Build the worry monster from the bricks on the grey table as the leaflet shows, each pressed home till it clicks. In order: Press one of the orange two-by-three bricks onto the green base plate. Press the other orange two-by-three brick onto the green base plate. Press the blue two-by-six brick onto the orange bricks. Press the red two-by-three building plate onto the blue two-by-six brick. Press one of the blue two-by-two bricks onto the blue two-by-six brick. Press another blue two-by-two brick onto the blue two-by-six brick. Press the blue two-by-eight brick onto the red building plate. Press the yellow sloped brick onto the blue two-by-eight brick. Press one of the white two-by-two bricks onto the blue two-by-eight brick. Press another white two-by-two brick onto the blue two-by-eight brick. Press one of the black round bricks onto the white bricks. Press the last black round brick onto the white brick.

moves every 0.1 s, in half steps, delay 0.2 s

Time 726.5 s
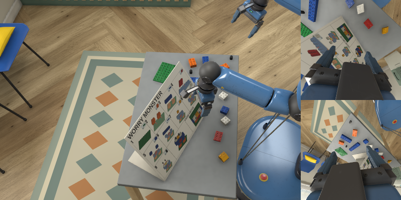C556 R572769516466594502562524425094e660731476 L518781427487599508520511403094e597734388

hold
B500497505
B500488518
B500476536
B500465551
B500459560
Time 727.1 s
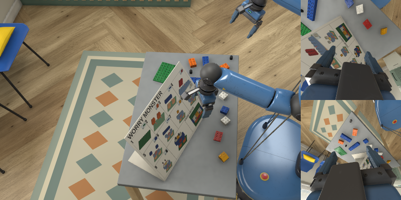C556 R570769515466594501564524427094e659731479 L519781425487599508523511403094e599734389

B500457563
B500458561
B500464554
B500473542
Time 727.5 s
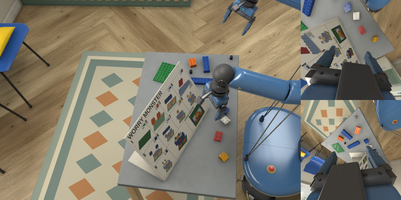C556 R562769519466594494577524441094e657731497 L530780421486599505541510410094e613734399

B500484526
hold
hold
hold
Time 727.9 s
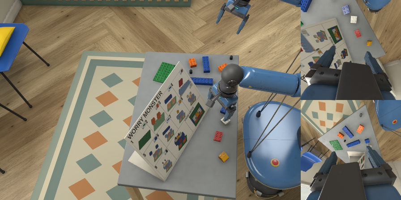C556 R557769520467594490583524450094e653731511 L535781419485599503551510415094e622734408

hold
hold
hold
hold
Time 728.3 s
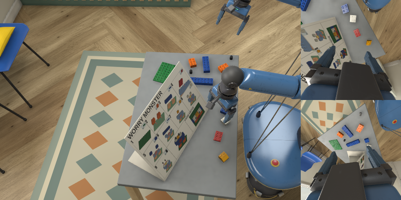C556 R557769519467594491583524450094e653731511 L535781417485599504551511415094e622734407

hold
hold
hold
R492500500504498499460 L496492484499494502500
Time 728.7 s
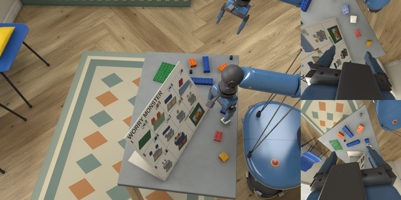C556 R557769520467594491583524449094e653731511 L535781419485599503551510415094e622734407

R481502501509494498460 L490484468499488504500
R468506501514488496460 L485474446499480504500
R456506502519484493465 L478464425498474506500
R446506501523482492500 L475458414497468510500
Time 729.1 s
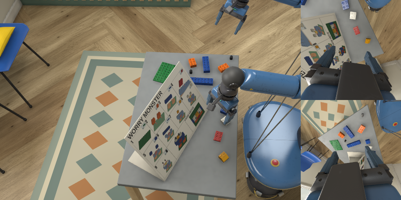C556 R554769519468595494585525453079e651732512 L534778413483599502556511418094e622734407

R442506500526480491500 L475458407499466510500
R442506500526478489500 L475458407499466510500
R444506500526478489500 L474458411499466510500
R446506501526478489500 L475458414499466512500
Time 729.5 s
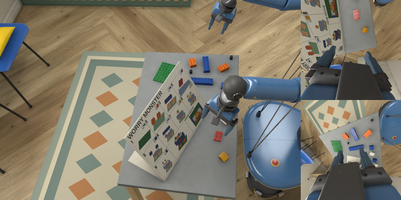C556 R542771520475597507592526471051e637734515 L528769394477597497574515434094e619734407

R446504501524478488500 L476458416501466513500
R448504501525480486500 L477462422501466513500
R451504503523480484500 L479466427501466513500
R456504502523480484500 L484470439502468513500
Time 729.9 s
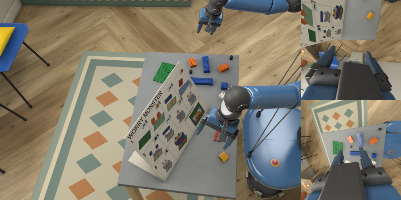C556 R530772520482596522597521492051e620733514 L523760375470595490587523455094e612733404

R458502500523480486500 L487476452502474513500
R466500501519482485500 L492486471502480509500
R477500502517484486500 L496492486500486506500
R487500502511488491500 L499496496
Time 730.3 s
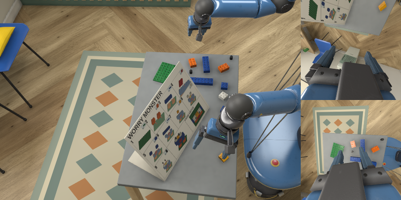C556 R520773520489592537599508510051e606730511 L519754362464592485592532476094e608732401

R493500502508492494500
hold
hold
R500500500
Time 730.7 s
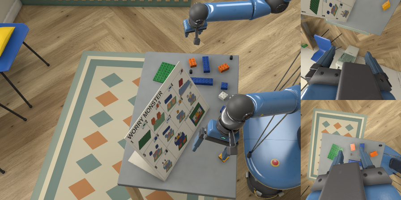C556 R517773521492589544598500518051e600727509 L519754361463591483592534480094e608732401

hold
L500500500
R500506500e500506500 L500504500e498506499
R500516500e500516500 L500514500e498516499
R502526501e500528500 L500528500e498528499
R500536500e500538500 L500538500e500536500
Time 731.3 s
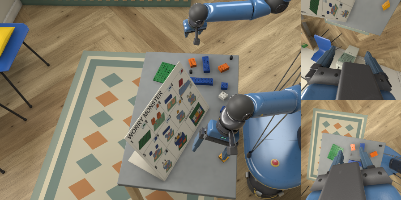C556 R517774521492590544598500518051e600728509 L519754361463591483592534480094e608733401

R500546500e500542500 L500546500e502542501
R500550500e500542500 L500550500e504542501
R500546500e500540500 L500546500e502540501
R500540500e500540500 L500538500e500540500
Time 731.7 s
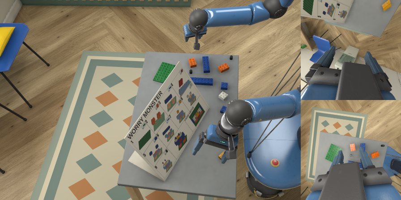C556 R517782521492590544598500518051e600735509 L519762361463591483592534480094e608740401

R500538500e500540500 L502538501e500540500
R500540500e500540500 L502540501e500540500
R500538500e500540500 L500538500e498540499
R500538500e500540500 L500538500e498540499
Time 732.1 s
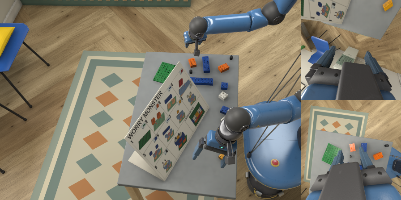C556 R517792521492590544598500518051e600744509 L519772361463591483592534480094e608749401

R500538500e500540500 L500538500e500540500
R500540500e500540500 L500540500e500540500
R502538501e500540500 L500540500e500540500
R502538501e500540500 L500538500e498540499
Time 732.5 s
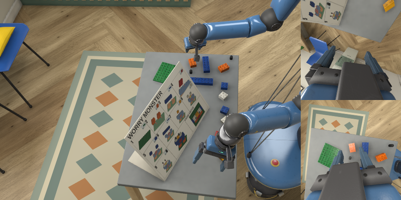C556 R517801521492590544598500518051e600753509 L519781361463591483592534480094e608758401

R500538500e500540500 L500538500e498540499
R500540500e498540499 L500540500e500540500
R500540500e500540500 L500538500e500540500
R500538500e500540500 L502536501e500540500
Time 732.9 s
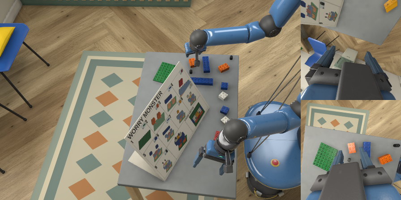C556 R517810521492590544598500518051e600762509 L519790361463591483592534480094e608767401

R500532500e498540499 L502532501e496540499
R500520500e498534499 L500522500e494534498
R500508500e500518500 L500510500e496518499
hold
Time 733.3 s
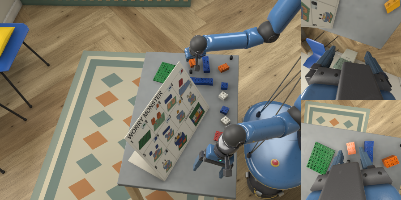C556 R517818521492590544598500518051e600771509 L519799361463591483592534480094e608776401

hold
hold
hold
R501514504
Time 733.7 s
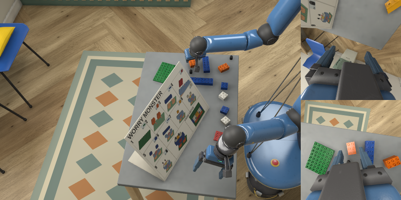C556 R517819521492590544598500518051e600774509 L519800361463591483592534480094e607778401

R500526508
R499536510 L500500500
R499538512
R499534510
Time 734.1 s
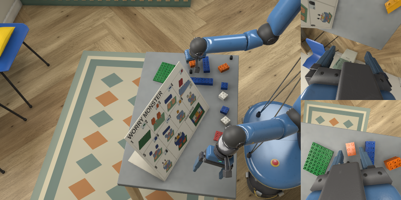C556 R517822522492590544598500518051e600774509 L519800361463591483592534480094e608778401

R500524506
R499512502
R500504500
hold
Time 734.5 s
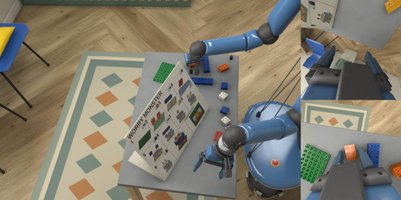C556 R517830524492590544598500518051e600774510 L519800361463591483592534480094e608778401

R500500500500500500460
R500498500500500500460
R500498500500500500460
hold
R502500501500500500461
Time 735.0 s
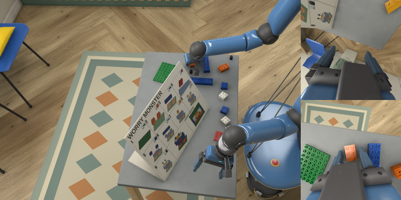C556 R517830524492590544598500518047e600774510 L519800361463591483592534480094e607778401

hold
R500498500
R498484499
R492466500500496500500
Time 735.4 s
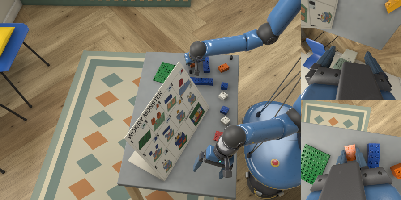C556 R517830524492590544598500518031e600774510 L519800361463591483592534480094e608778401

R478460498499484498500
R466464496497474497500
R457472496496468499500
R454478495496466499500
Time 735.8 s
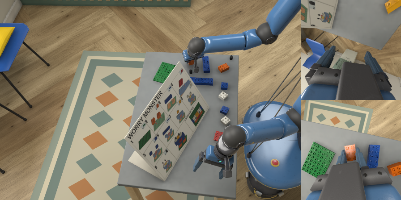C556 R513823523489590542597499526031e599773510 L519800361463591483592534480094e608778401

R454484493496466499500
R457492490498464499500
R457496490498464499500
R459500490498466499500
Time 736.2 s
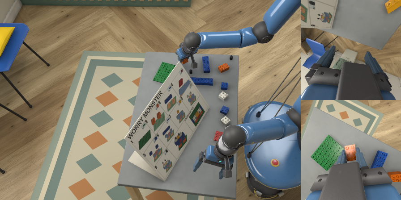C556 R503819522480591536587499550031e595771510 L519800361463591483592534480094e608778401

R462504489499466502500
R463508489501464504500
R467510492501464502500
R469512493501466502500
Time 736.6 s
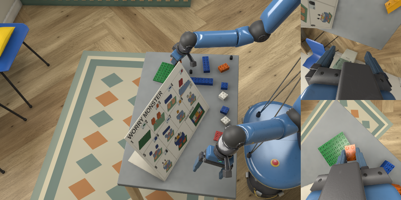C556 R494819520471591529570500571031e591769510 L519800361463591483592534480094e608778401

R473514492501468504500
R479516492501470504500
R487512496501478502500
R492506498501486502500
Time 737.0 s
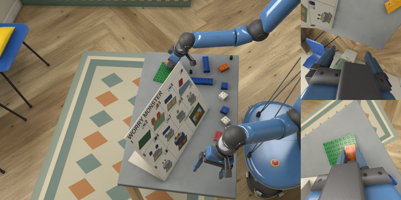C556 R488822518463590521549500587031e589769511 L519800361463591483592534480094e608778401

R496502499
hold
hold
hold
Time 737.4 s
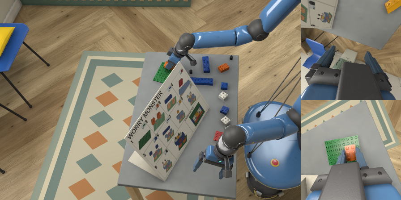C556 R486824517460590518541500591031e590769512 L519800361463591483592534480094e608778401

R500506500
R502512501
R502512501
R500512500
R500508500
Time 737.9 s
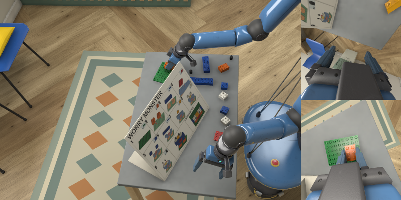C556 R486825517460590518541500591031e590769512 L519800361463591483592534480094e608778401

R500506500
R500510500
R500512500
R500518500
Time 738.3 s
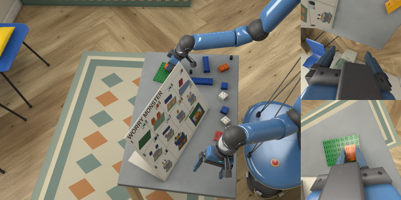C556 R486827517460590518541500591031e589769512 L519800361463591483592534480094e608778401

R499522502
R499526502499500496500
R499528502
hold
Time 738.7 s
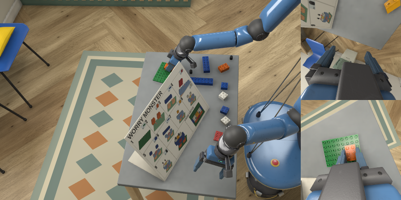C556 R486828517459589519541500591031e589768512 L519800361462591483592534480094e608778401

R501528502
hold
hold
R502514501
R502504501501500498512
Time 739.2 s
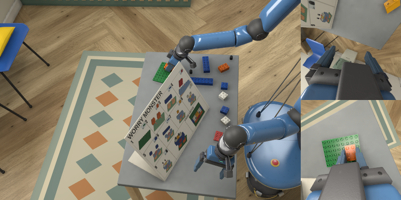C556 R486828517459589519542500591031e588768512 L519800361462591483592534480094e608778401

R500500500
hold
hold
R502496501
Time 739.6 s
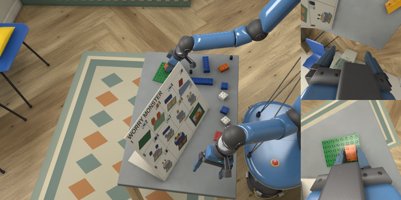C556 R485828517460590519542500591043e589769512 L519800361463591483592534480094e607779401

R502484501
R504466499500498500500
R520448497500494500500
R540440497499486498509
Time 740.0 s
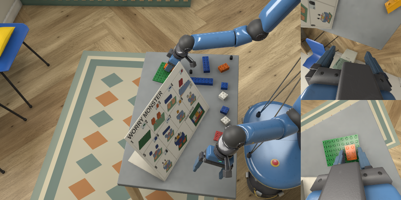C556 R486826517460590519541499591043e589768512 L519800361463591483592534480094e607778401

R568454495499478496500
R592476493499470496500
R600492493499466496500
R602500492499466496500
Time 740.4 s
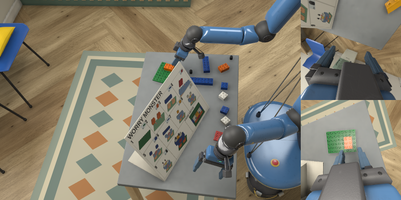C556 R494816517460590514532499595043e598773513 L519800361463591483592534480094e607778401

R602504492499466496500
R602504492501466498500
R602504492501466498500
R604504493499466498500
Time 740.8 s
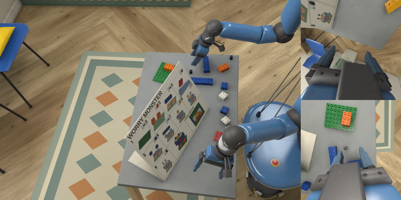C556 R520815515460592502503499600052e618779514 L519800361463591483592534480094e607778401

R602504492498466499500
R600506492499466502500
R590512493499468504500
R573516492499472504500
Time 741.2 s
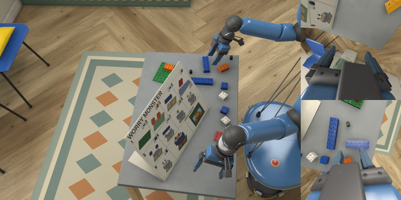C556 R542815513461592491477500597052e641779514 L519800361463591483592534480094e607778401

R548516493499480502500
R526516495500488500500
R511510499500494500500
hold
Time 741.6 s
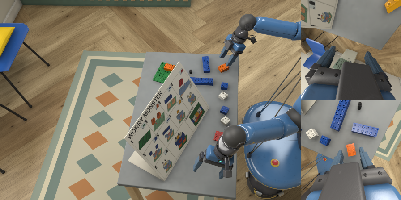C556 R556819511461591483459499591052e657776512 L519800361463591483592534480094e608778401

hold
R500500500
R500502500
R496512499
R492524500
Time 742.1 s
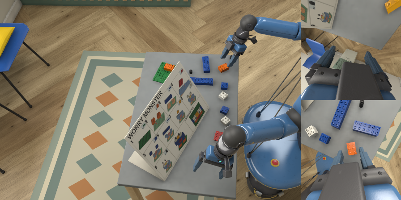C556 R557820511461591482458500591052e659776511 L519800361463591483592534480094e608778401

R490534499
R492538498
R495532496
R495522496
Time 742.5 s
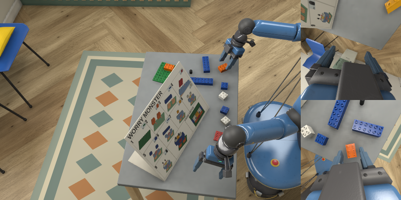C556 R556826511461591482458500591052e658776511 L519800361463591483592534480094e608778401

R498512499
R500504500
hold
R500498500500500500460
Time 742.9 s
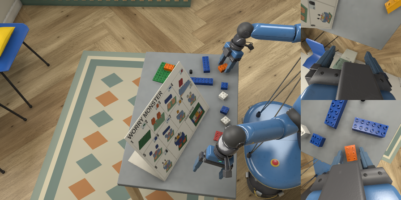C556 R555830511461591482458500591052e657777512 L519800361463591483592534480094e608778401

R500498500500498500460
R500500500500500500460
R500500500500500500460
R500500500500500500469
hold
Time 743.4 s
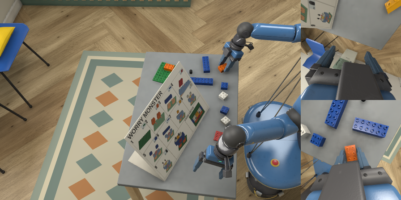C556 R555830511461591482458500591031e657777512 L519800361463591483592534480094e608778401

R500496500
R500482500
R496466501500502500500
R473450499501508498500
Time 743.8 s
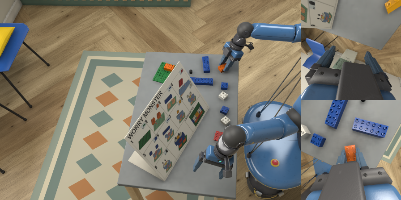C556 R555829511461591482458500591031e657777512 L519800361463591483592534480094e608778401

R446440493499516498500
R419448491499524496500
R403464491501530496500
R395478488501532496500
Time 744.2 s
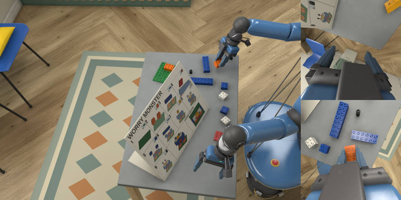C556 R547818510461591486466500594031e650778513 L519800361463591483592534480094e608778401

R393486488501532498500
R395492490500532500500
R395498490502534501500
R393504490502534501500
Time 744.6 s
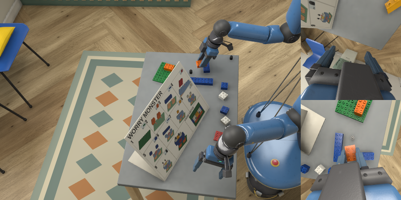C556 R523814507461592496490500599031e626780514 L519800361463591483592534480094e608778401

R393510488501532502500
R395516490501532504500
R399522490501534504500
R411530491501532504500
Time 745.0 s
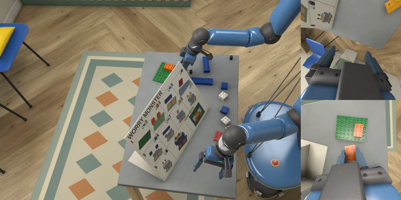C556 R499815505461592507516499599031e603775511 L519800361463591483592534480094e608778401

R427534493501528504500
R453528497499520504500
R475520499499512504500
R491512502499506502500
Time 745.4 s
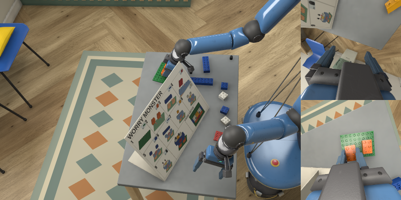C556 R481822503462591517538499593031e584765507 L519800361463591483592534480094e608778401

hold
hold
hold
hold
hold
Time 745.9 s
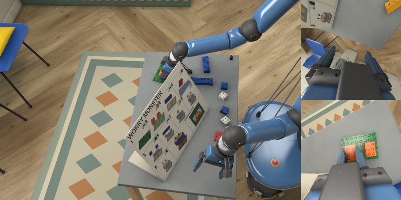C556 R479824503461591518542500591031e580762506 L519800361463591483592534480094e608778401

R500508500
R501514498
R501514498
R500512500
R500508500
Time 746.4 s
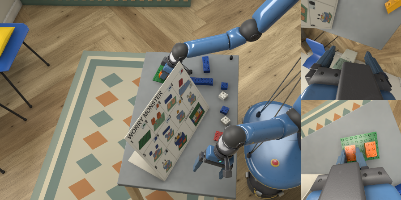C556 R479825503462591518542500591031e580762506 L519800361463591483592534480094e608778401

R500506500
R500508500
R499512502
R499518502
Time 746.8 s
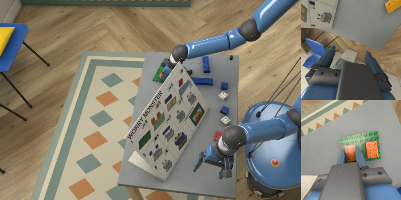C556 R479827503461591518542500591031e579762506 L519800361463591483592534480094e608778401

R499522502
R499526504
R499528504
hold
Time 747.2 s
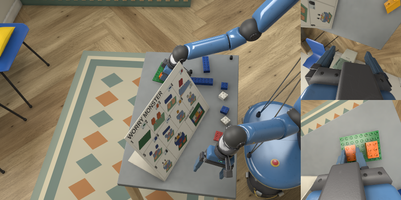C556 R479828503461590518542500591031e579761506 L519800361462591483592534480094e608778401

hold
hold
R499514502
R502504501501500498512
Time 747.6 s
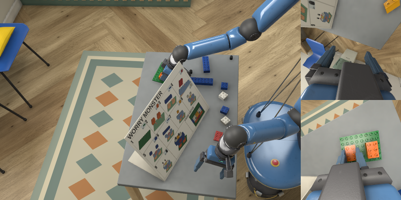C556 R478828503461590518542500591031e578761505 L520800361462591483592534480094e608778401

R502500501
hold
hold
hold
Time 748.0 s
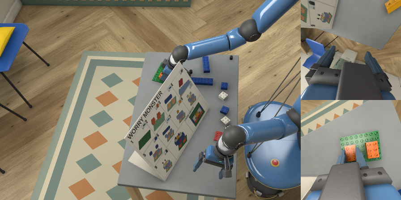C556 R478828503461590518542500591031e579762505 L519800361463591483592534480094e607779401

hold
R498498499
R498486499
R502470501498500499500
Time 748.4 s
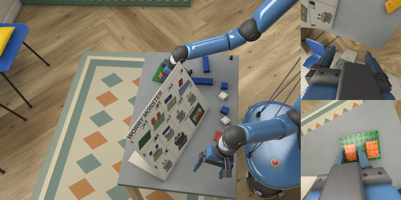C556 R479828503461590518542499591043e579762506 L519800361463591483592534480094e607778401

R512454503494504498500
R524446509490510499509
R538458513482518497500
R549476518477522493500
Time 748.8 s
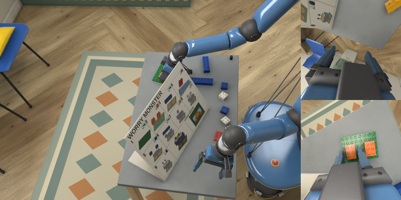C556 R479822503462591517543501590043e580763506 L519800361463591483592534480094e607778401

R553490519476524491500
R555496520476524491500
R553498517476524491500
R553500517476526491500
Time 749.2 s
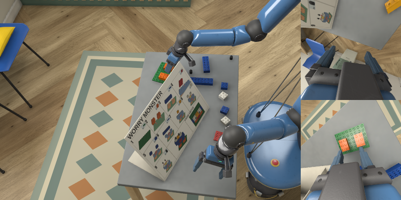C556 R489816507468594508556513582052e588768510 L519800361463591483592534480094e608778401

R553502519478526489500
R553502519479524488500
R551502517479524488500
R551502517479526486500
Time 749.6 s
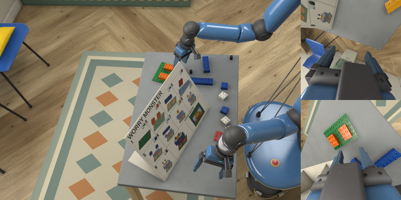C556 R501816511475597496572522566052e595772514 L519800361463591483592534480094e607778401

R551502517479526486500
R551504517479526486500
R549504516480524484500
R547504516482524484500
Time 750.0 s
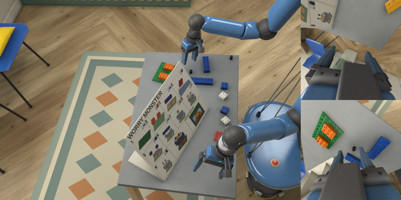C556 R513816515482597484585523547052e601774517 L519800361463591483592534480094e607778401

R546506515482526484500
R544506513482526482500
R540508512483524480500
R539510509483524480500
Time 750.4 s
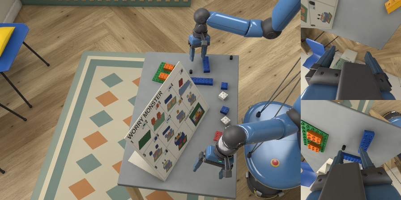C556 R523817518489595472595518526052e607776520 L519800361463591483592534480094e608778401

R531510507484522483500
R522510504487518486500
R514508502491512489500
R508506500494508492500
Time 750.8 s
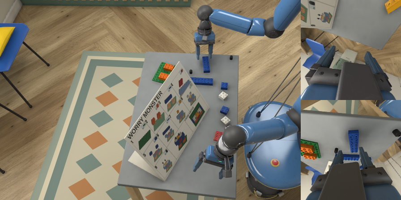C556 R532819520496592461600506506052e610777521 L519800361463591483592534480094e608778401

hold
hold
hold
R501510496
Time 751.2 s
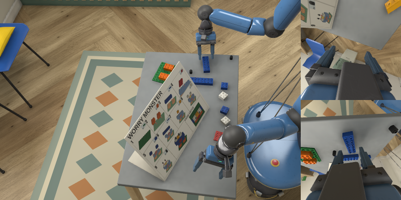C556 R534820521499590457600500499052e610777522 L519800361463591483592534480094e608778401

R502524494
R500534492
R501538490
R500532492
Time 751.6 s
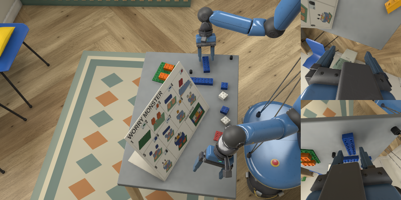C556 R534824520499590457600500499052e610777522 L519800361463591483592534480094e608778401

R500522494500502500500
R501512496
hold
hold
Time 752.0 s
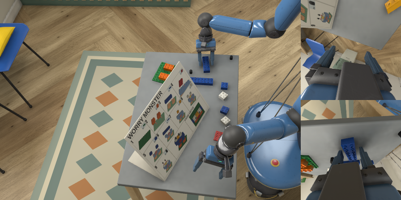C556 R534830518499590457600500499052e611777521 L519800361463591483592534480094e608778401

R500498500500500500460
R500500500500500500460
R500500500500500500460
hold
R500498500500500500460
R500498500500500500468
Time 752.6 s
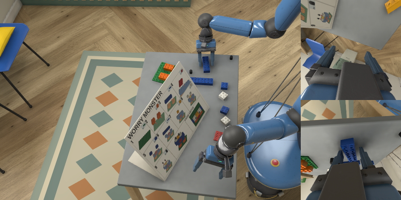C556 R534831518499590457600500498047e611777521 L519800361463591483592534480094e608778401

R500496500
R500484500
R494470500
R472456496500506500500
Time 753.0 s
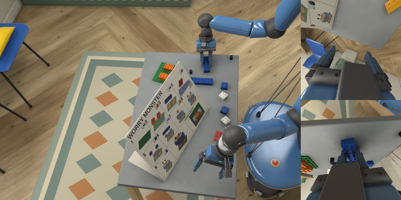C556 R534830518499590457600500498031e611777521 L519800361463591483592534480094e608778401

R446450491500512500500
R422460490502516501500
R406474487500520500500
R396484485500522500500
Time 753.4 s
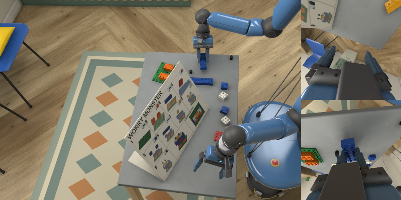C556 R528822517497590457600500494031e606776522 L519800361463591483592534480094e608778401

R396490485502522501500
R396492485501524502500
R398494485499524502500
R406500487499522502500
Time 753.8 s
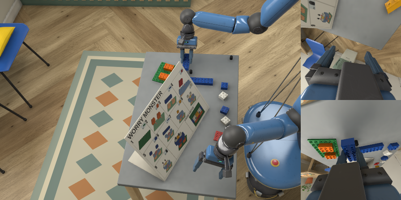C556 R506818514491591459598499478031e589768523 L519800361463591483592534480094e608778401

R418508489499520502500
R442512492499514502500
R464512496499510502500
R484508497
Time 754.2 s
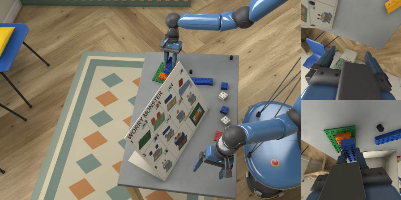C556 R485818511484590460593500462031e573757523 L519800361463591483592534480094e608778401

hold
hold
hold
R499508502
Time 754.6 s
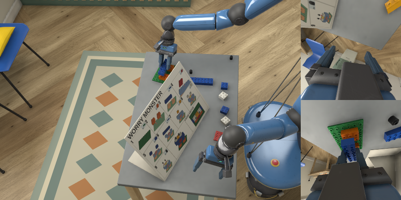C556 R480819510482590461591500458031e569753523 L519800361463591483592534480094e608778401

R499514502
R499514502
R500512500
R500508500
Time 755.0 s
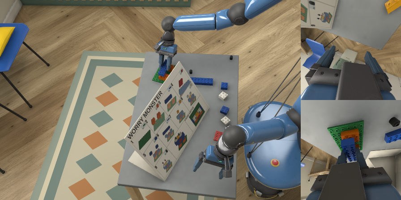C556 R480821510482590461591500458031e569753523 L519800361463591483592534480094e608778401

R500506500
R500508500
R501514498
R501522496
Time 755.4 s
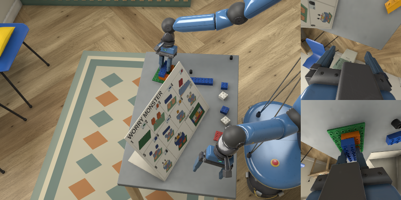C556 R480823510482590461591500458031e568752523 L519800361463591483592534480094e608778401

R501528496501500498500
R501534496
R502540494502500499500
R502540494
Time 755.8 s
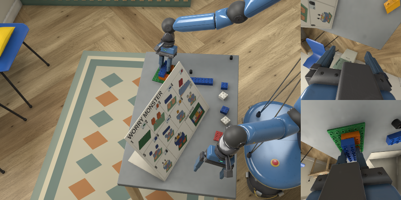C556 R480823510481590461591500458031e567750523 L520799361462591483592534480094e608778401

hold
hold
hold
R501512498
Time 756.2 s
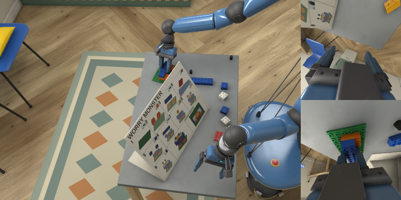C556 R480825510482590461591501458031e566750523 L519800361462591483592534480094e608778401

R500502500498500499512
R499498502
hold
hold
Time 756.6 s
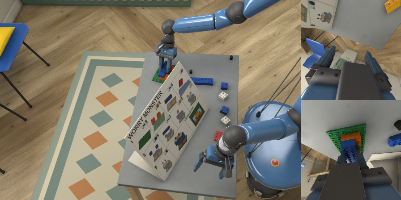C556 R480825510481590461591501458031e567751523 L519800361463591483592534480094e608779401

R502496499
R502484501
R504468499
R517450490502496501500
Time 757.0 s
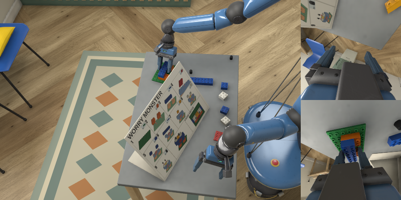C556 R480825510481590461591500458043e567751523 L519800361463591483592534480094e607778401

R539440480505490504525
R565446469507482504500
R585458458508478507500
R591472451510474507500
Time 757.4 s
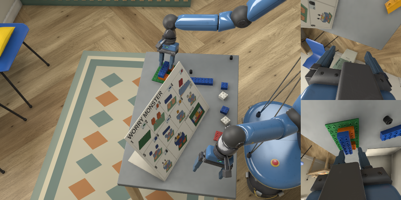C556 R484815508482591462592502461043e574758521 L519800361463591483592534480094e607778401

R592480449513472506500
R589484443513470506500
R587488438513468506500
R583492435511468505500
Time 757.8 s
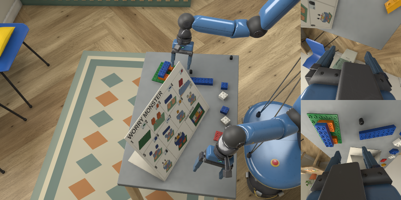C556 R503807498483593466597510480068e591769516 L519800361463591483592534480094e607778401

R579494429511466505500
R572498425513466506500
R564500423513466504500
R554504420512466503500
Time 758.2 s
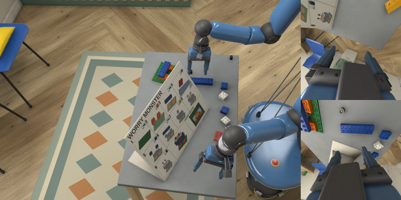C556 R521805484486595471599516505068e604775511 L519800361463591483592534480094e607778401

R547508418512466503500
R539510416512466503500
R531512415512466501500
R521514412512464501500
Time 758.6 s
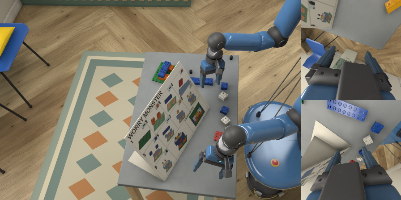C556 R534806466489597478593518532068e610776506 L519800361463591483592534480094e608778401

R515516413510464501500
R509520413510466501500
R504522416511466499500
R499522418511466499500
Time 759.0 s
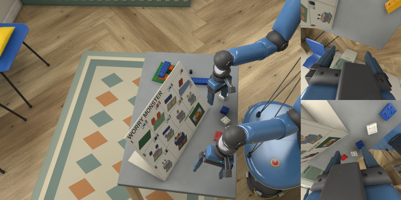C556 R539809447493599485581514557068e607774498 L519800361463591483592534480094e608778401

R496524422509466498500
R494526427509466498500
R492526435509466498500
R492524448509468498500
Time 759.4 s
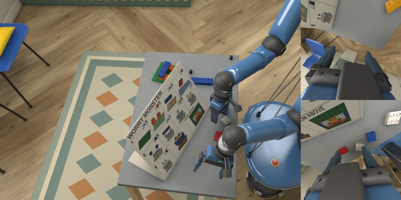C556 R539815429497600492563508577068e600768485 L519800361463591483592534480094e608778401

R495522461507472498500
R497516476504478499500
R497508489502486501500
R499504496500494500500
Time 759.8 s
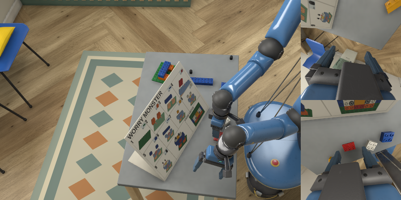C556 R537821417500600499542501591068e593760474 L519800361463591483592534480094e608778401

hold
hold
hold
R502512501
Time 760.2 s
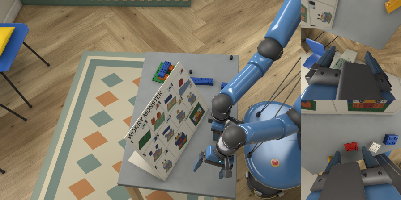C556 R537822415500600500536500593068e592758472 L519800361463591483592534480094e608778401

R502524501
R502534501
R502538501
R502534501
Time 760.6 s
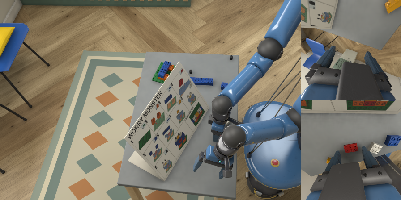C556 R537826415500600500536500593068e592759472 L519800361463591483592534480094e608778401

R500524500
hold
R500502500
R500500500500500500460
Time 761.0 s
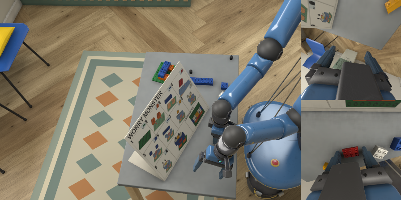C556 R537832415500600500536500593068e592758472 L519800361463591483592534480094e608778401

R500500500500500500460
R500498500500500500460
R500498500500500500460
R500500500500500500460
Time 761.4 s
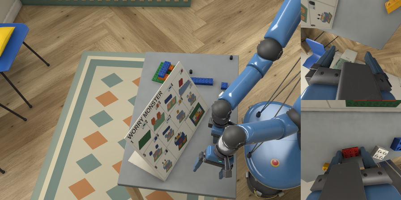C556 R537832415500600500536500593053e592758472 L519800361463591483592534480094e608778401

R500500500500500500490
R500496500500500500490
R501482502500500500490
R502466507500502500500
R502452530498508501500
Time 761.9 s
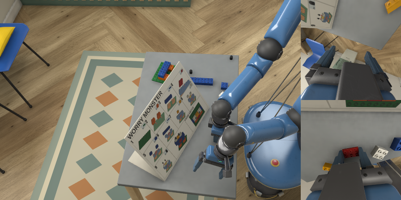C556 R537832415500600500536500593047e592757472 L519800361463591483592534480094e608778401

R504446557497514503500
R505450583494520505500
R505458597494522505500
R501468604494524505500
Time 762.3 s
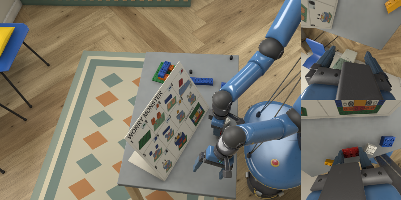C556 R538822421498600498542502591047e596764478 L519800361463591483592534480094e607778401

R496474607494526505500
R490480607493528502500
R484484606493528502500
R478488606493530502500
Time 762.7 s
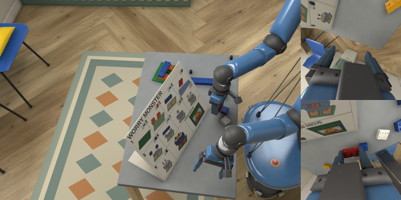C556 R538814444494600493557509582047e605773494 L519800361463591483592534480094e608778401

R474490605494530500500
R466494603496532499500
R457496598496534499500
R448498593494534498500
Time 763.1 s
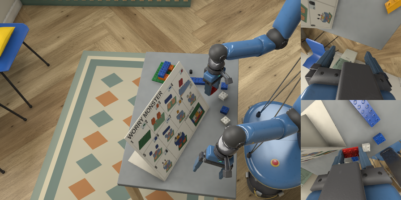C556 R533811467491599489574514566047e609776504 L519800361463591483592534480094e608778401

R441500589497536497500
R435502579497536495500
R432502570498536493500
R431502559500536494500
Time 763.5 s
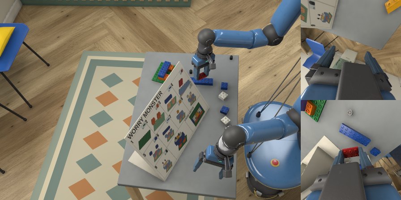C556 R522811488490599488589515544047e604775509 L519800361463591483592534480094e608778401

R429504550502536494500
R430506542502536494500
R432504534504538495500
R436506525504536493500
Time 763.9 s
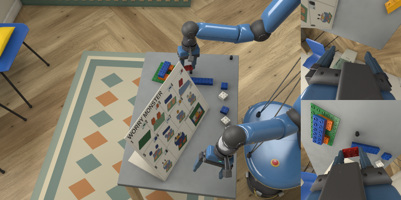C556 R507812501492599489598510517047e590769512 L519800361463591483592534480094e608778401

R440506520504536493500
R445506517506536493500
R452508513506536495500
R460510507506534495500
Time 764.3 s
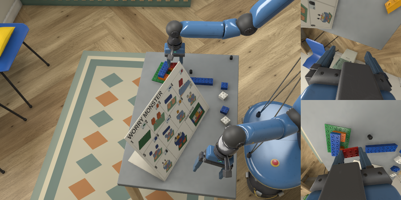C556 R492814508496600494599504489047e575759513 L519800361463591483592534480094e608778401

R469510506506530495500
R482506503505520497500
R493504502502512499500
R498502499502506501500
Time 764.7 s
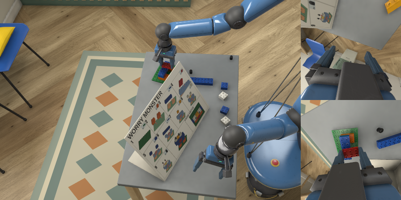C556 R483816510499600499593500464047e563747513 L519800361463591483592534480094e608778401

R498500499500502500500
R500500500
hold
hold
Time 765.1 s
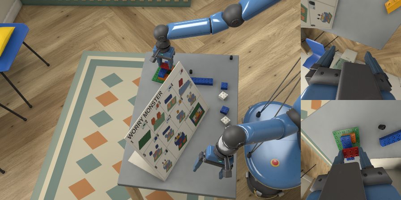C556 R482817510500600500591500458047e561744513 L519800361463591483592534480094e608778401

R500506500
R498514499
R498514499
R498510499
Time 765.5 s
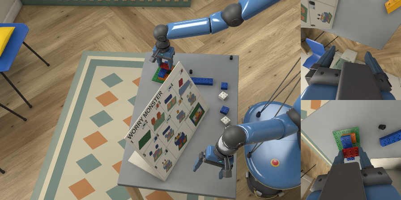C556 R482817510500600500591500458047e560744513 L519800361463591483592534480094e608778401

R498508499
R500506500
R500508500
R502510501
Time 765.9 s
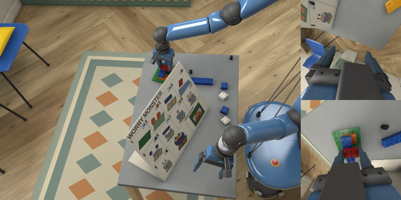C556 R481820510500600500591500458047e559742513 L519800361463591483592534480094e608778401

R502514501
R502518501
R504520499
R504520499
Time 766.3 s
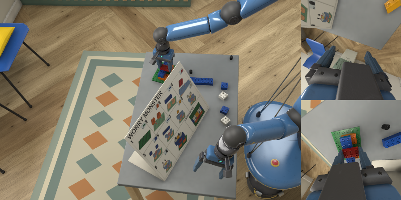C556 R481821510499600500591501458047e558741513 L519800361463591483592534480094e608778401

R504522499
hold
hold
R502510501
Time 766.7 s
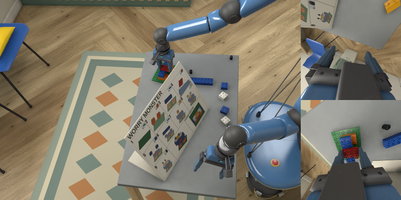C556 R481821510500600500591500458047e557739513 L519800361462591483592534480094e608778401

R501502502501500498511
R502500501
hold
R502500501
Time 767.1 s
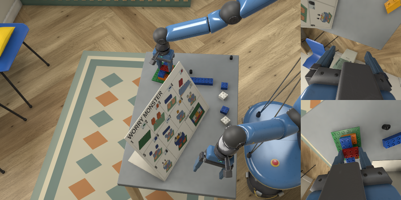C556 R481821510500600500591500459047e558740512 L519800361463591483592534480094e608779401

hold
hold
R500496500
R500482500
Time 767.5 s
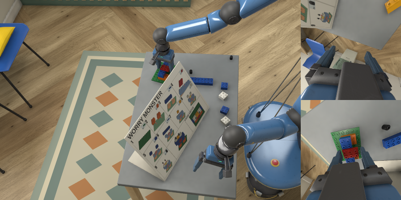C556 R481821510500600500591500459058e558740512 L519800361463591483592534480094e607778401

R502468499
R517458499498502501500
R534452497495502503493
R554462495494502505500
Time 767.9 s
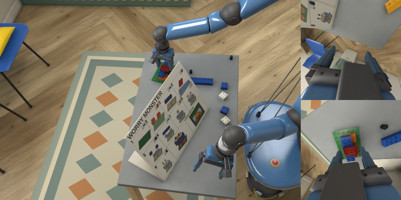C556 R481818510500600500591500458058e560743512 L519800361463591483592534480094e607778401

R574480488493502504500
R589494480488504505500
R596502471488504507500
R598506464488504505500
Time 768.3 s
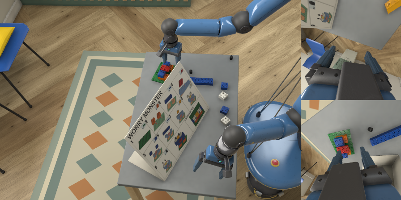C556 R492810509497600496590501457055e574758513 L519800361463591483592534480094e607778401

R596510455486504504500
R592512448486504506500
R588512440486504506500
R582512434488504505500
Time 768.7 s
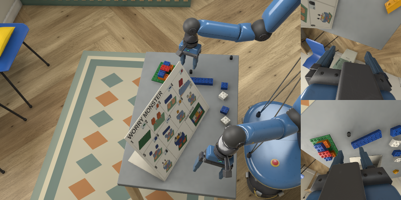C556 R513810501491599487589502454051e596772513 L519800361463591483592534480094e607778401

R575512428488504505500
R570510422486504504500
R564510416488504505500
R557512412488504505500
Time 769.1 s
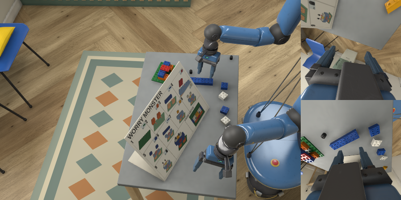C556 R532813487486596478587502451051e616778512 L519800361463591483592534480094e607778401

R549512408488502505500
R541514408488502505500
R531518413490502505500
R521520427491502504500
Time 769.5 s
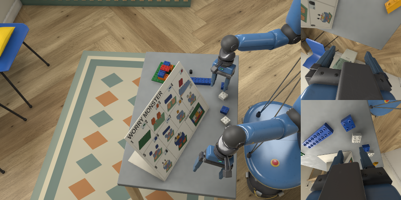C556 R544815467481594470586501448051e628780513 L519800361463591483592534480094e608778401

R513520449493502502500
R506514471
hold
R499502498
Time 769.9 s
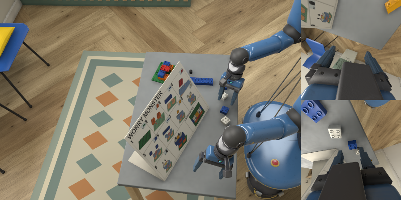C556 R550819452478591465585500447051e630780513 L519800361463591483592534480094e608778401

hold
R500500500
R500502500
R499514498
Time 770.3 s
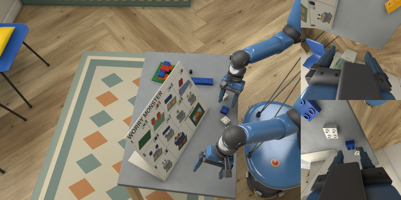C556 R550820450478591464585500447051e630780513 L519800361463591483592534480094e608778401

R495526494
R494534492
R494534492
R498528493
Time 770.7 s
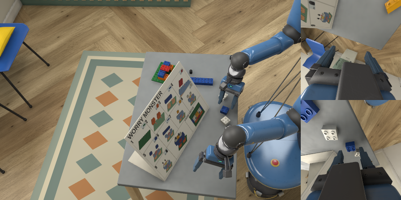C556 R549824449478591464585500447051e630780513 L519800361463591483592534480094e608778401

R499520496
hold
hold
R500498500499500502460
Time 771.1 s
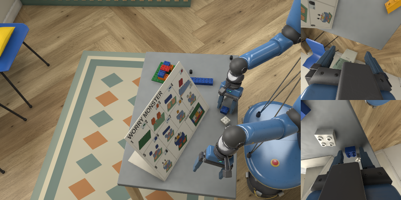C556 R549830448478591464585500447051e629780512 L519800361463591483592534480094e608778401

R500500500500500500460
R500500500500500500460
hold
R500500500500500500460
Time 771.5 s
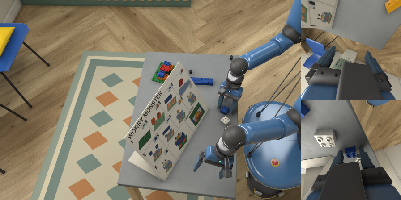C556 R549830448477591464585500447051e629780512 L519800361463591483592534480094e608778401

R500500500500500500490
R500498500500500500490
R499486502500500500490
R497468503
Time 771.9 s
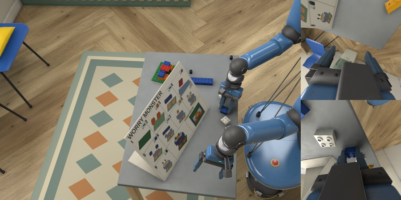C556 R549830448477591464585500447031e629780512 L519800361463591483592534480094e608778401

R487454523498500499500
R472444548498498501500
R455450568497496503500
R444462579497496503500
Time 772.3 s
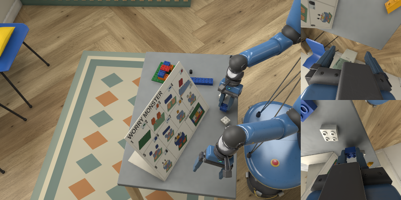C556 R548826449477590464585500447031e629780512 L519800361463591483592534480094e608778401

R438472584497496503500
R434480585497496503500
R427484581498496501500
R422486575499496502500
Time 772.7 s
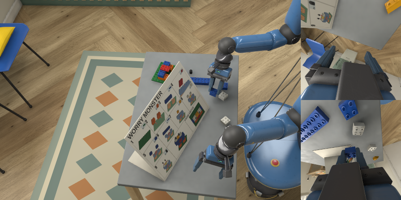C556 R536815467476589460586500449031e625779512 L519800361463591483592534480094e608778401

R415488569501496502500
R413492564501496502500
R407492556500496500500
R402494551
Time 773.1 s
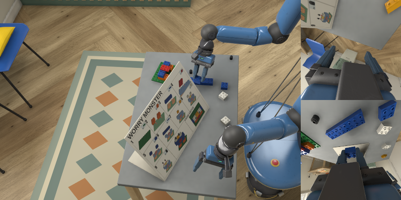C556 R518812484477588458588501453031e610777513 L519800361463591483592534480094e608778401

R400498542502498499500
R398502535504496499500
R402506528506496500500
R411510520507496498500
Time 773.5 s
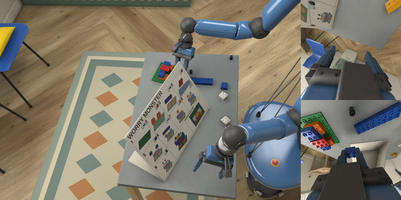C556 R497811495479588458589500455031e589768517 L519800361463591483592534480094e608778401

R432514514505498497500
R456514508504498499500
R479512502
R494504500
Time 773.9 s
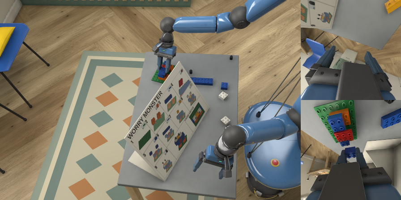C556 R478813500482590460591500458031e568752519 L519800361463591483592534480094e608778401

hold
hold
R501506498501500498500
R500512500
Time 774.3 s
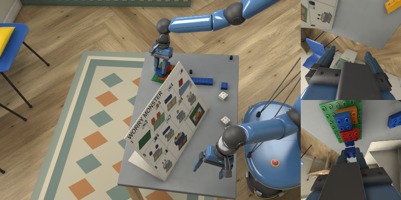C556 R475815501482590461591501459031e564748519 L519800361463591483592534480094e608778401

R498512499
R500510500
R500508500
R500508500
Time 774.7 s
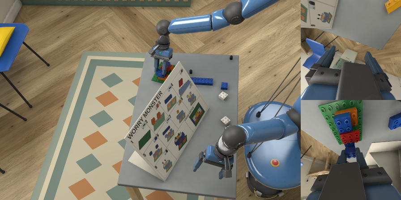C556 R475817501483591461591500459031e563747519 L519800361463591483592534480094e608778401

R500508500
R502512499
R501516498
R501518496
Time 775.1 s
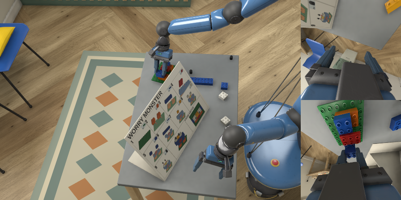C556 R474818501482591461591500459031e562746519 L519800361463591483592534480094e608778401

hold
hold
hold
R502508499
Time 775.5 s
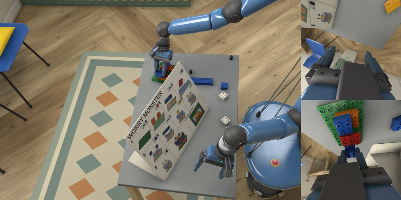C556 R474819501482590461591500459031e561745519 L519800361462591483592534480094e608778401

R502502501500500500512
R502500501
hold
hold
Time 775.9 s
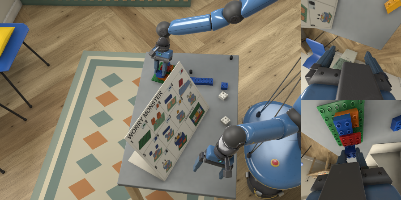C556 R474819501482590461591500459031e562746519 L519800361463591483592534480094e608779401

R500494500
R500480500
R502466499
R522454496
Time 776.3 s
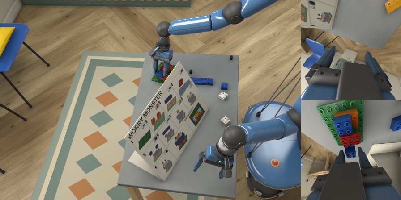C556 R475819500482590461591500459043e562746519 L519800361463591483592534480094e607778401

R546446491500496500509
R577464485500494500500
R600488479498492499500
R609506475499492498500
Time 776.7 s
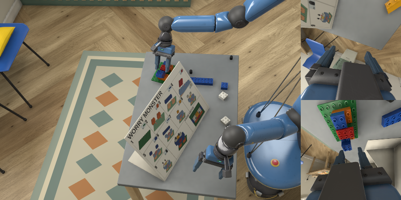C556 R479809500482591461591501460043e570754518 L519800361463591483592534480094e607778401

R609514475499492498500
R609516475499490498500
R611516476500490500500
R611516476500490500500
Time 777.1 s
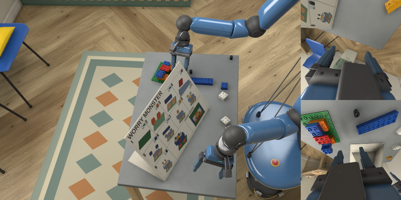C556 R502809495485590460593500464052e590769516 L519800361463591483592534480094e607778401

R610518473499490498500
R610518473499492498500
R607518475500492500500
R599522475500492500500
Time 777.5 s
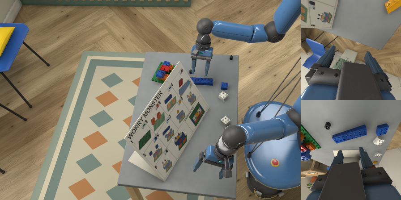C556 R526812490488590459596500471052e611777514 L519800361463591483592534480094e607778401

R588524477500492500500
R564524481501494498500
R535522487499496498500
R514514494
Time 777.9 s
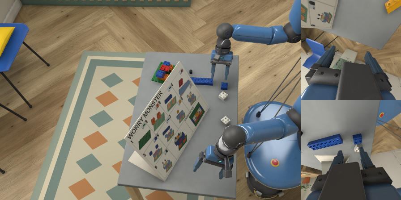C556 R548817484489591459597501477052e632780515 L519800361463591483592534480094e607778401

R505506497
hold
hold
R499510498
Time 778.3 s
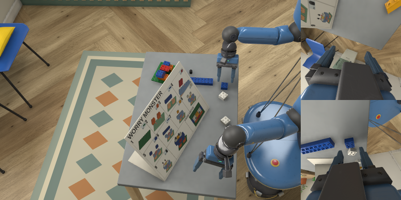C556 R553820482491590458598500478052e637780515 L519800361463591483592534480094e608778401

R497524495
R498534493
R498538493
R498532493
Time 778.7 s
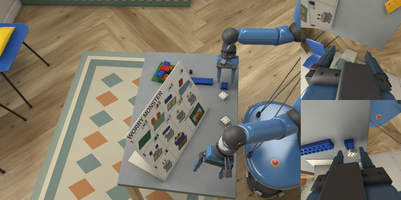C556 R553823482491590458598499478052e637780515 L519800361463591483592534480094e608778401

R500522494
R499510496
R500504500
hold
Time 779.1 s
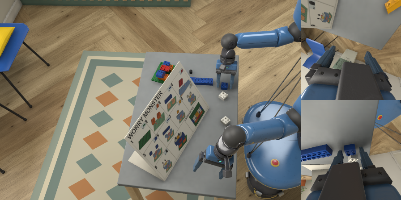C556 R552829480491590458598499478052e637780515 L519800361463591483592534480094e608778401

R500500500500500500460
R500498500500500500460
R500498500499500502460
R500500500499500502460
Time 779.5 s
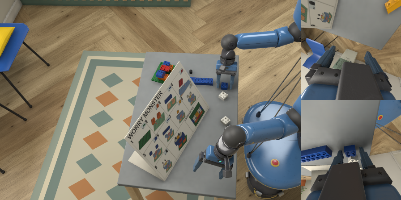C556 R552830480491590458598499478052e637780515 L519800361463591483592534480094e608778401

R500500500500500500467
hold
R500498500
R500484500
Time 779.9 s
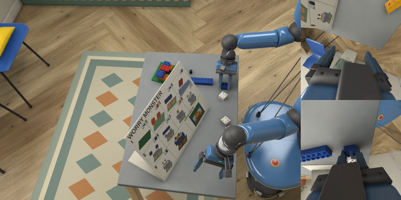C556 R552830480491590458598500478031e637780515 L519800361463591483592534480094e608778401

R495466503
R475452514500502500500
R452444528500504500500
R432454541501506498500
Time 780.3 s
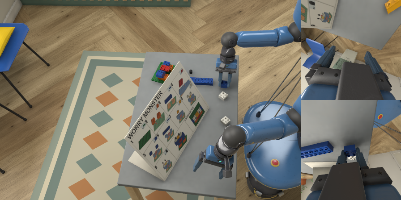C556 R551825481491590458598500478031e636780515 L519800361463591483592534480094e608778401

R417468549502506499500
R410478553502508501500
R407482554500508500500
R407484554500508500500
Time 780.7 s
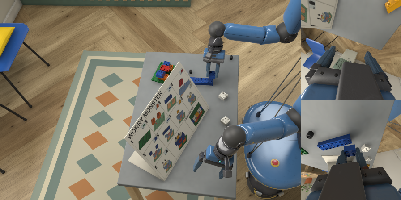C556 R535816490489591459597500474031e622779514 L519800361463591483592534480094e608778401

R408488552501508502500
R408490552501508502500
R407490554500508500500
R407492554500508500500
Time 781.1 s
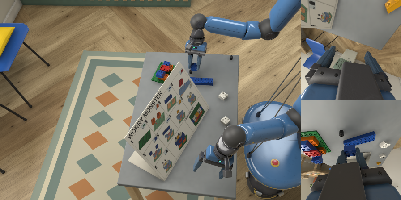C556 R514813502487590460595500468031e603775517 L519800361463591483592534480094e608778401

R410496553502508501500
R415500550501508502500
R425506545501508502500
R447512531501506502500
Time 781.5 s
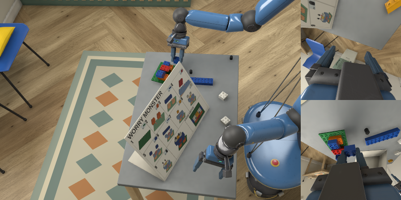C556 R494812514485591460593499463031e584765523 L519800361463591483592534480094e608778401

R468512518500506500500
R485508508
hold
hold
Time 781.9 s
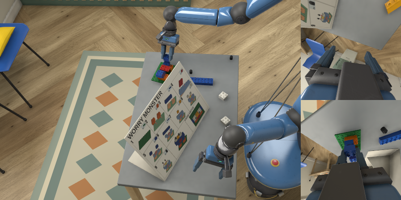C556 R483814520483590461591499458031e572755527 L519800361463591483592534480094e608778401

hold
R501508498
R499514498
R499512498
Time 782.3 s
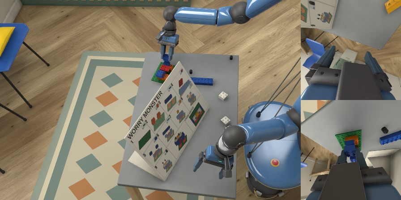C556 R483815520483590461591500458031e572755527 L519800361463591483592534480094e608778401

R500510500
R500508500
R502508501
R501508498
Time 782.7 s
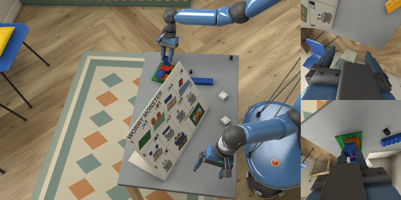C556 R483818520483590461591499458031e571754527 L519800361463591483592534480094e608778401

R501512498
R501516498502500501500
R501516496
R501516496
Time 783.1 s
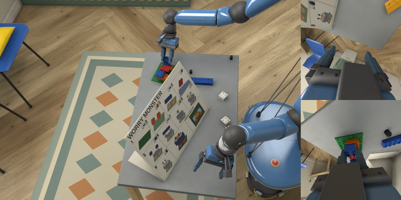C556 R483819520482590461591500458031e571754527 L519800361463591483592534480094e608778401

hold
hold
R501508498
R502502501500500500512
R502500501
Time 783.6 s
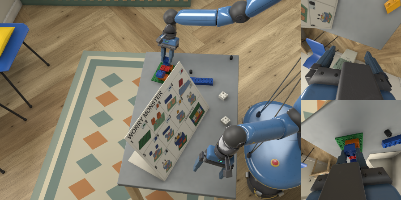C556 R483819520482590461591500458031e571754527 L519800361463591483592534480094e608778401

hold
hold
R500496500
R500482500
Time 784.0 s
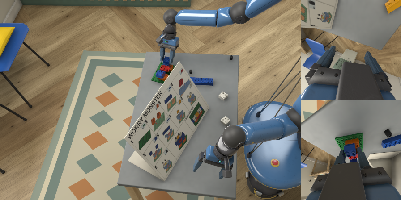C556 R483819520482590461591500458043e571755527 L519800361463591483592534480094e607779401

R501468498500498500500
R508458494503492503500
R515454490508484509509
R523466484513476514500
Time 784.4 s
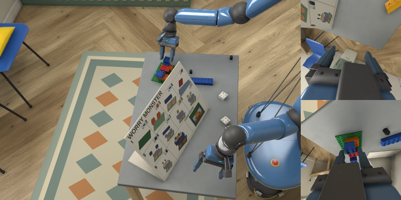C556 R483816520482590461591500459043e572755527 L519800361463591483592534480094e607778401

R528484481514472517500
R531498480516470515500
R531502480516470515500
R530504482516470515500
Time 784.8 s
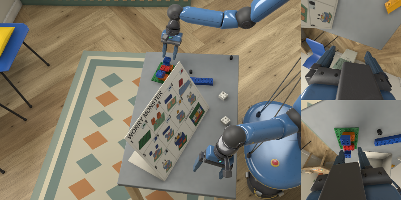C556 R488808517479592466596512475046e579761524 L519800361463591483592534480094e608778401

R531504480517470513500
R531506480517470513500
R531508480517470513500
R531508480517470513500
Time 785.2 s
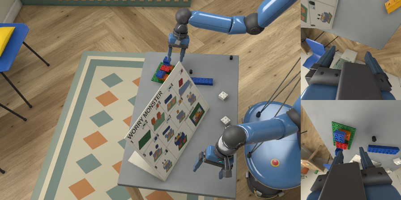C556 R495809512476593473597525500052e587767520 L519800361463591483592534480094e608778401

R528506481518470511500
R529506479518470511500
R531508480518470511500
R530508482518470509500
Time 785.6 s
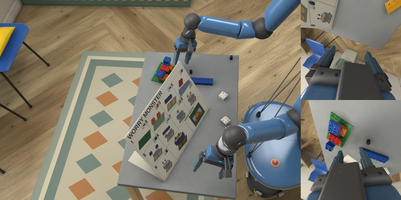C556 R501811508472594480591533526052e596772516 L519800361463591483592534480094e608778401

R531508480520468510500
R531508480520468510500
R531508480521470508500
R531508480521470508500
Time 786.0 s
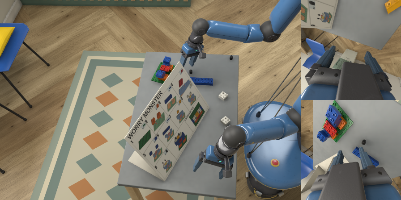C556 R508812503468594486578534552052e605775514 L519800361463591483592534480094e608778401

R531508480519470507500
R528508481519470507500
R528510481521470506500
R528510481521470506500
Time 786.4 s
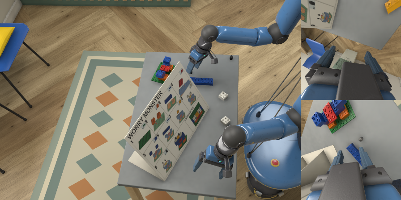C556 R515814499465593493562529573052e613778512 L519800361463591483592534480094e608778401

R526510483521470506500
R525512484524470505500
R523512486522472504500
R518514489520474504500
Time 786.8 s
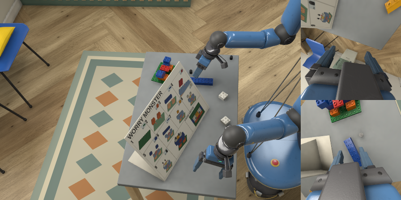C556 R521817495461592499541518589052e621779512 L519800361463591483592534480094e608778401

R511512491518476503500
R508510494515482500500
R505506497508490500500
R502504499504494501500
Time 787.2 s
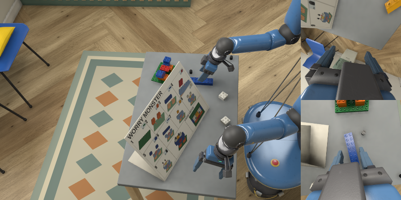C556 R525819492458590505521504598052e625779512 L519800361463591483592534480094e608778401

R500500500
hold
hold
R496512501
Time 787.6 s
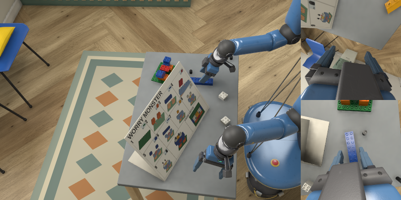C556 R526820492457590507516500599052e626780512 L519800361463591483592534480094e608778401

R493524502
R491534504
R489538503
R491532502
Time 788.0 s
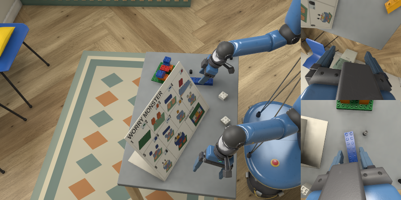C556 R525823492457590507516500599052e626779512 L519800361463591483592534480094e608778401

R496522501
R498512501
hold
hold
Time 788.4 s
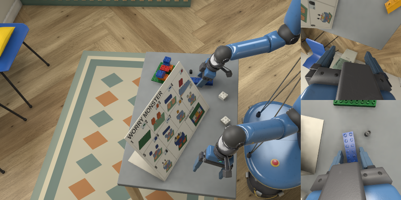C556 R523830492457590507516500599052e624779512 L519800361463591483592534480094e608778401

R502500501500500500460
R502500501500500500460
R500500500500500500460
hold
R500498500500500500460
R500498500500500500469
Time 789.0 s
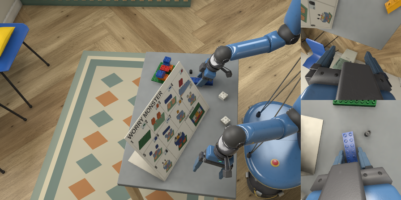C556 R523831493457590507516500599037e624779512 L519800361463591483592534480094e608778401

R500498500
R500484500
R498466501500498500500
R484450506501488498500
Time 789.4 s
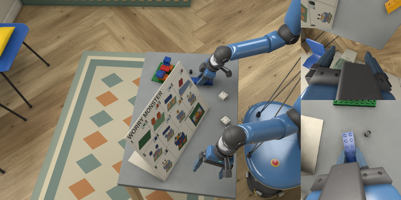C556 R523830493457590507516500599031e624779512 L519800361463591483592534480094e608778401

R467442513502478494500
R458446517502472492500
R455456518502468494500
R453466520502468494500
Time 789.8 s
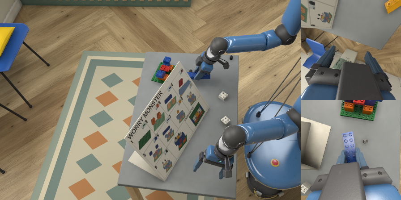C556 R518819495459591503504499600031e620779511 L519800361463591483592534480094e608778401

R455472520501468496500
R455474518499466496500
R455478518499466496500
R455480518501466498500
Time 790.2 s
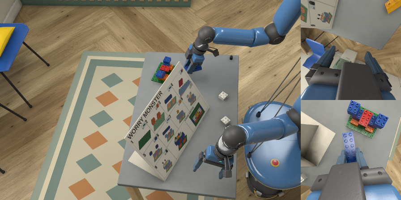C556 R508812499463593493479499598031e608776511 L519800361463591483592534480094e608778401

R458484517500466500500
R458486517498466499500
R457488519498466499500
R458492517498466501500
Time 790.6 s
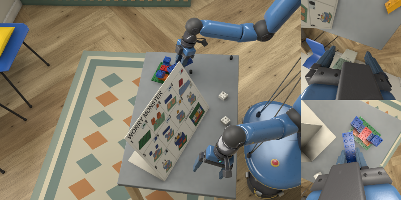C556 R498808503468593484454500589031e596772513 L519800361463591483592534480094e608778401

R460496516498466501500
R462500516498466501500
R464502517497466503500
R466504515497466503500
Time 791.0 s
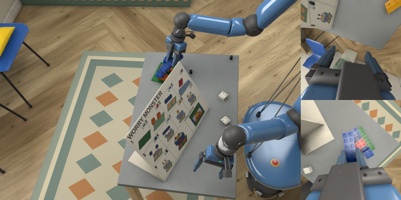C556 R488807506473593474432501573031e584766517 L519800361463591483592534480094e608778401

R469508512497468503500
R474510509496470505500
R481510507496472505500
R488508505497480503500
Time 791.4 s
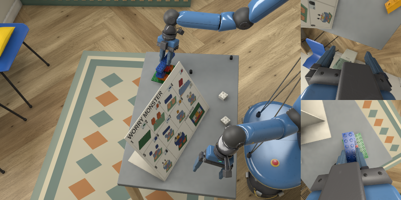C556 R481808509479591465416501554031e574758521 L519800361463591483592534480094e608778401

R493504502497488503500
R498502501499494502500
hold
hold
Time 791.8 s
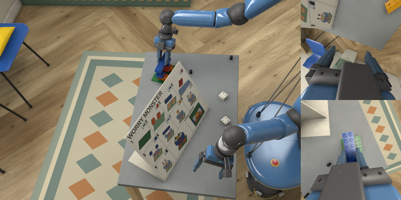C556 R479810510482590460409500542031e569753523 L519800361463591483592534480094e608778401

R502506499
R502512499
R500514500
R500512500
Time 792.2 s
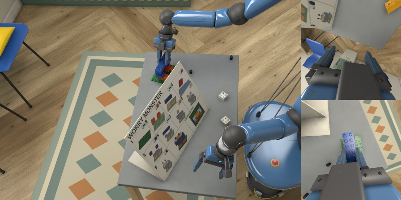C556 R479811510482590461409500541031e569753523 L519800361463591483592534480094e608778401

R500508500
R500508500
R500508500
R501512498
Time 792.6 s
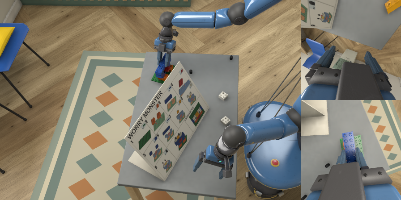C556 R479814510482590461409500541031e568752523 L519800361463591483592534480094e608778401

R501520498502500499500
R501526496
R501530496
R500532494
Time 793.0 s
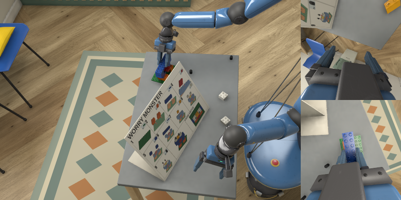C556 R479814510481590461409499541031e568752523 L519799361462591483592534480094e608778401

hold
R502532494
hold
hold
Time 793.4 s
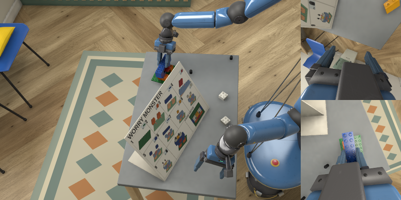C556 R479815510481590461409499542031e567751523 L520799361462591483592534480094e608778401

R503514497
R502500499501498498511
R502496501
hold
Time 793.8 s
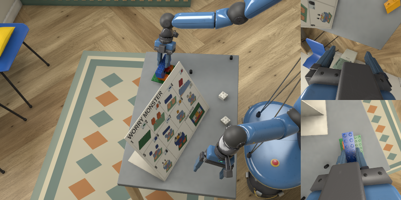C556 R479815510482590461409499541031e568752523 L519800361463591483592534480094e608778401

hold
hold
hold
R498498499 L500502500502500501460
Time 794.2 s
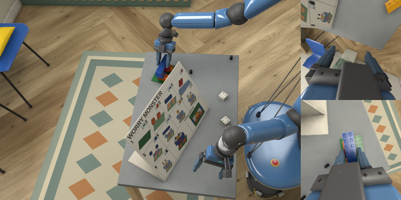C556 R479815510482590461409500541043e568752523 L519800361463591483592534480094e607779401

R498486499 L503504505504496499460
R502468499 L509506511508494500460
R516448496500502500500 L516510517513490499500
R534438491503504503509 L522516523519484499464
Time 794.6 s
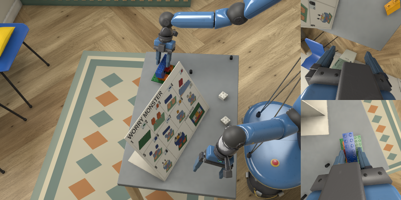C556 R479813510483590461409500541043e568752523 L519800362463592485592534482094e608778401

R563450485507506504500 L527518529523480500500
R587470479507508504500 L528520531525478499500
R597484476509508505500 L530522534526478497500
R599492475509508505500 L528522533526478497500
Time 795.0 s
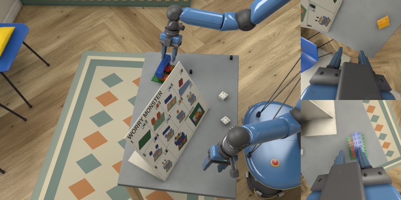C556 R489801508479591465410496544043e577760521 L524804368465593494594535499052e611779402

R600498473508510507500 L526522533526478497500
R599500475508510507500 L526522533526478495500
R601500475509508505500 L526522533526476495500
R601500475509508505500 L527520531525478493500
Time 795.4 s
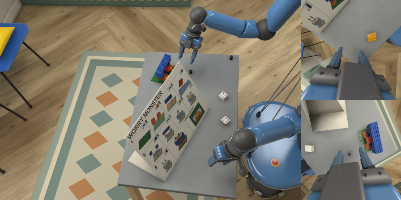C556 R510799502472592474414488550052e598773516 L530809375467594507592531522052e617780405

R599500475508510507500 L525522530525478493500
R597500476508510507500 L523522529525478493500
R590502478508508507500 L521520527526478491500
R579502479508506507500 L518520524524478490500
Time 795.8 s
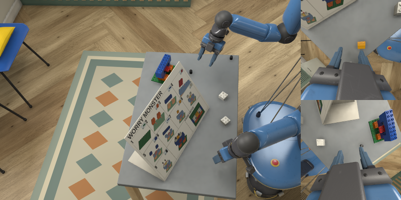C556 R532799497466592482419480555052e621779514 L536814382469593519588520544052e621780407

R556502485505506504500 L515520521521480492500
R536502492503504503500 L510516517519484493500
R516500496502502501500 L505512512514490494500
R504500499 L502508507508494494500
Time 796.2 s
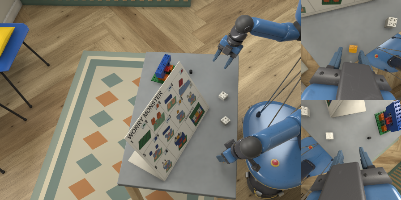C556 R547799493461591489423474558052e640780516 L540818387471591531580505559052e624780409

L501502502
hold
R500500500
hold
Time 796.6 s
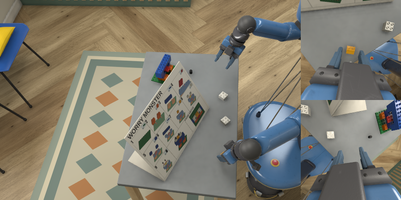C556 R549799493461591490423473558052e642779517 L540820388473590535578499563052e624780408

L500502500
L499512502
L498524506
L496534507
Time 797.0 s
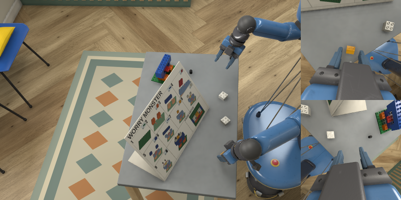C556 R549800493461591490423474558052e642779517 L540820388473590534578500563052e624780408

L494538507
L496532507
L496522505
L499512502
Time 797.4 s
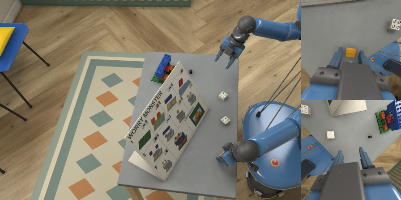C556 R549800493461591490423474558052e642779517 L539828390473590535578499562052e624780409

L500502500
hold
L500498500502500501460
L500498500502500501460
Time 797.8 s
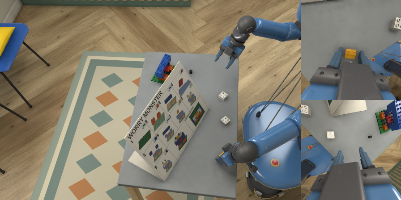C556 R549800493461591490423474558052e642779517 L539830390473590534578499562052e625780409

L500500500500500500460
L500500500500500500460
L500500500500500500465
hold
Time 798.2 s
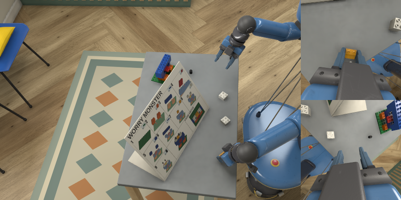C556 R549800493461591490423474558052e642779517 L539830390473590535578499562031e625780409

L500498500
L500484500
L499466504
L497444518
L494430536499498502500
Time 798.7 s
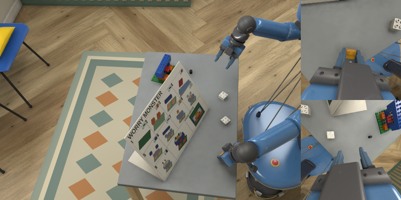C556 R549800493461591490423474558052e642779517 L539828390473590535578499562031e625780409

L492428558499496502500
L489430574499496502500
L489436582499494502500
L488442586499494502500
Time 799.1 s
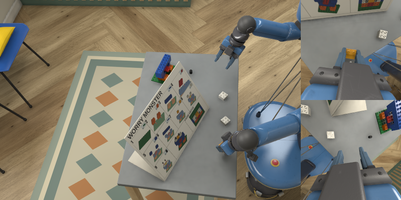C556 R549800493461591490423474558052e642779517 L538814398471590534577501564031e626780409

L487446590499496502500
L487450590499496502500
L484454591499494502500
L482456593499494502500
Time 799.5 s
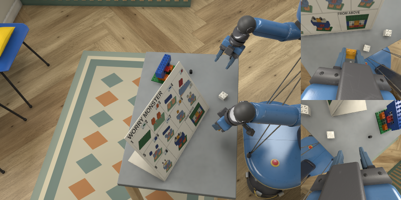C556 R549800493461591490423473558052e642779517 L535801417469590531574503567031e626780408

L481458594499494502500
L479460596499494502500
L474464597499494502500
L472470596499494502500
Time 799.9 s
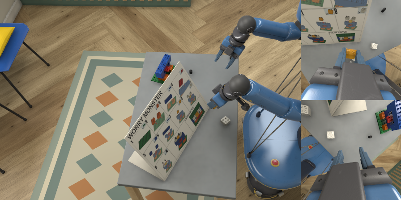C556 R549800493461591490423473558052e642779517 L531791437466590528571505571031e618780408

L468474595499492502500
L465478594499492502500
L460482595500492500500
L456488594500492500500
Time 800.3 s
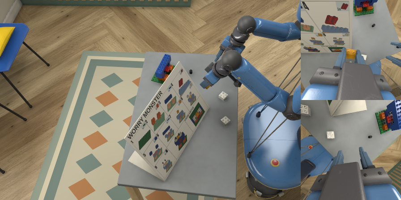C556 R549800493461591490423473558052e642779517 L525784459463590525566507574031e605778416

L449498589499492502500
L444506586499492502500
L439512580502490501500
L434520577502490499500
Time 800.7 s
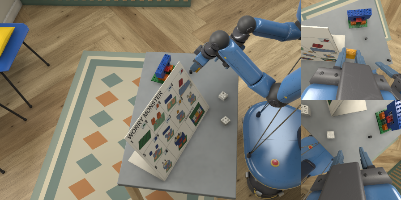C556 R549800493461591490423473558052e642779517 L515782480462590521561508579031e593772428

L429530571502490499500
L427538564504490499500
L426546556504488499500
L425550549504488499500
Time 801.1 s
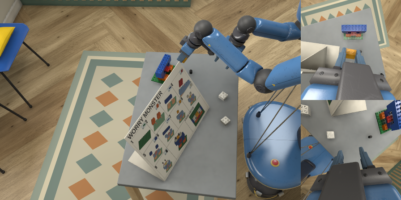C556 R549800493461591490423473558052e642779517 L501787497461590519555506583031e581764440

L430552540506488500500
L440552528506488500500
L458542517506490500500
L473528507506492500500
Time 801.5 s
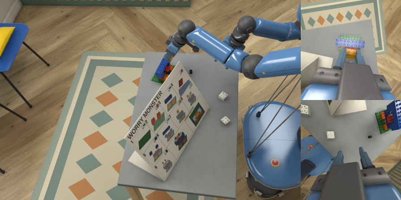C556 R549800493461591490423473558052e642779517 L485797509460590518547503588031e570751449

L488516499
hold
L501502498
hold
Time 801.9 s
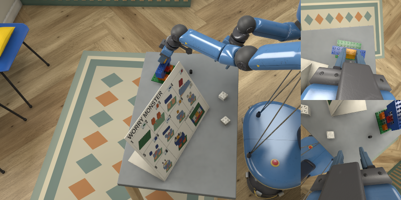C556 R549800493461591490423474558052e642779517 L478804512460589519542500591031e565744452

hold
L497508497501498498500
L495516496
L496514499500498500500
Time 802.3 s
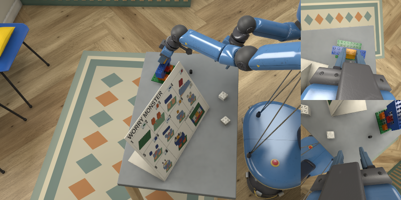C556 R549800493461591490423474558052e642779517 L478805512460590519542500591031e565744452

L498510499
L500508500
L500508500
L500508500
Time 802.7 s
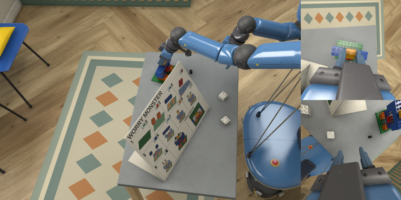C556 R549800493461591490423474558052e642779517 L477808511460590519541499591031e564742452

L500512500
L500518500
L500522500
L500526500499500498500
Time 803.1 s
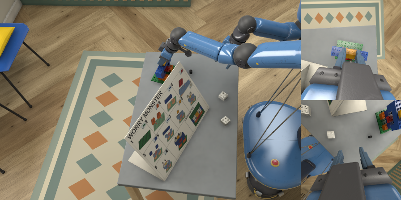C556 R549799492461591490423473558052e642779517 L477808512460590519541499591031e563741453

L498530499
L500530500
hold
hold
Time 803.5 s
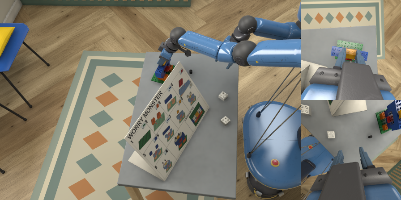C556 R549799492460591490423473558052e642779517 L477808512460590518541499591031e562739454

L503518497
L506506495
L505500497
L505496497
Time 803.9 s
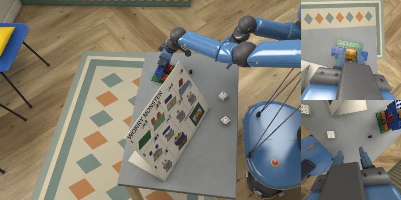C556 R549800493461591490423473558052e642779517 L477808512460590519541500591031e562740453

L502494499500500500500
L500496500
L499502502
L499508502
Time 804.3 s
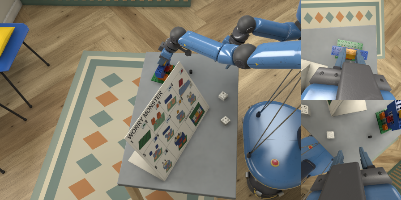C556 R549799493461591490423474558052e642779517 L477807512460590518541499591031e563742453

L499510502
L500510500
L500514500
L500518500
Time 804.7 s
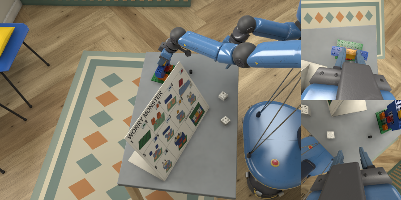C556 R549799493461591490423473558052e642779517 L477808512460590518541500591031e563741453

L498520499
L498520499
L501522498
hold
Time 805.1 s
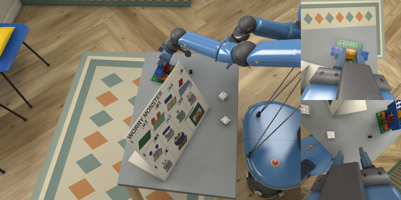C556 R549799492461591490423473558052e642779517 L477809512460590519541500591031e562739454

hold
hold
L501512498
L501502498499500498512
L502500499
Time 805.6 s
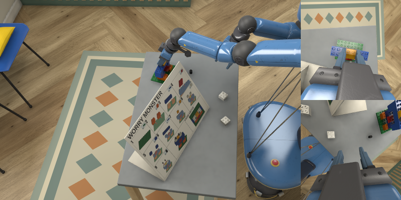C556 R549799492461591490423473558052e642779517 L477809512459589519541500591031e562739454

hold
L502500501
L500498500
hold
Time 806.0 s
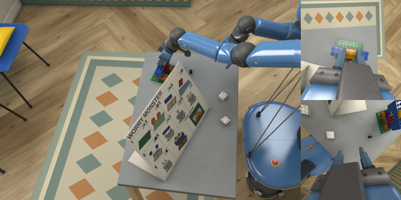C556 R548800493461591490423474558052e642779517 L477809512460590518541500591040e562740453

R501502498 L500498500
R503512484496502499500 L500482500
R503526468490504497500 L501462498
R505542445483506493500 L502438492
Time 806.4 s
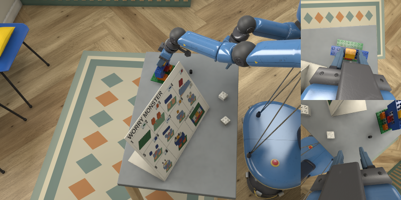C556 R549799493461591490423474558052e642779517 L477809512460590518541500591043e562740454

R507556427478510489500 L503418482501500502540
R506564421476512489500 L504408466501500504540
R505562426476510489500 L506408450501498504540
R503548445482508491500 L508412438501498504540
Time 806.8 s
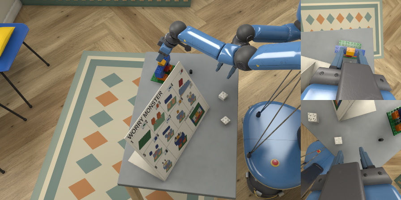C556 R550809481465592481425485565052e642779518 L477796510459590519541499591043e565745451

R502532465487506494500 L510420428501498504529
R501516484 L511426420501498504500
L512432416500498506500
R500500500498500499500 L514440408500498506500
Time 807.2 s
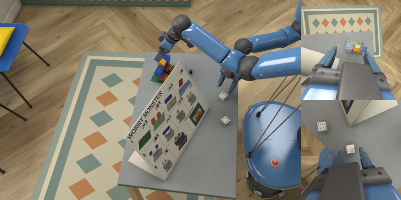C556 R550820469469591471429499571052e640779518 L479776497456588519540500592093e567752444

L516450403500498506500
L515460398501498504500
L516472394499498504500
L518486393497498503500
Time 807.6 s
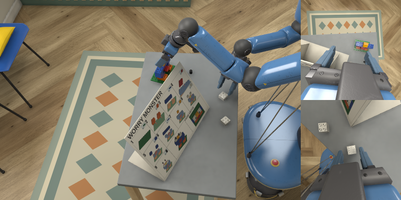C556 R550820468470590470430500571052e640779518 L482763478451585519539501592094e569758435

L520500393497498503500
L520514393496498501500
L520526393492498498500
L521538398492498498500
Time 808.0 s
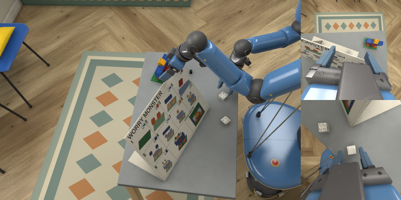C556 R550820468470590470430500571052e640779518 L487759454448584518538503593094e573764424

L522548402491498495500
L523558407490500493500
L522562411488500492500
L519562418488498490500
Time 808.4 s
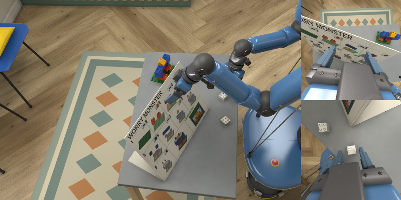C556 R550820468470590470430500571052e640779518 L491767432450586513537507593094e580769414

L518558430488498490500
L514544450488500490500
L509528467490500491500
L504512485
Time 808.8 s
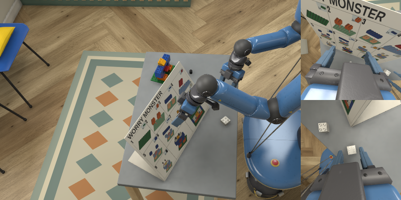C556 R550820468470590470430500571052e640779518 L496781414456590505537513592094e588773408

L501504496
hold
hold
hold
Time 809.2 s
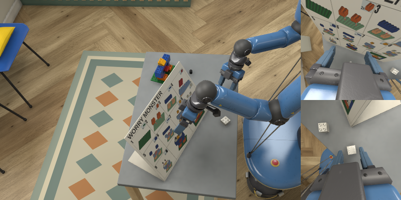C556 R550820468470590470430500571052e640779518 L497785409460591501538515591094e589773408

hold
hold
L499498502
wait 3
R499512498
R497524497
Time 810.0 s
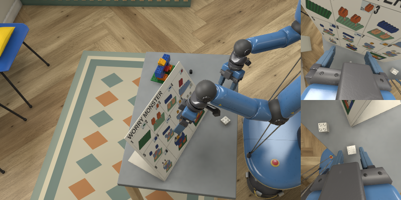C556 R550820468470590470430500571052e640779518 L497785410460591501538515591094e588773408

R495532496
R493536494
R495532494
R497524497
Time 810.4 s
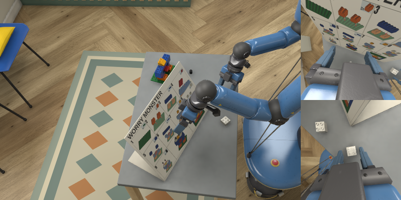C556 R549825468470590470430500571052e640779518 L497785409460591501538515591094e588773408

R499512498
hold
hold
R500498500500500500460
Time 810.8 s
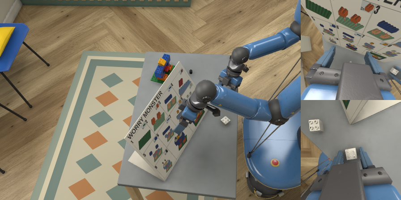C556 R549831467470590470430500571052e639780517 L497785409460591501538515591094e588773408

R500500500500500500460
R500500500500500500460
hold
R500498500
R500498500500500500460
hold
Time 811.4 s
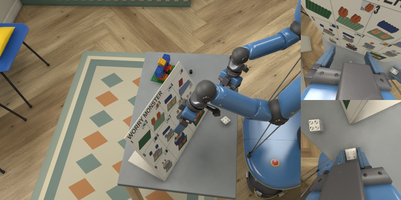C556 R549831467470590470430500571034e639780517 L497785409460591501538515591094e588773408

hold
R500498500
R500484500
R496468501
R481450509500496500500
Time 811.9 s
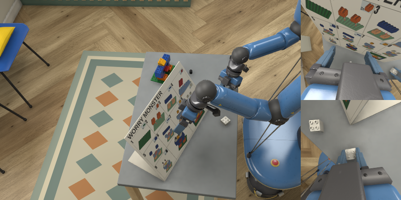C556 R549830467470590470430500571031e639780517 L497785409460591501538515591094e588773408

R461438518500494500500
R440440528502494499500
R425446535502492499500 L500500500
R418454539500490500500
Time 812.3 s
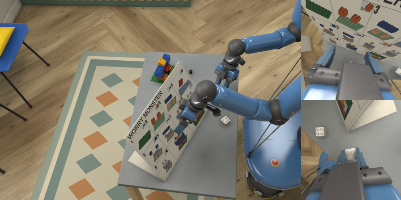C556 R543818470471590469427500569031e635780516 L497785409460591501538515591094e588773408

R415460542500488500500
R412466543502488501500
R413470541502490501500
R413472541500490500500
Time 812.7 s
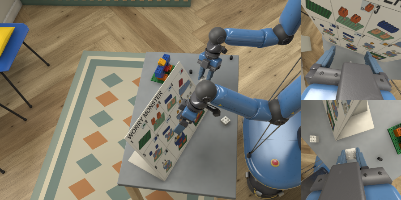C556 R524808478474591467422500562031e617778512 L497785409460591501538515591094e588773408

R411474543500488500500
R411478543500488500500
R411482543500490500500
R408486544501488502500
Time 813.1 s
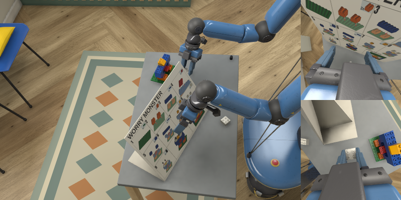C556 R504803488477591465417501555031e597772512 L497785409460591501538515591094e589773408

R411490543501488502500
R417498541499488502500
R428506533500488500500
R449510525500490500500
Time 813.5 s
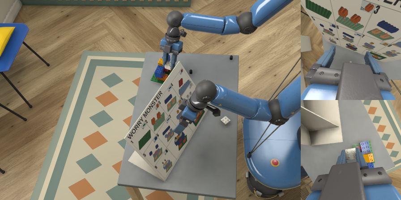C556 R484800497481591463412500547031e577761516 L497785410460591501538515591094e589773408

R471510514501494502500
R488508507501496502500
hold
hold
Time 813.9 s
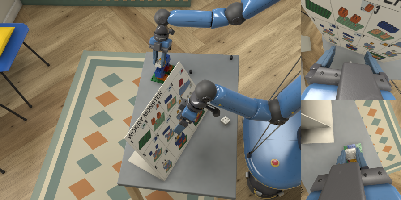C556 R474803502483591461409500541031e565749519 L497785410460591501538515591094e588773408

hold
R501506498
R500514500
R502518501
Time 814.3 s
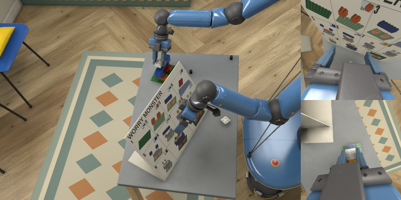C556 R474803502483591461408500540031e564748519 L497785410460591501538515591094e589773408

R502518501
R501516502
R501512502
R501508502
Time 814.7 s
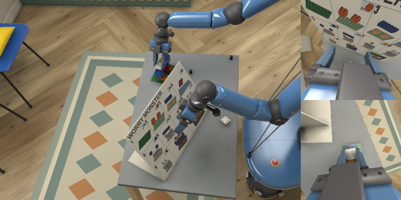C556 R474807502483591461408500540031e564748519 L497785409460591501538515591094e588773408

R502508501
R501508498
R501510498
R501514498
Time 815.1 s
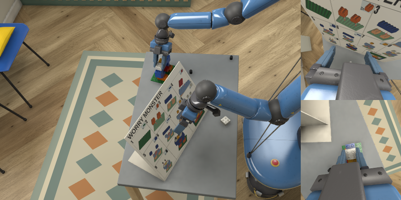C556 R474809503483591461409500540031e564748520 L497785410460591501538515591094e588773408

R501518496
R501520496
R501522496
hold
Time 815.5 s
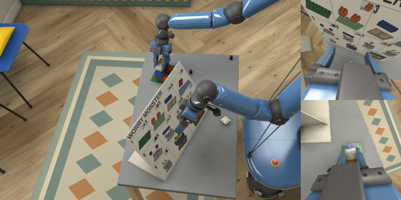C556 R474810503482590461409499540031e564748520 L497784410459591501538515591094e589773408

R501522496
hold
hold
R501510498
R502502499501500498512
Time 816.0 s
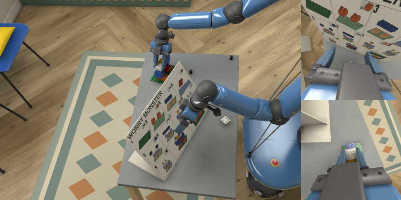C556 R474810503482590461409500540031e563747520 L498784410459591501538515591094e589773408

R501500498
R501498498500500500500
R502498499
R502496501
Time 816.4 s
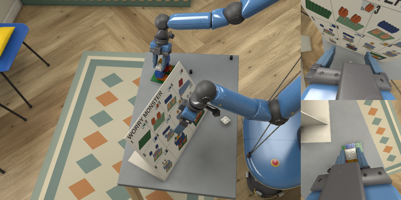C556 R474810502483591461409500540042e564748520 L497785409460591501538515591094e588774408

R500484500
R502468499
R517454492500502500500
R539450482500504500509
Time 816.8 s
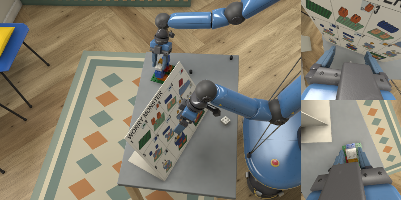C556 R474807502483590461409500541043e564748520 L497785409460591501538515591094e588773408

R563464468500508500500
R583484457501510498500
R589500451501512498500
R588508448500512500500
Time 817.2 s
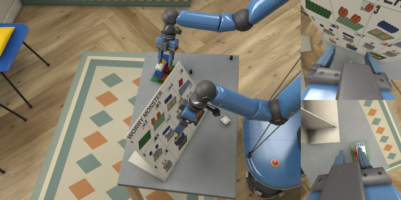C556 R485799498481591462411500545046e573757517 L497785410460591501538515591094e588773408

R586514446501512498500
R585516445501512498500
R583518443500512500500
R580520440500512500500
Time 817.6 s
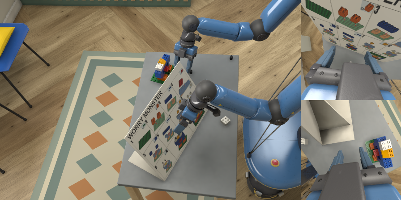C556 R504800486478591465415500553052e591770512 L497785409460591501538515591094e588773408

R577520437498512499500
R575520434498512499500
R571522433501512498500
R570522431501512498500
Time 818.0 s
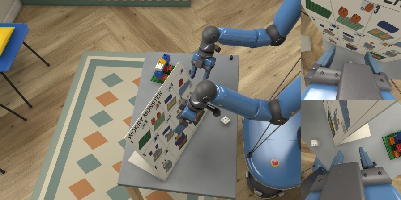C556 R522805472474591467421500561052e608776509 L497785409460591501538515591094e588773408

R567524428498514499500
R562524424498514501500
R556526422498514499500
R552530421498514499500
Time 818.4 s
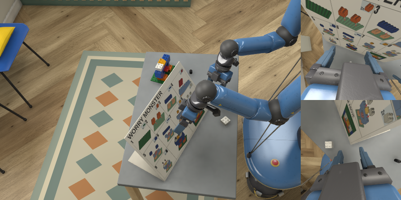C556 R537810457471591470428500569052e621779509 L497785409460591501538515591094e588773408

R543532425500512500500
R532532434499512502500
R518526453498510501500
R510520472498506499500
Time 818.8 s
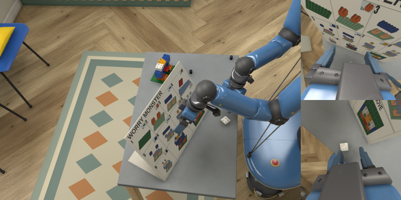C556 R547817440468591473435499576052e625779508 L497785409460591501538515591094e588773408

R503510488
hold
R500500500
hold
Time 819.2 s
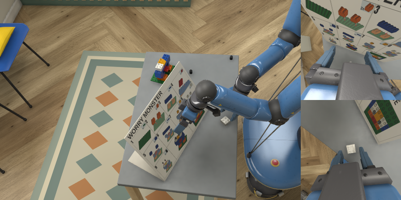C556 R549820434466591474439500579052e624779506 L497785409460591501538515591094e588773408

R500502500
R498510499
R497522497
R495532494
R493538494
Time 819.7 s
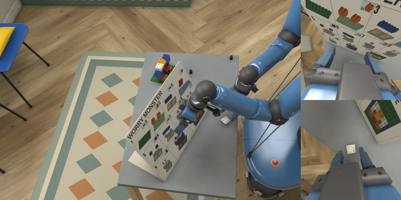C556 R549821434467591474438500579052e624779506 L497785409460591501538515591094e588773408

R493532496
R495522496
R499512498
hold
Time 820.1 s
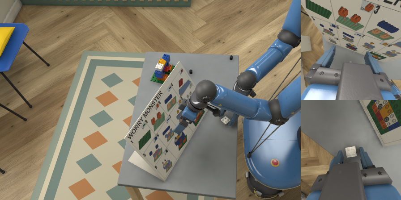C556 R547829433467591474438500579052e623779505 L497785409460591501538515591094e588773408

hold
R500500500500502500460
R500500500500502500460
R500498500500500500460
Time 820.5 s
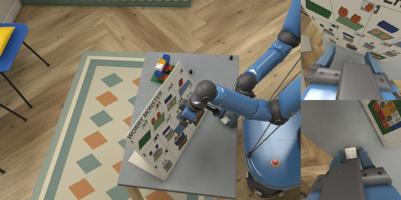C556 R547830433466591474439500579052e623779505 L497785409460591501538515591094e588773408

hold
R500500500500500500460
R500500500500500500469
R502498501
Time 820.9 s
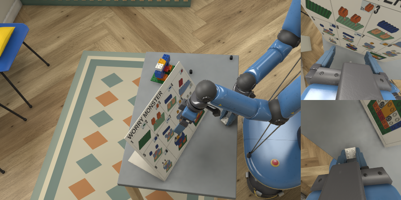C556 R547830433466591474439500579031e623779505 L497785409460591501538515591094e588773408

R499484502
R498468506
R491450524500498500500
R482440547500496500500
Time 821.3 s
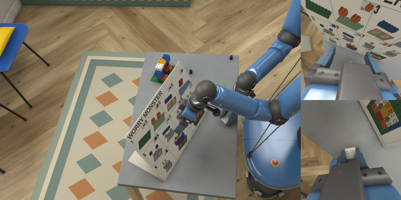C556 R547828433466591474439500579031e623779505 L497785409460591501538515591094e588773408

R472442567501492498500
R465450579501492498500
R459458586501492498500
R454464587502490499500
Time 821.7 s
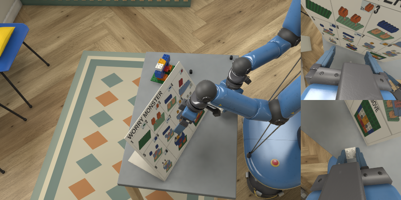C556 R542816445468591472435501576031e624779507 L497785409460591502538515591094e588773408

R448468585502490501500
R445472584502490501500
R443474583502488501500
R439476580501488498500
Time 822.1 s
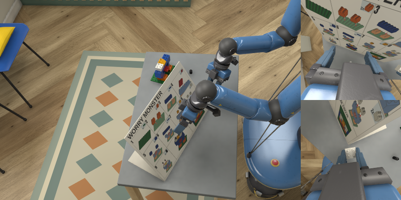C556 R532808464471591470430501571031e621779509 L497785409460591502538515591094e588773408

R435478579500488500500
R434482579502488501500
R432484576502488501500
R430486576500488500500
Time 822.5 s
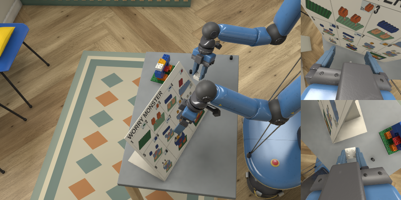C556 R520803480474591468424501565031e609777511 L497785409460591501538515591094e589773408

R426488574500488500500
R427490573499488502500
R427494573501486502500
R428500571501484502500
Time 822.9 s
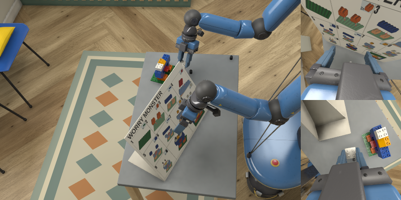C556 R502800499478591465417501556031e594771515 L497785409460591501538515591094e589773408

R431504565499484502500
R440508557499484502500
R457510540499488502500
R476512524499492502500
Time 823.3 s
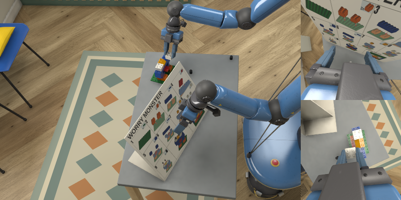C556 R486801514482591462411501545031e577760523 L497785410460591501538515591094e589773408

R491508510
R498502501502498501500
R500498500
R500498500500500500500
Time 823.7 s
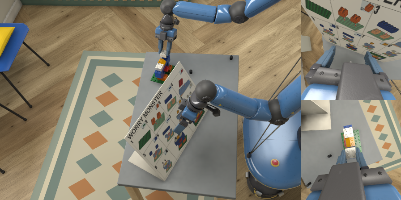C556 R482803519483590461408500540031e570754527 L497785410460591501538515591094e588773408

R500500500
R501506498
R499512498
R499516498
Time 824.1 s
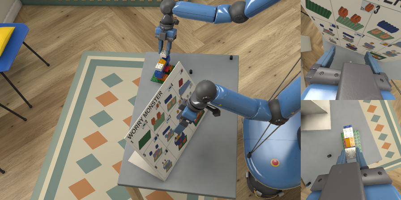C556 R481803518483590461408500540031e570753527 L497785410460591501538515591094e588773408

R498516499
R501516498
R501512498
R501510498
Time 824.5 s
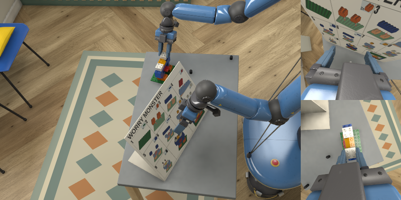C556 R481806518483590461408500540031e570753526 L497785409460591501538515591094e588773408

R500508500
R500508500
R501510498
R501512498
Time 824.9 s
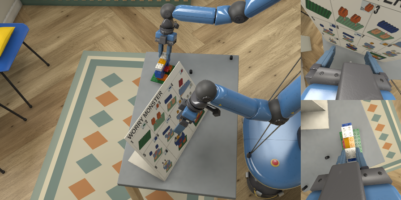C556 R481809518483590461408500540031e570753526 L497785410460591501538515591094e588773408

R501516496
R499520496
R499520496501500498500
hold
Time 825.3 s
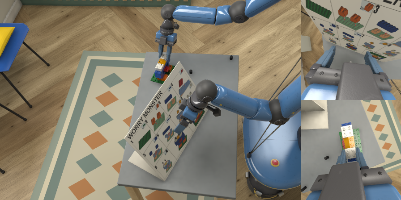C556 R481810518483590461408500540031e570753526 L497784410459591501538515591094e589773408

hold
R501520496
hold
hold
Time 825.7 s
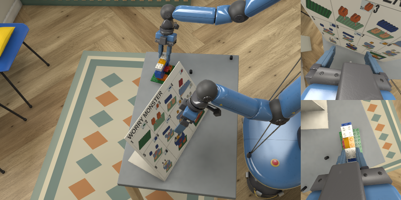C556 R481810518483591461408500540031e569752526 L498784409459591501538515591094e589773408

R501510498
R502500501500500500512
R502498501
hold
hold
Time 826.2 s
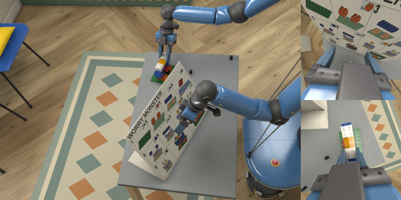C556 R481810518483591461408500540031e570753526 L497785409460591501538515591094e589774408

hold
hold
R498498499
R498484499
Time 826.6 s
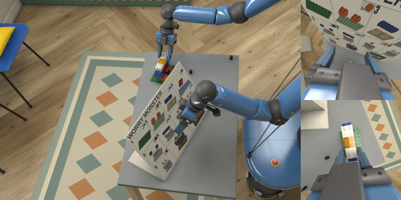C556 R481809518483591461408500540043e570753526 L497785409460591501538515591094e588773408

R502470499
R518456501506496502500
R537450502512492503493
R563470504517486505500
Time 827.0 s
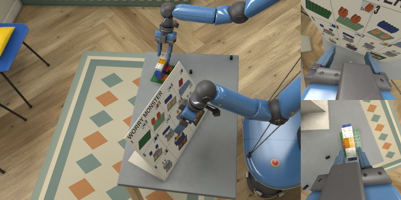C556 R481806518483591461408500540043e570754526 L497785410460591501538515591094e588773408

R584498505525482507500
R594516506529480506500
R594522506530478504500
R594524506529478502500
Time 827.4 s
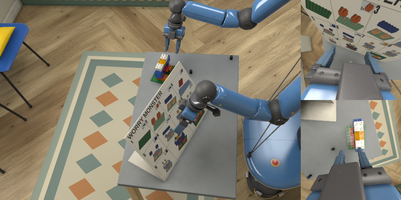C556 R494800519482594472405491531043e581763523 L497785410460591501538515591094e588773408

R596526505529478502500
R596526507529478500500
R596524507530478498500
R596522507530478498500
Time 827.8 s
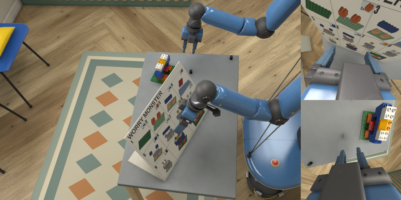C556 R514805520481598491402482512036e600774518 L497785409460591501538515591094e588773408

R596522505530478498500
R594522506528480496500
R596522507529480494500
R596522507529480494500
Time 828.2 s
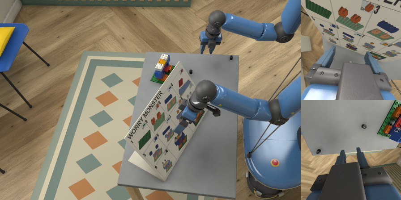C556 R536810522482598510402483491036e622779515 L497785409460591501538515591094e588773408

R591522508527480493500
R581524509525482493500
R567526507523484492500
R544524506517488492500
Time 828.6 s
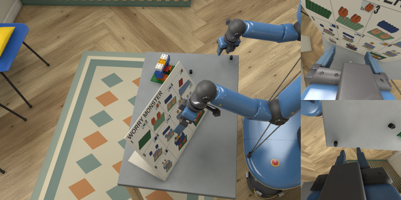C556 R557814523483594528404491473036e643779516 L497785409460591501538515591094e588773408

R525520507510492495500
R512510503
hold
hold
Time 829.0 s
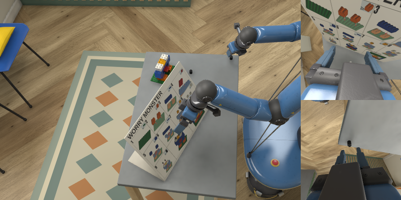C556 R567819525484591539407500463036e654777519 L497785410460591501538515591094e588773408

R499512502
R500526506
R499534510
R497538510
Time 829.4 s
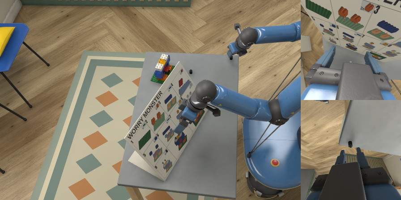C556 R568821525484591539407500463036e654777519 L497785409460591501538515591094e588773408

R498532508
R498524506
R499512502
hold
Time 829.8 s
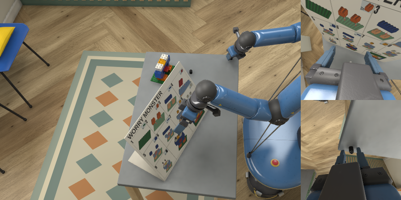C556 R567829527484591539407500463036e655777519 L497785410460591501538515591094e588773408

hold
R500500500502500501464
hold
hold
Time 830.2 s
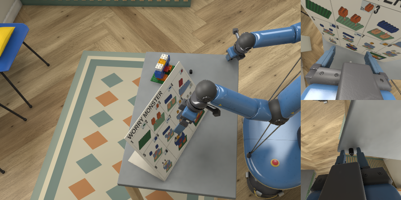C556 R567830527484591539407500463036e655777519 L497785409460591501538515591094e588773408

hold
hold
hold
hold
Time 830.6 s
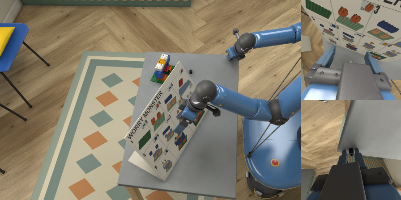C556 R567830527484590540407500463018e655777519 L497785409460591501538515591094e588773408

hold
R500496500
R500482500
R494466500
R474450497498496499500
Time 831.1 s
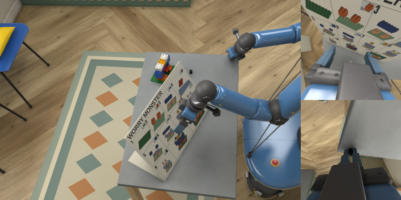C556 R567830527484590540407500463015e655777519 L497785409460591501538515591094e588773408

R450438494498490499500
R424440490499484498500
R408450488499480498500
R402458486498480499500
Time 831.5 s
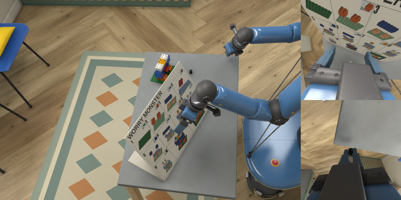C556 R561820527483591538408500460015e649778517 L497785410460591501538515591094e588773408

R398462485498478499500
R398466485498476499500
R396468486498476501500
R396470486498476501500
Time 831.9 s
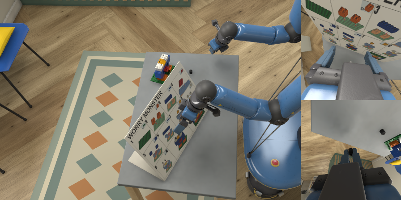C556 R540810524479592534416501446015e628780514 L497785409460591501538515591094e588773408

R394472486500474500500
R394474484499474502500
R394476484499472502500
R394480484501470502500
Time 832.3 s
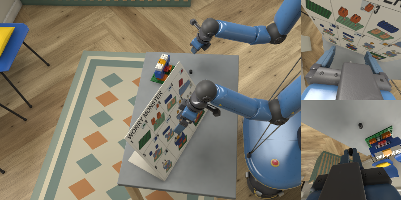C556 R516803521473592529428501431015e607776512 L497785410460591501538515591094e588773408

R398484487501468504500
R410494488501470504500
R430500490501472504500
R457504492501478504500
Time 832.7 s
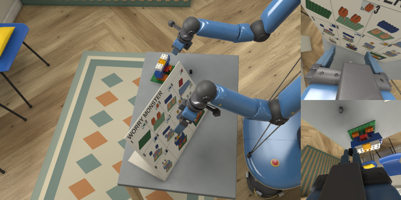C556 R496799518467592523443500418015e589768511 L497785409460591501538515591094e589773408

R476506495501486502500
hold
R500502500
hold
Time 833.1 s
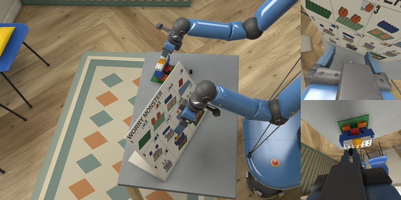C556 R482800516461591517460500408015e582764511 L497785410460591501538515591094e588773408

R500500500
R500500500
R500506500
R502512499
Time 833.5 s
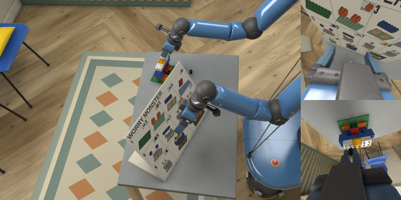C556 R482800516461591517460500408015e582764511 L497785409460591501538515591094e588773408

R502514499
R500512500
R500510500
R500506500
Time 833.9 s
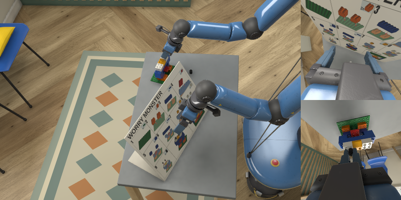C556 R482803515461591517460500408015e583765511 L497785409460591501538515591094e588773408

R500506500
R500508500
R500510500
R500510500
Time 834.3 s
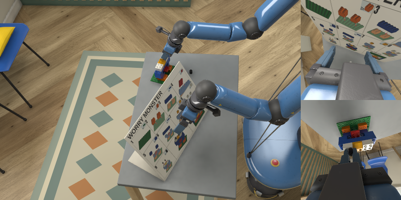C556 R482804516461590517460500408015e583765511 L497785409460591501538515591094e588773408

hold
R500508500
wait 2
R500504500
R500500500500500500512
hold
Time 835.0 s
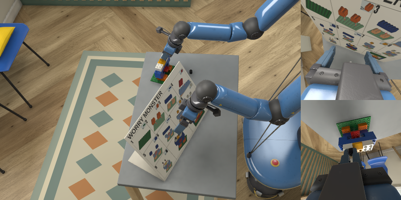C556 R482805515461590517460500408015e583765511 L497785409460591501538515591094e589773408

hold
hold
hold
R500498500
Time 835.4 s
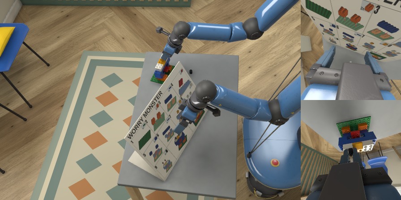C556 R481805515461590517460500408024e583765511 L497785409460591501538515591094e588773408

R500496500
R502482501
R504470499
R523470494
R547480489500500500509
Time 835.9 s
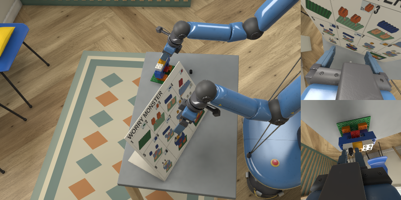C556 R482803515461590517460500408027e583765511 L497785409460591501538515591094e588773408

R569512485
R580540482
R585556481499500502500
R583560480
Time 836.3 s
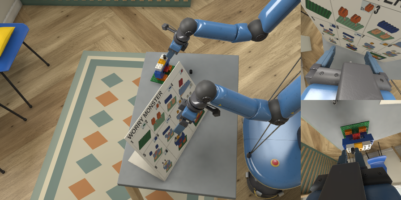C556 R491800513461590517460500408027e591769511 L497785409460591501538515591094e588773408

R574558482502500501500
R563552485502500501500
R542542491
R524532497
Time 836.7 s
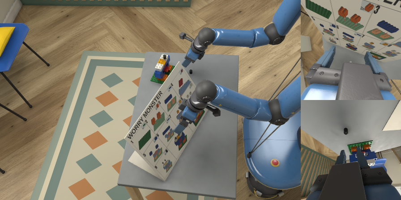C556 R509813509460590518460500408036e610777511 L497785410460591501538515591094e588773408

R509518496
hold
hold
hold
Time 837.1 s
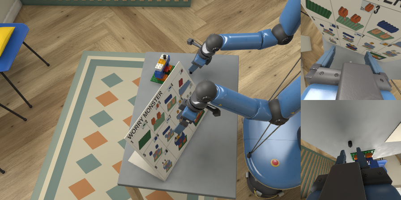C556 R515820508459590518460500408036e617778512 L497785410460591501538515591094e588773408

R497510503
R494522505
R493532504
R491538504
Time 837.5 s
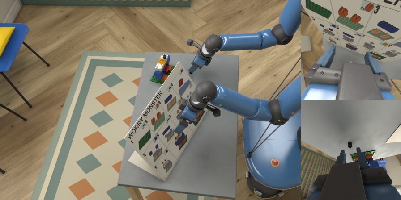C556 R515822508459590518460500408036e617778512 L497785409460591501538515591094e588773408

R493532504
R495524503
hold
R500502500
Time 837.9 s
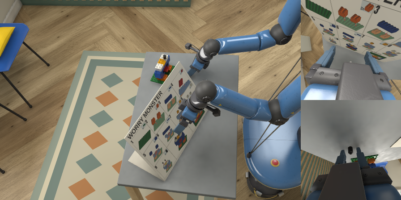C556 R513829509459590518460500408036e616778512 L497785409460591501538515591094e588773408

hold
R502500501500500500464
hold
hold
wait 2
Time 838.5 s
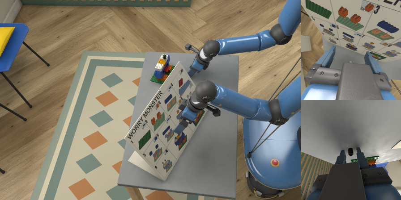C556 R513830509459590518460500408036e616778512 L497785409460591501538515591094e588773408

hold
hold
hold
R500490500
R498474499
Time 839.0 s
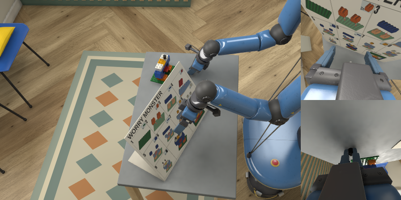C556 R513830509459590518460500408015e616778512 L497785409460591501538515591094e588773408

R488454497
R473436494
R453424489
R436422484
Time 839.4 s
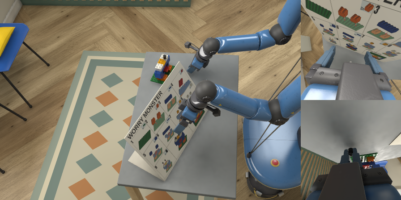C556 R512825509459590518460500408015e614778511 L497785410460591501538515591094e588773408

R424426482
R417434484
R413446490
R414462496
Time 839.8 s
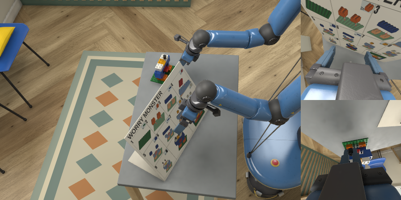C556 R498808506459590518460500408015e599773509 L497785409460591501538515591094e588773408

R429480500
R451496503
R472502502
hold
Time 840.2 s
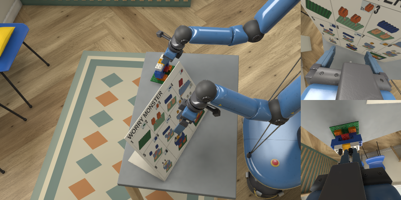C556 R480799504460590518460500408015e581763506 L497785409460591501538515591094e588773408

hold
R500500500
R500500500
R500504500
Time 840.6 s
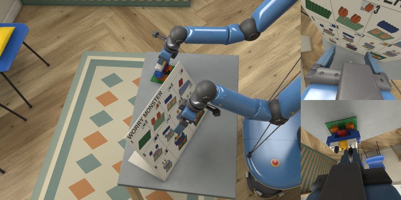C556 R477800504459590518460500408015e578761506 L497785410460591501538515591094e588773408

R500510500
R502512501
R502512501
R500510500
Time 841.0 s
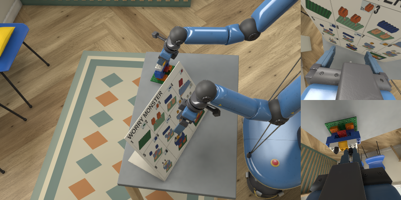C556 R477801504459590518460500408015e578761506 L497785409460591501538515591094e588773408

R500508500
R500506500
R500508500
R500508500
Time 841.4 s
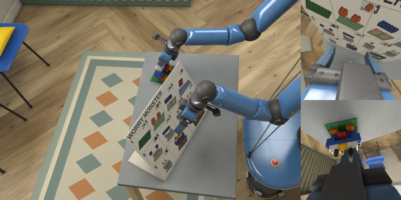C556 R477803504459590518460500408015e579762506 L497785409460591501538515591094e588773408

R499510502
R499510502
hold
hold
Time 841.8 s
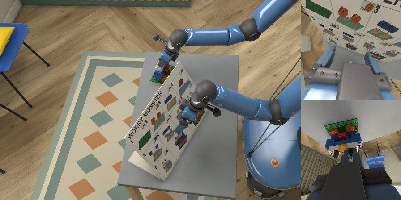C556 R477804505459589518460500408015e579762506 L497785409460591501538515591094e588773408

R500502500
R500500500500500500512
R500498500
hold
hold
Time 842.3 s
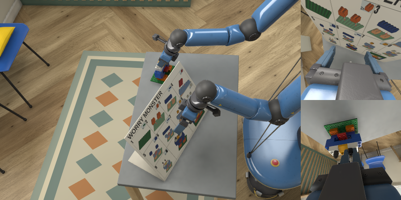C556 R477804505459589518460500408015e579762506 L497785410460591501538515591094e589773408

hold
hold
R500496500
R500484500
R504466499
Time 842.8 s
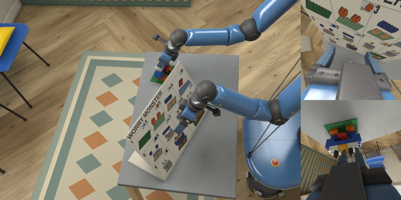C556 R477804505459589518460500408027e579762506 L497785409460591501538515591094e588773408

R518446501
R539434503500500500540
R565438504500500500540
R584448506500500500540
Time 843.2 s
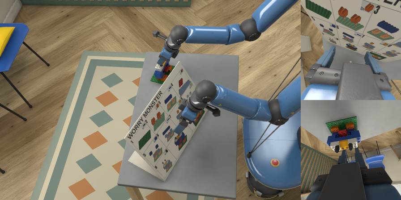C556 R478797505459589518460500408027e579762506 L497785409460591501538515591094e588773408

R590458507501500498540
R581468507501500498540
R561478505501500498535
R539488503
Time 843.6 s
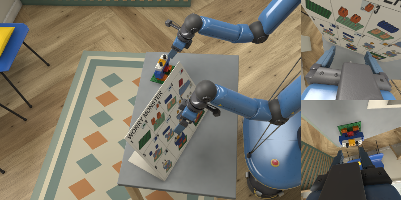C556 R495785506459589518460500408059e589768507 L497785409460591501538515591094e588773408

R518496501
hold
hold
hold
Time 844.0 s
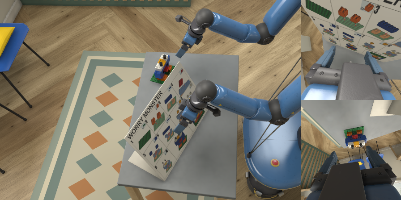C556 R504782506459589518460500408094e595771508 L497785409460591501538515591094e588773408

hold
hold
hold
hold
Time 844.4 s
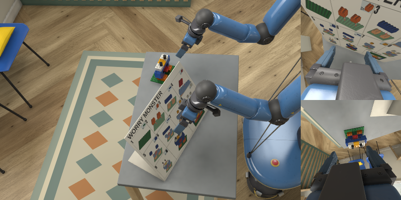C556 R504782506459590518460500408094e595771508 L497785409460591501538515591094e588773408

hold
hold
hold
hold
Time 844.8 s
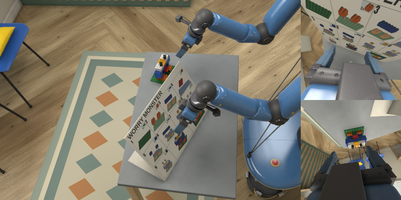C556 R504782506459590518460500408094e595771508 L497785409460591501538515591094e588773408

done
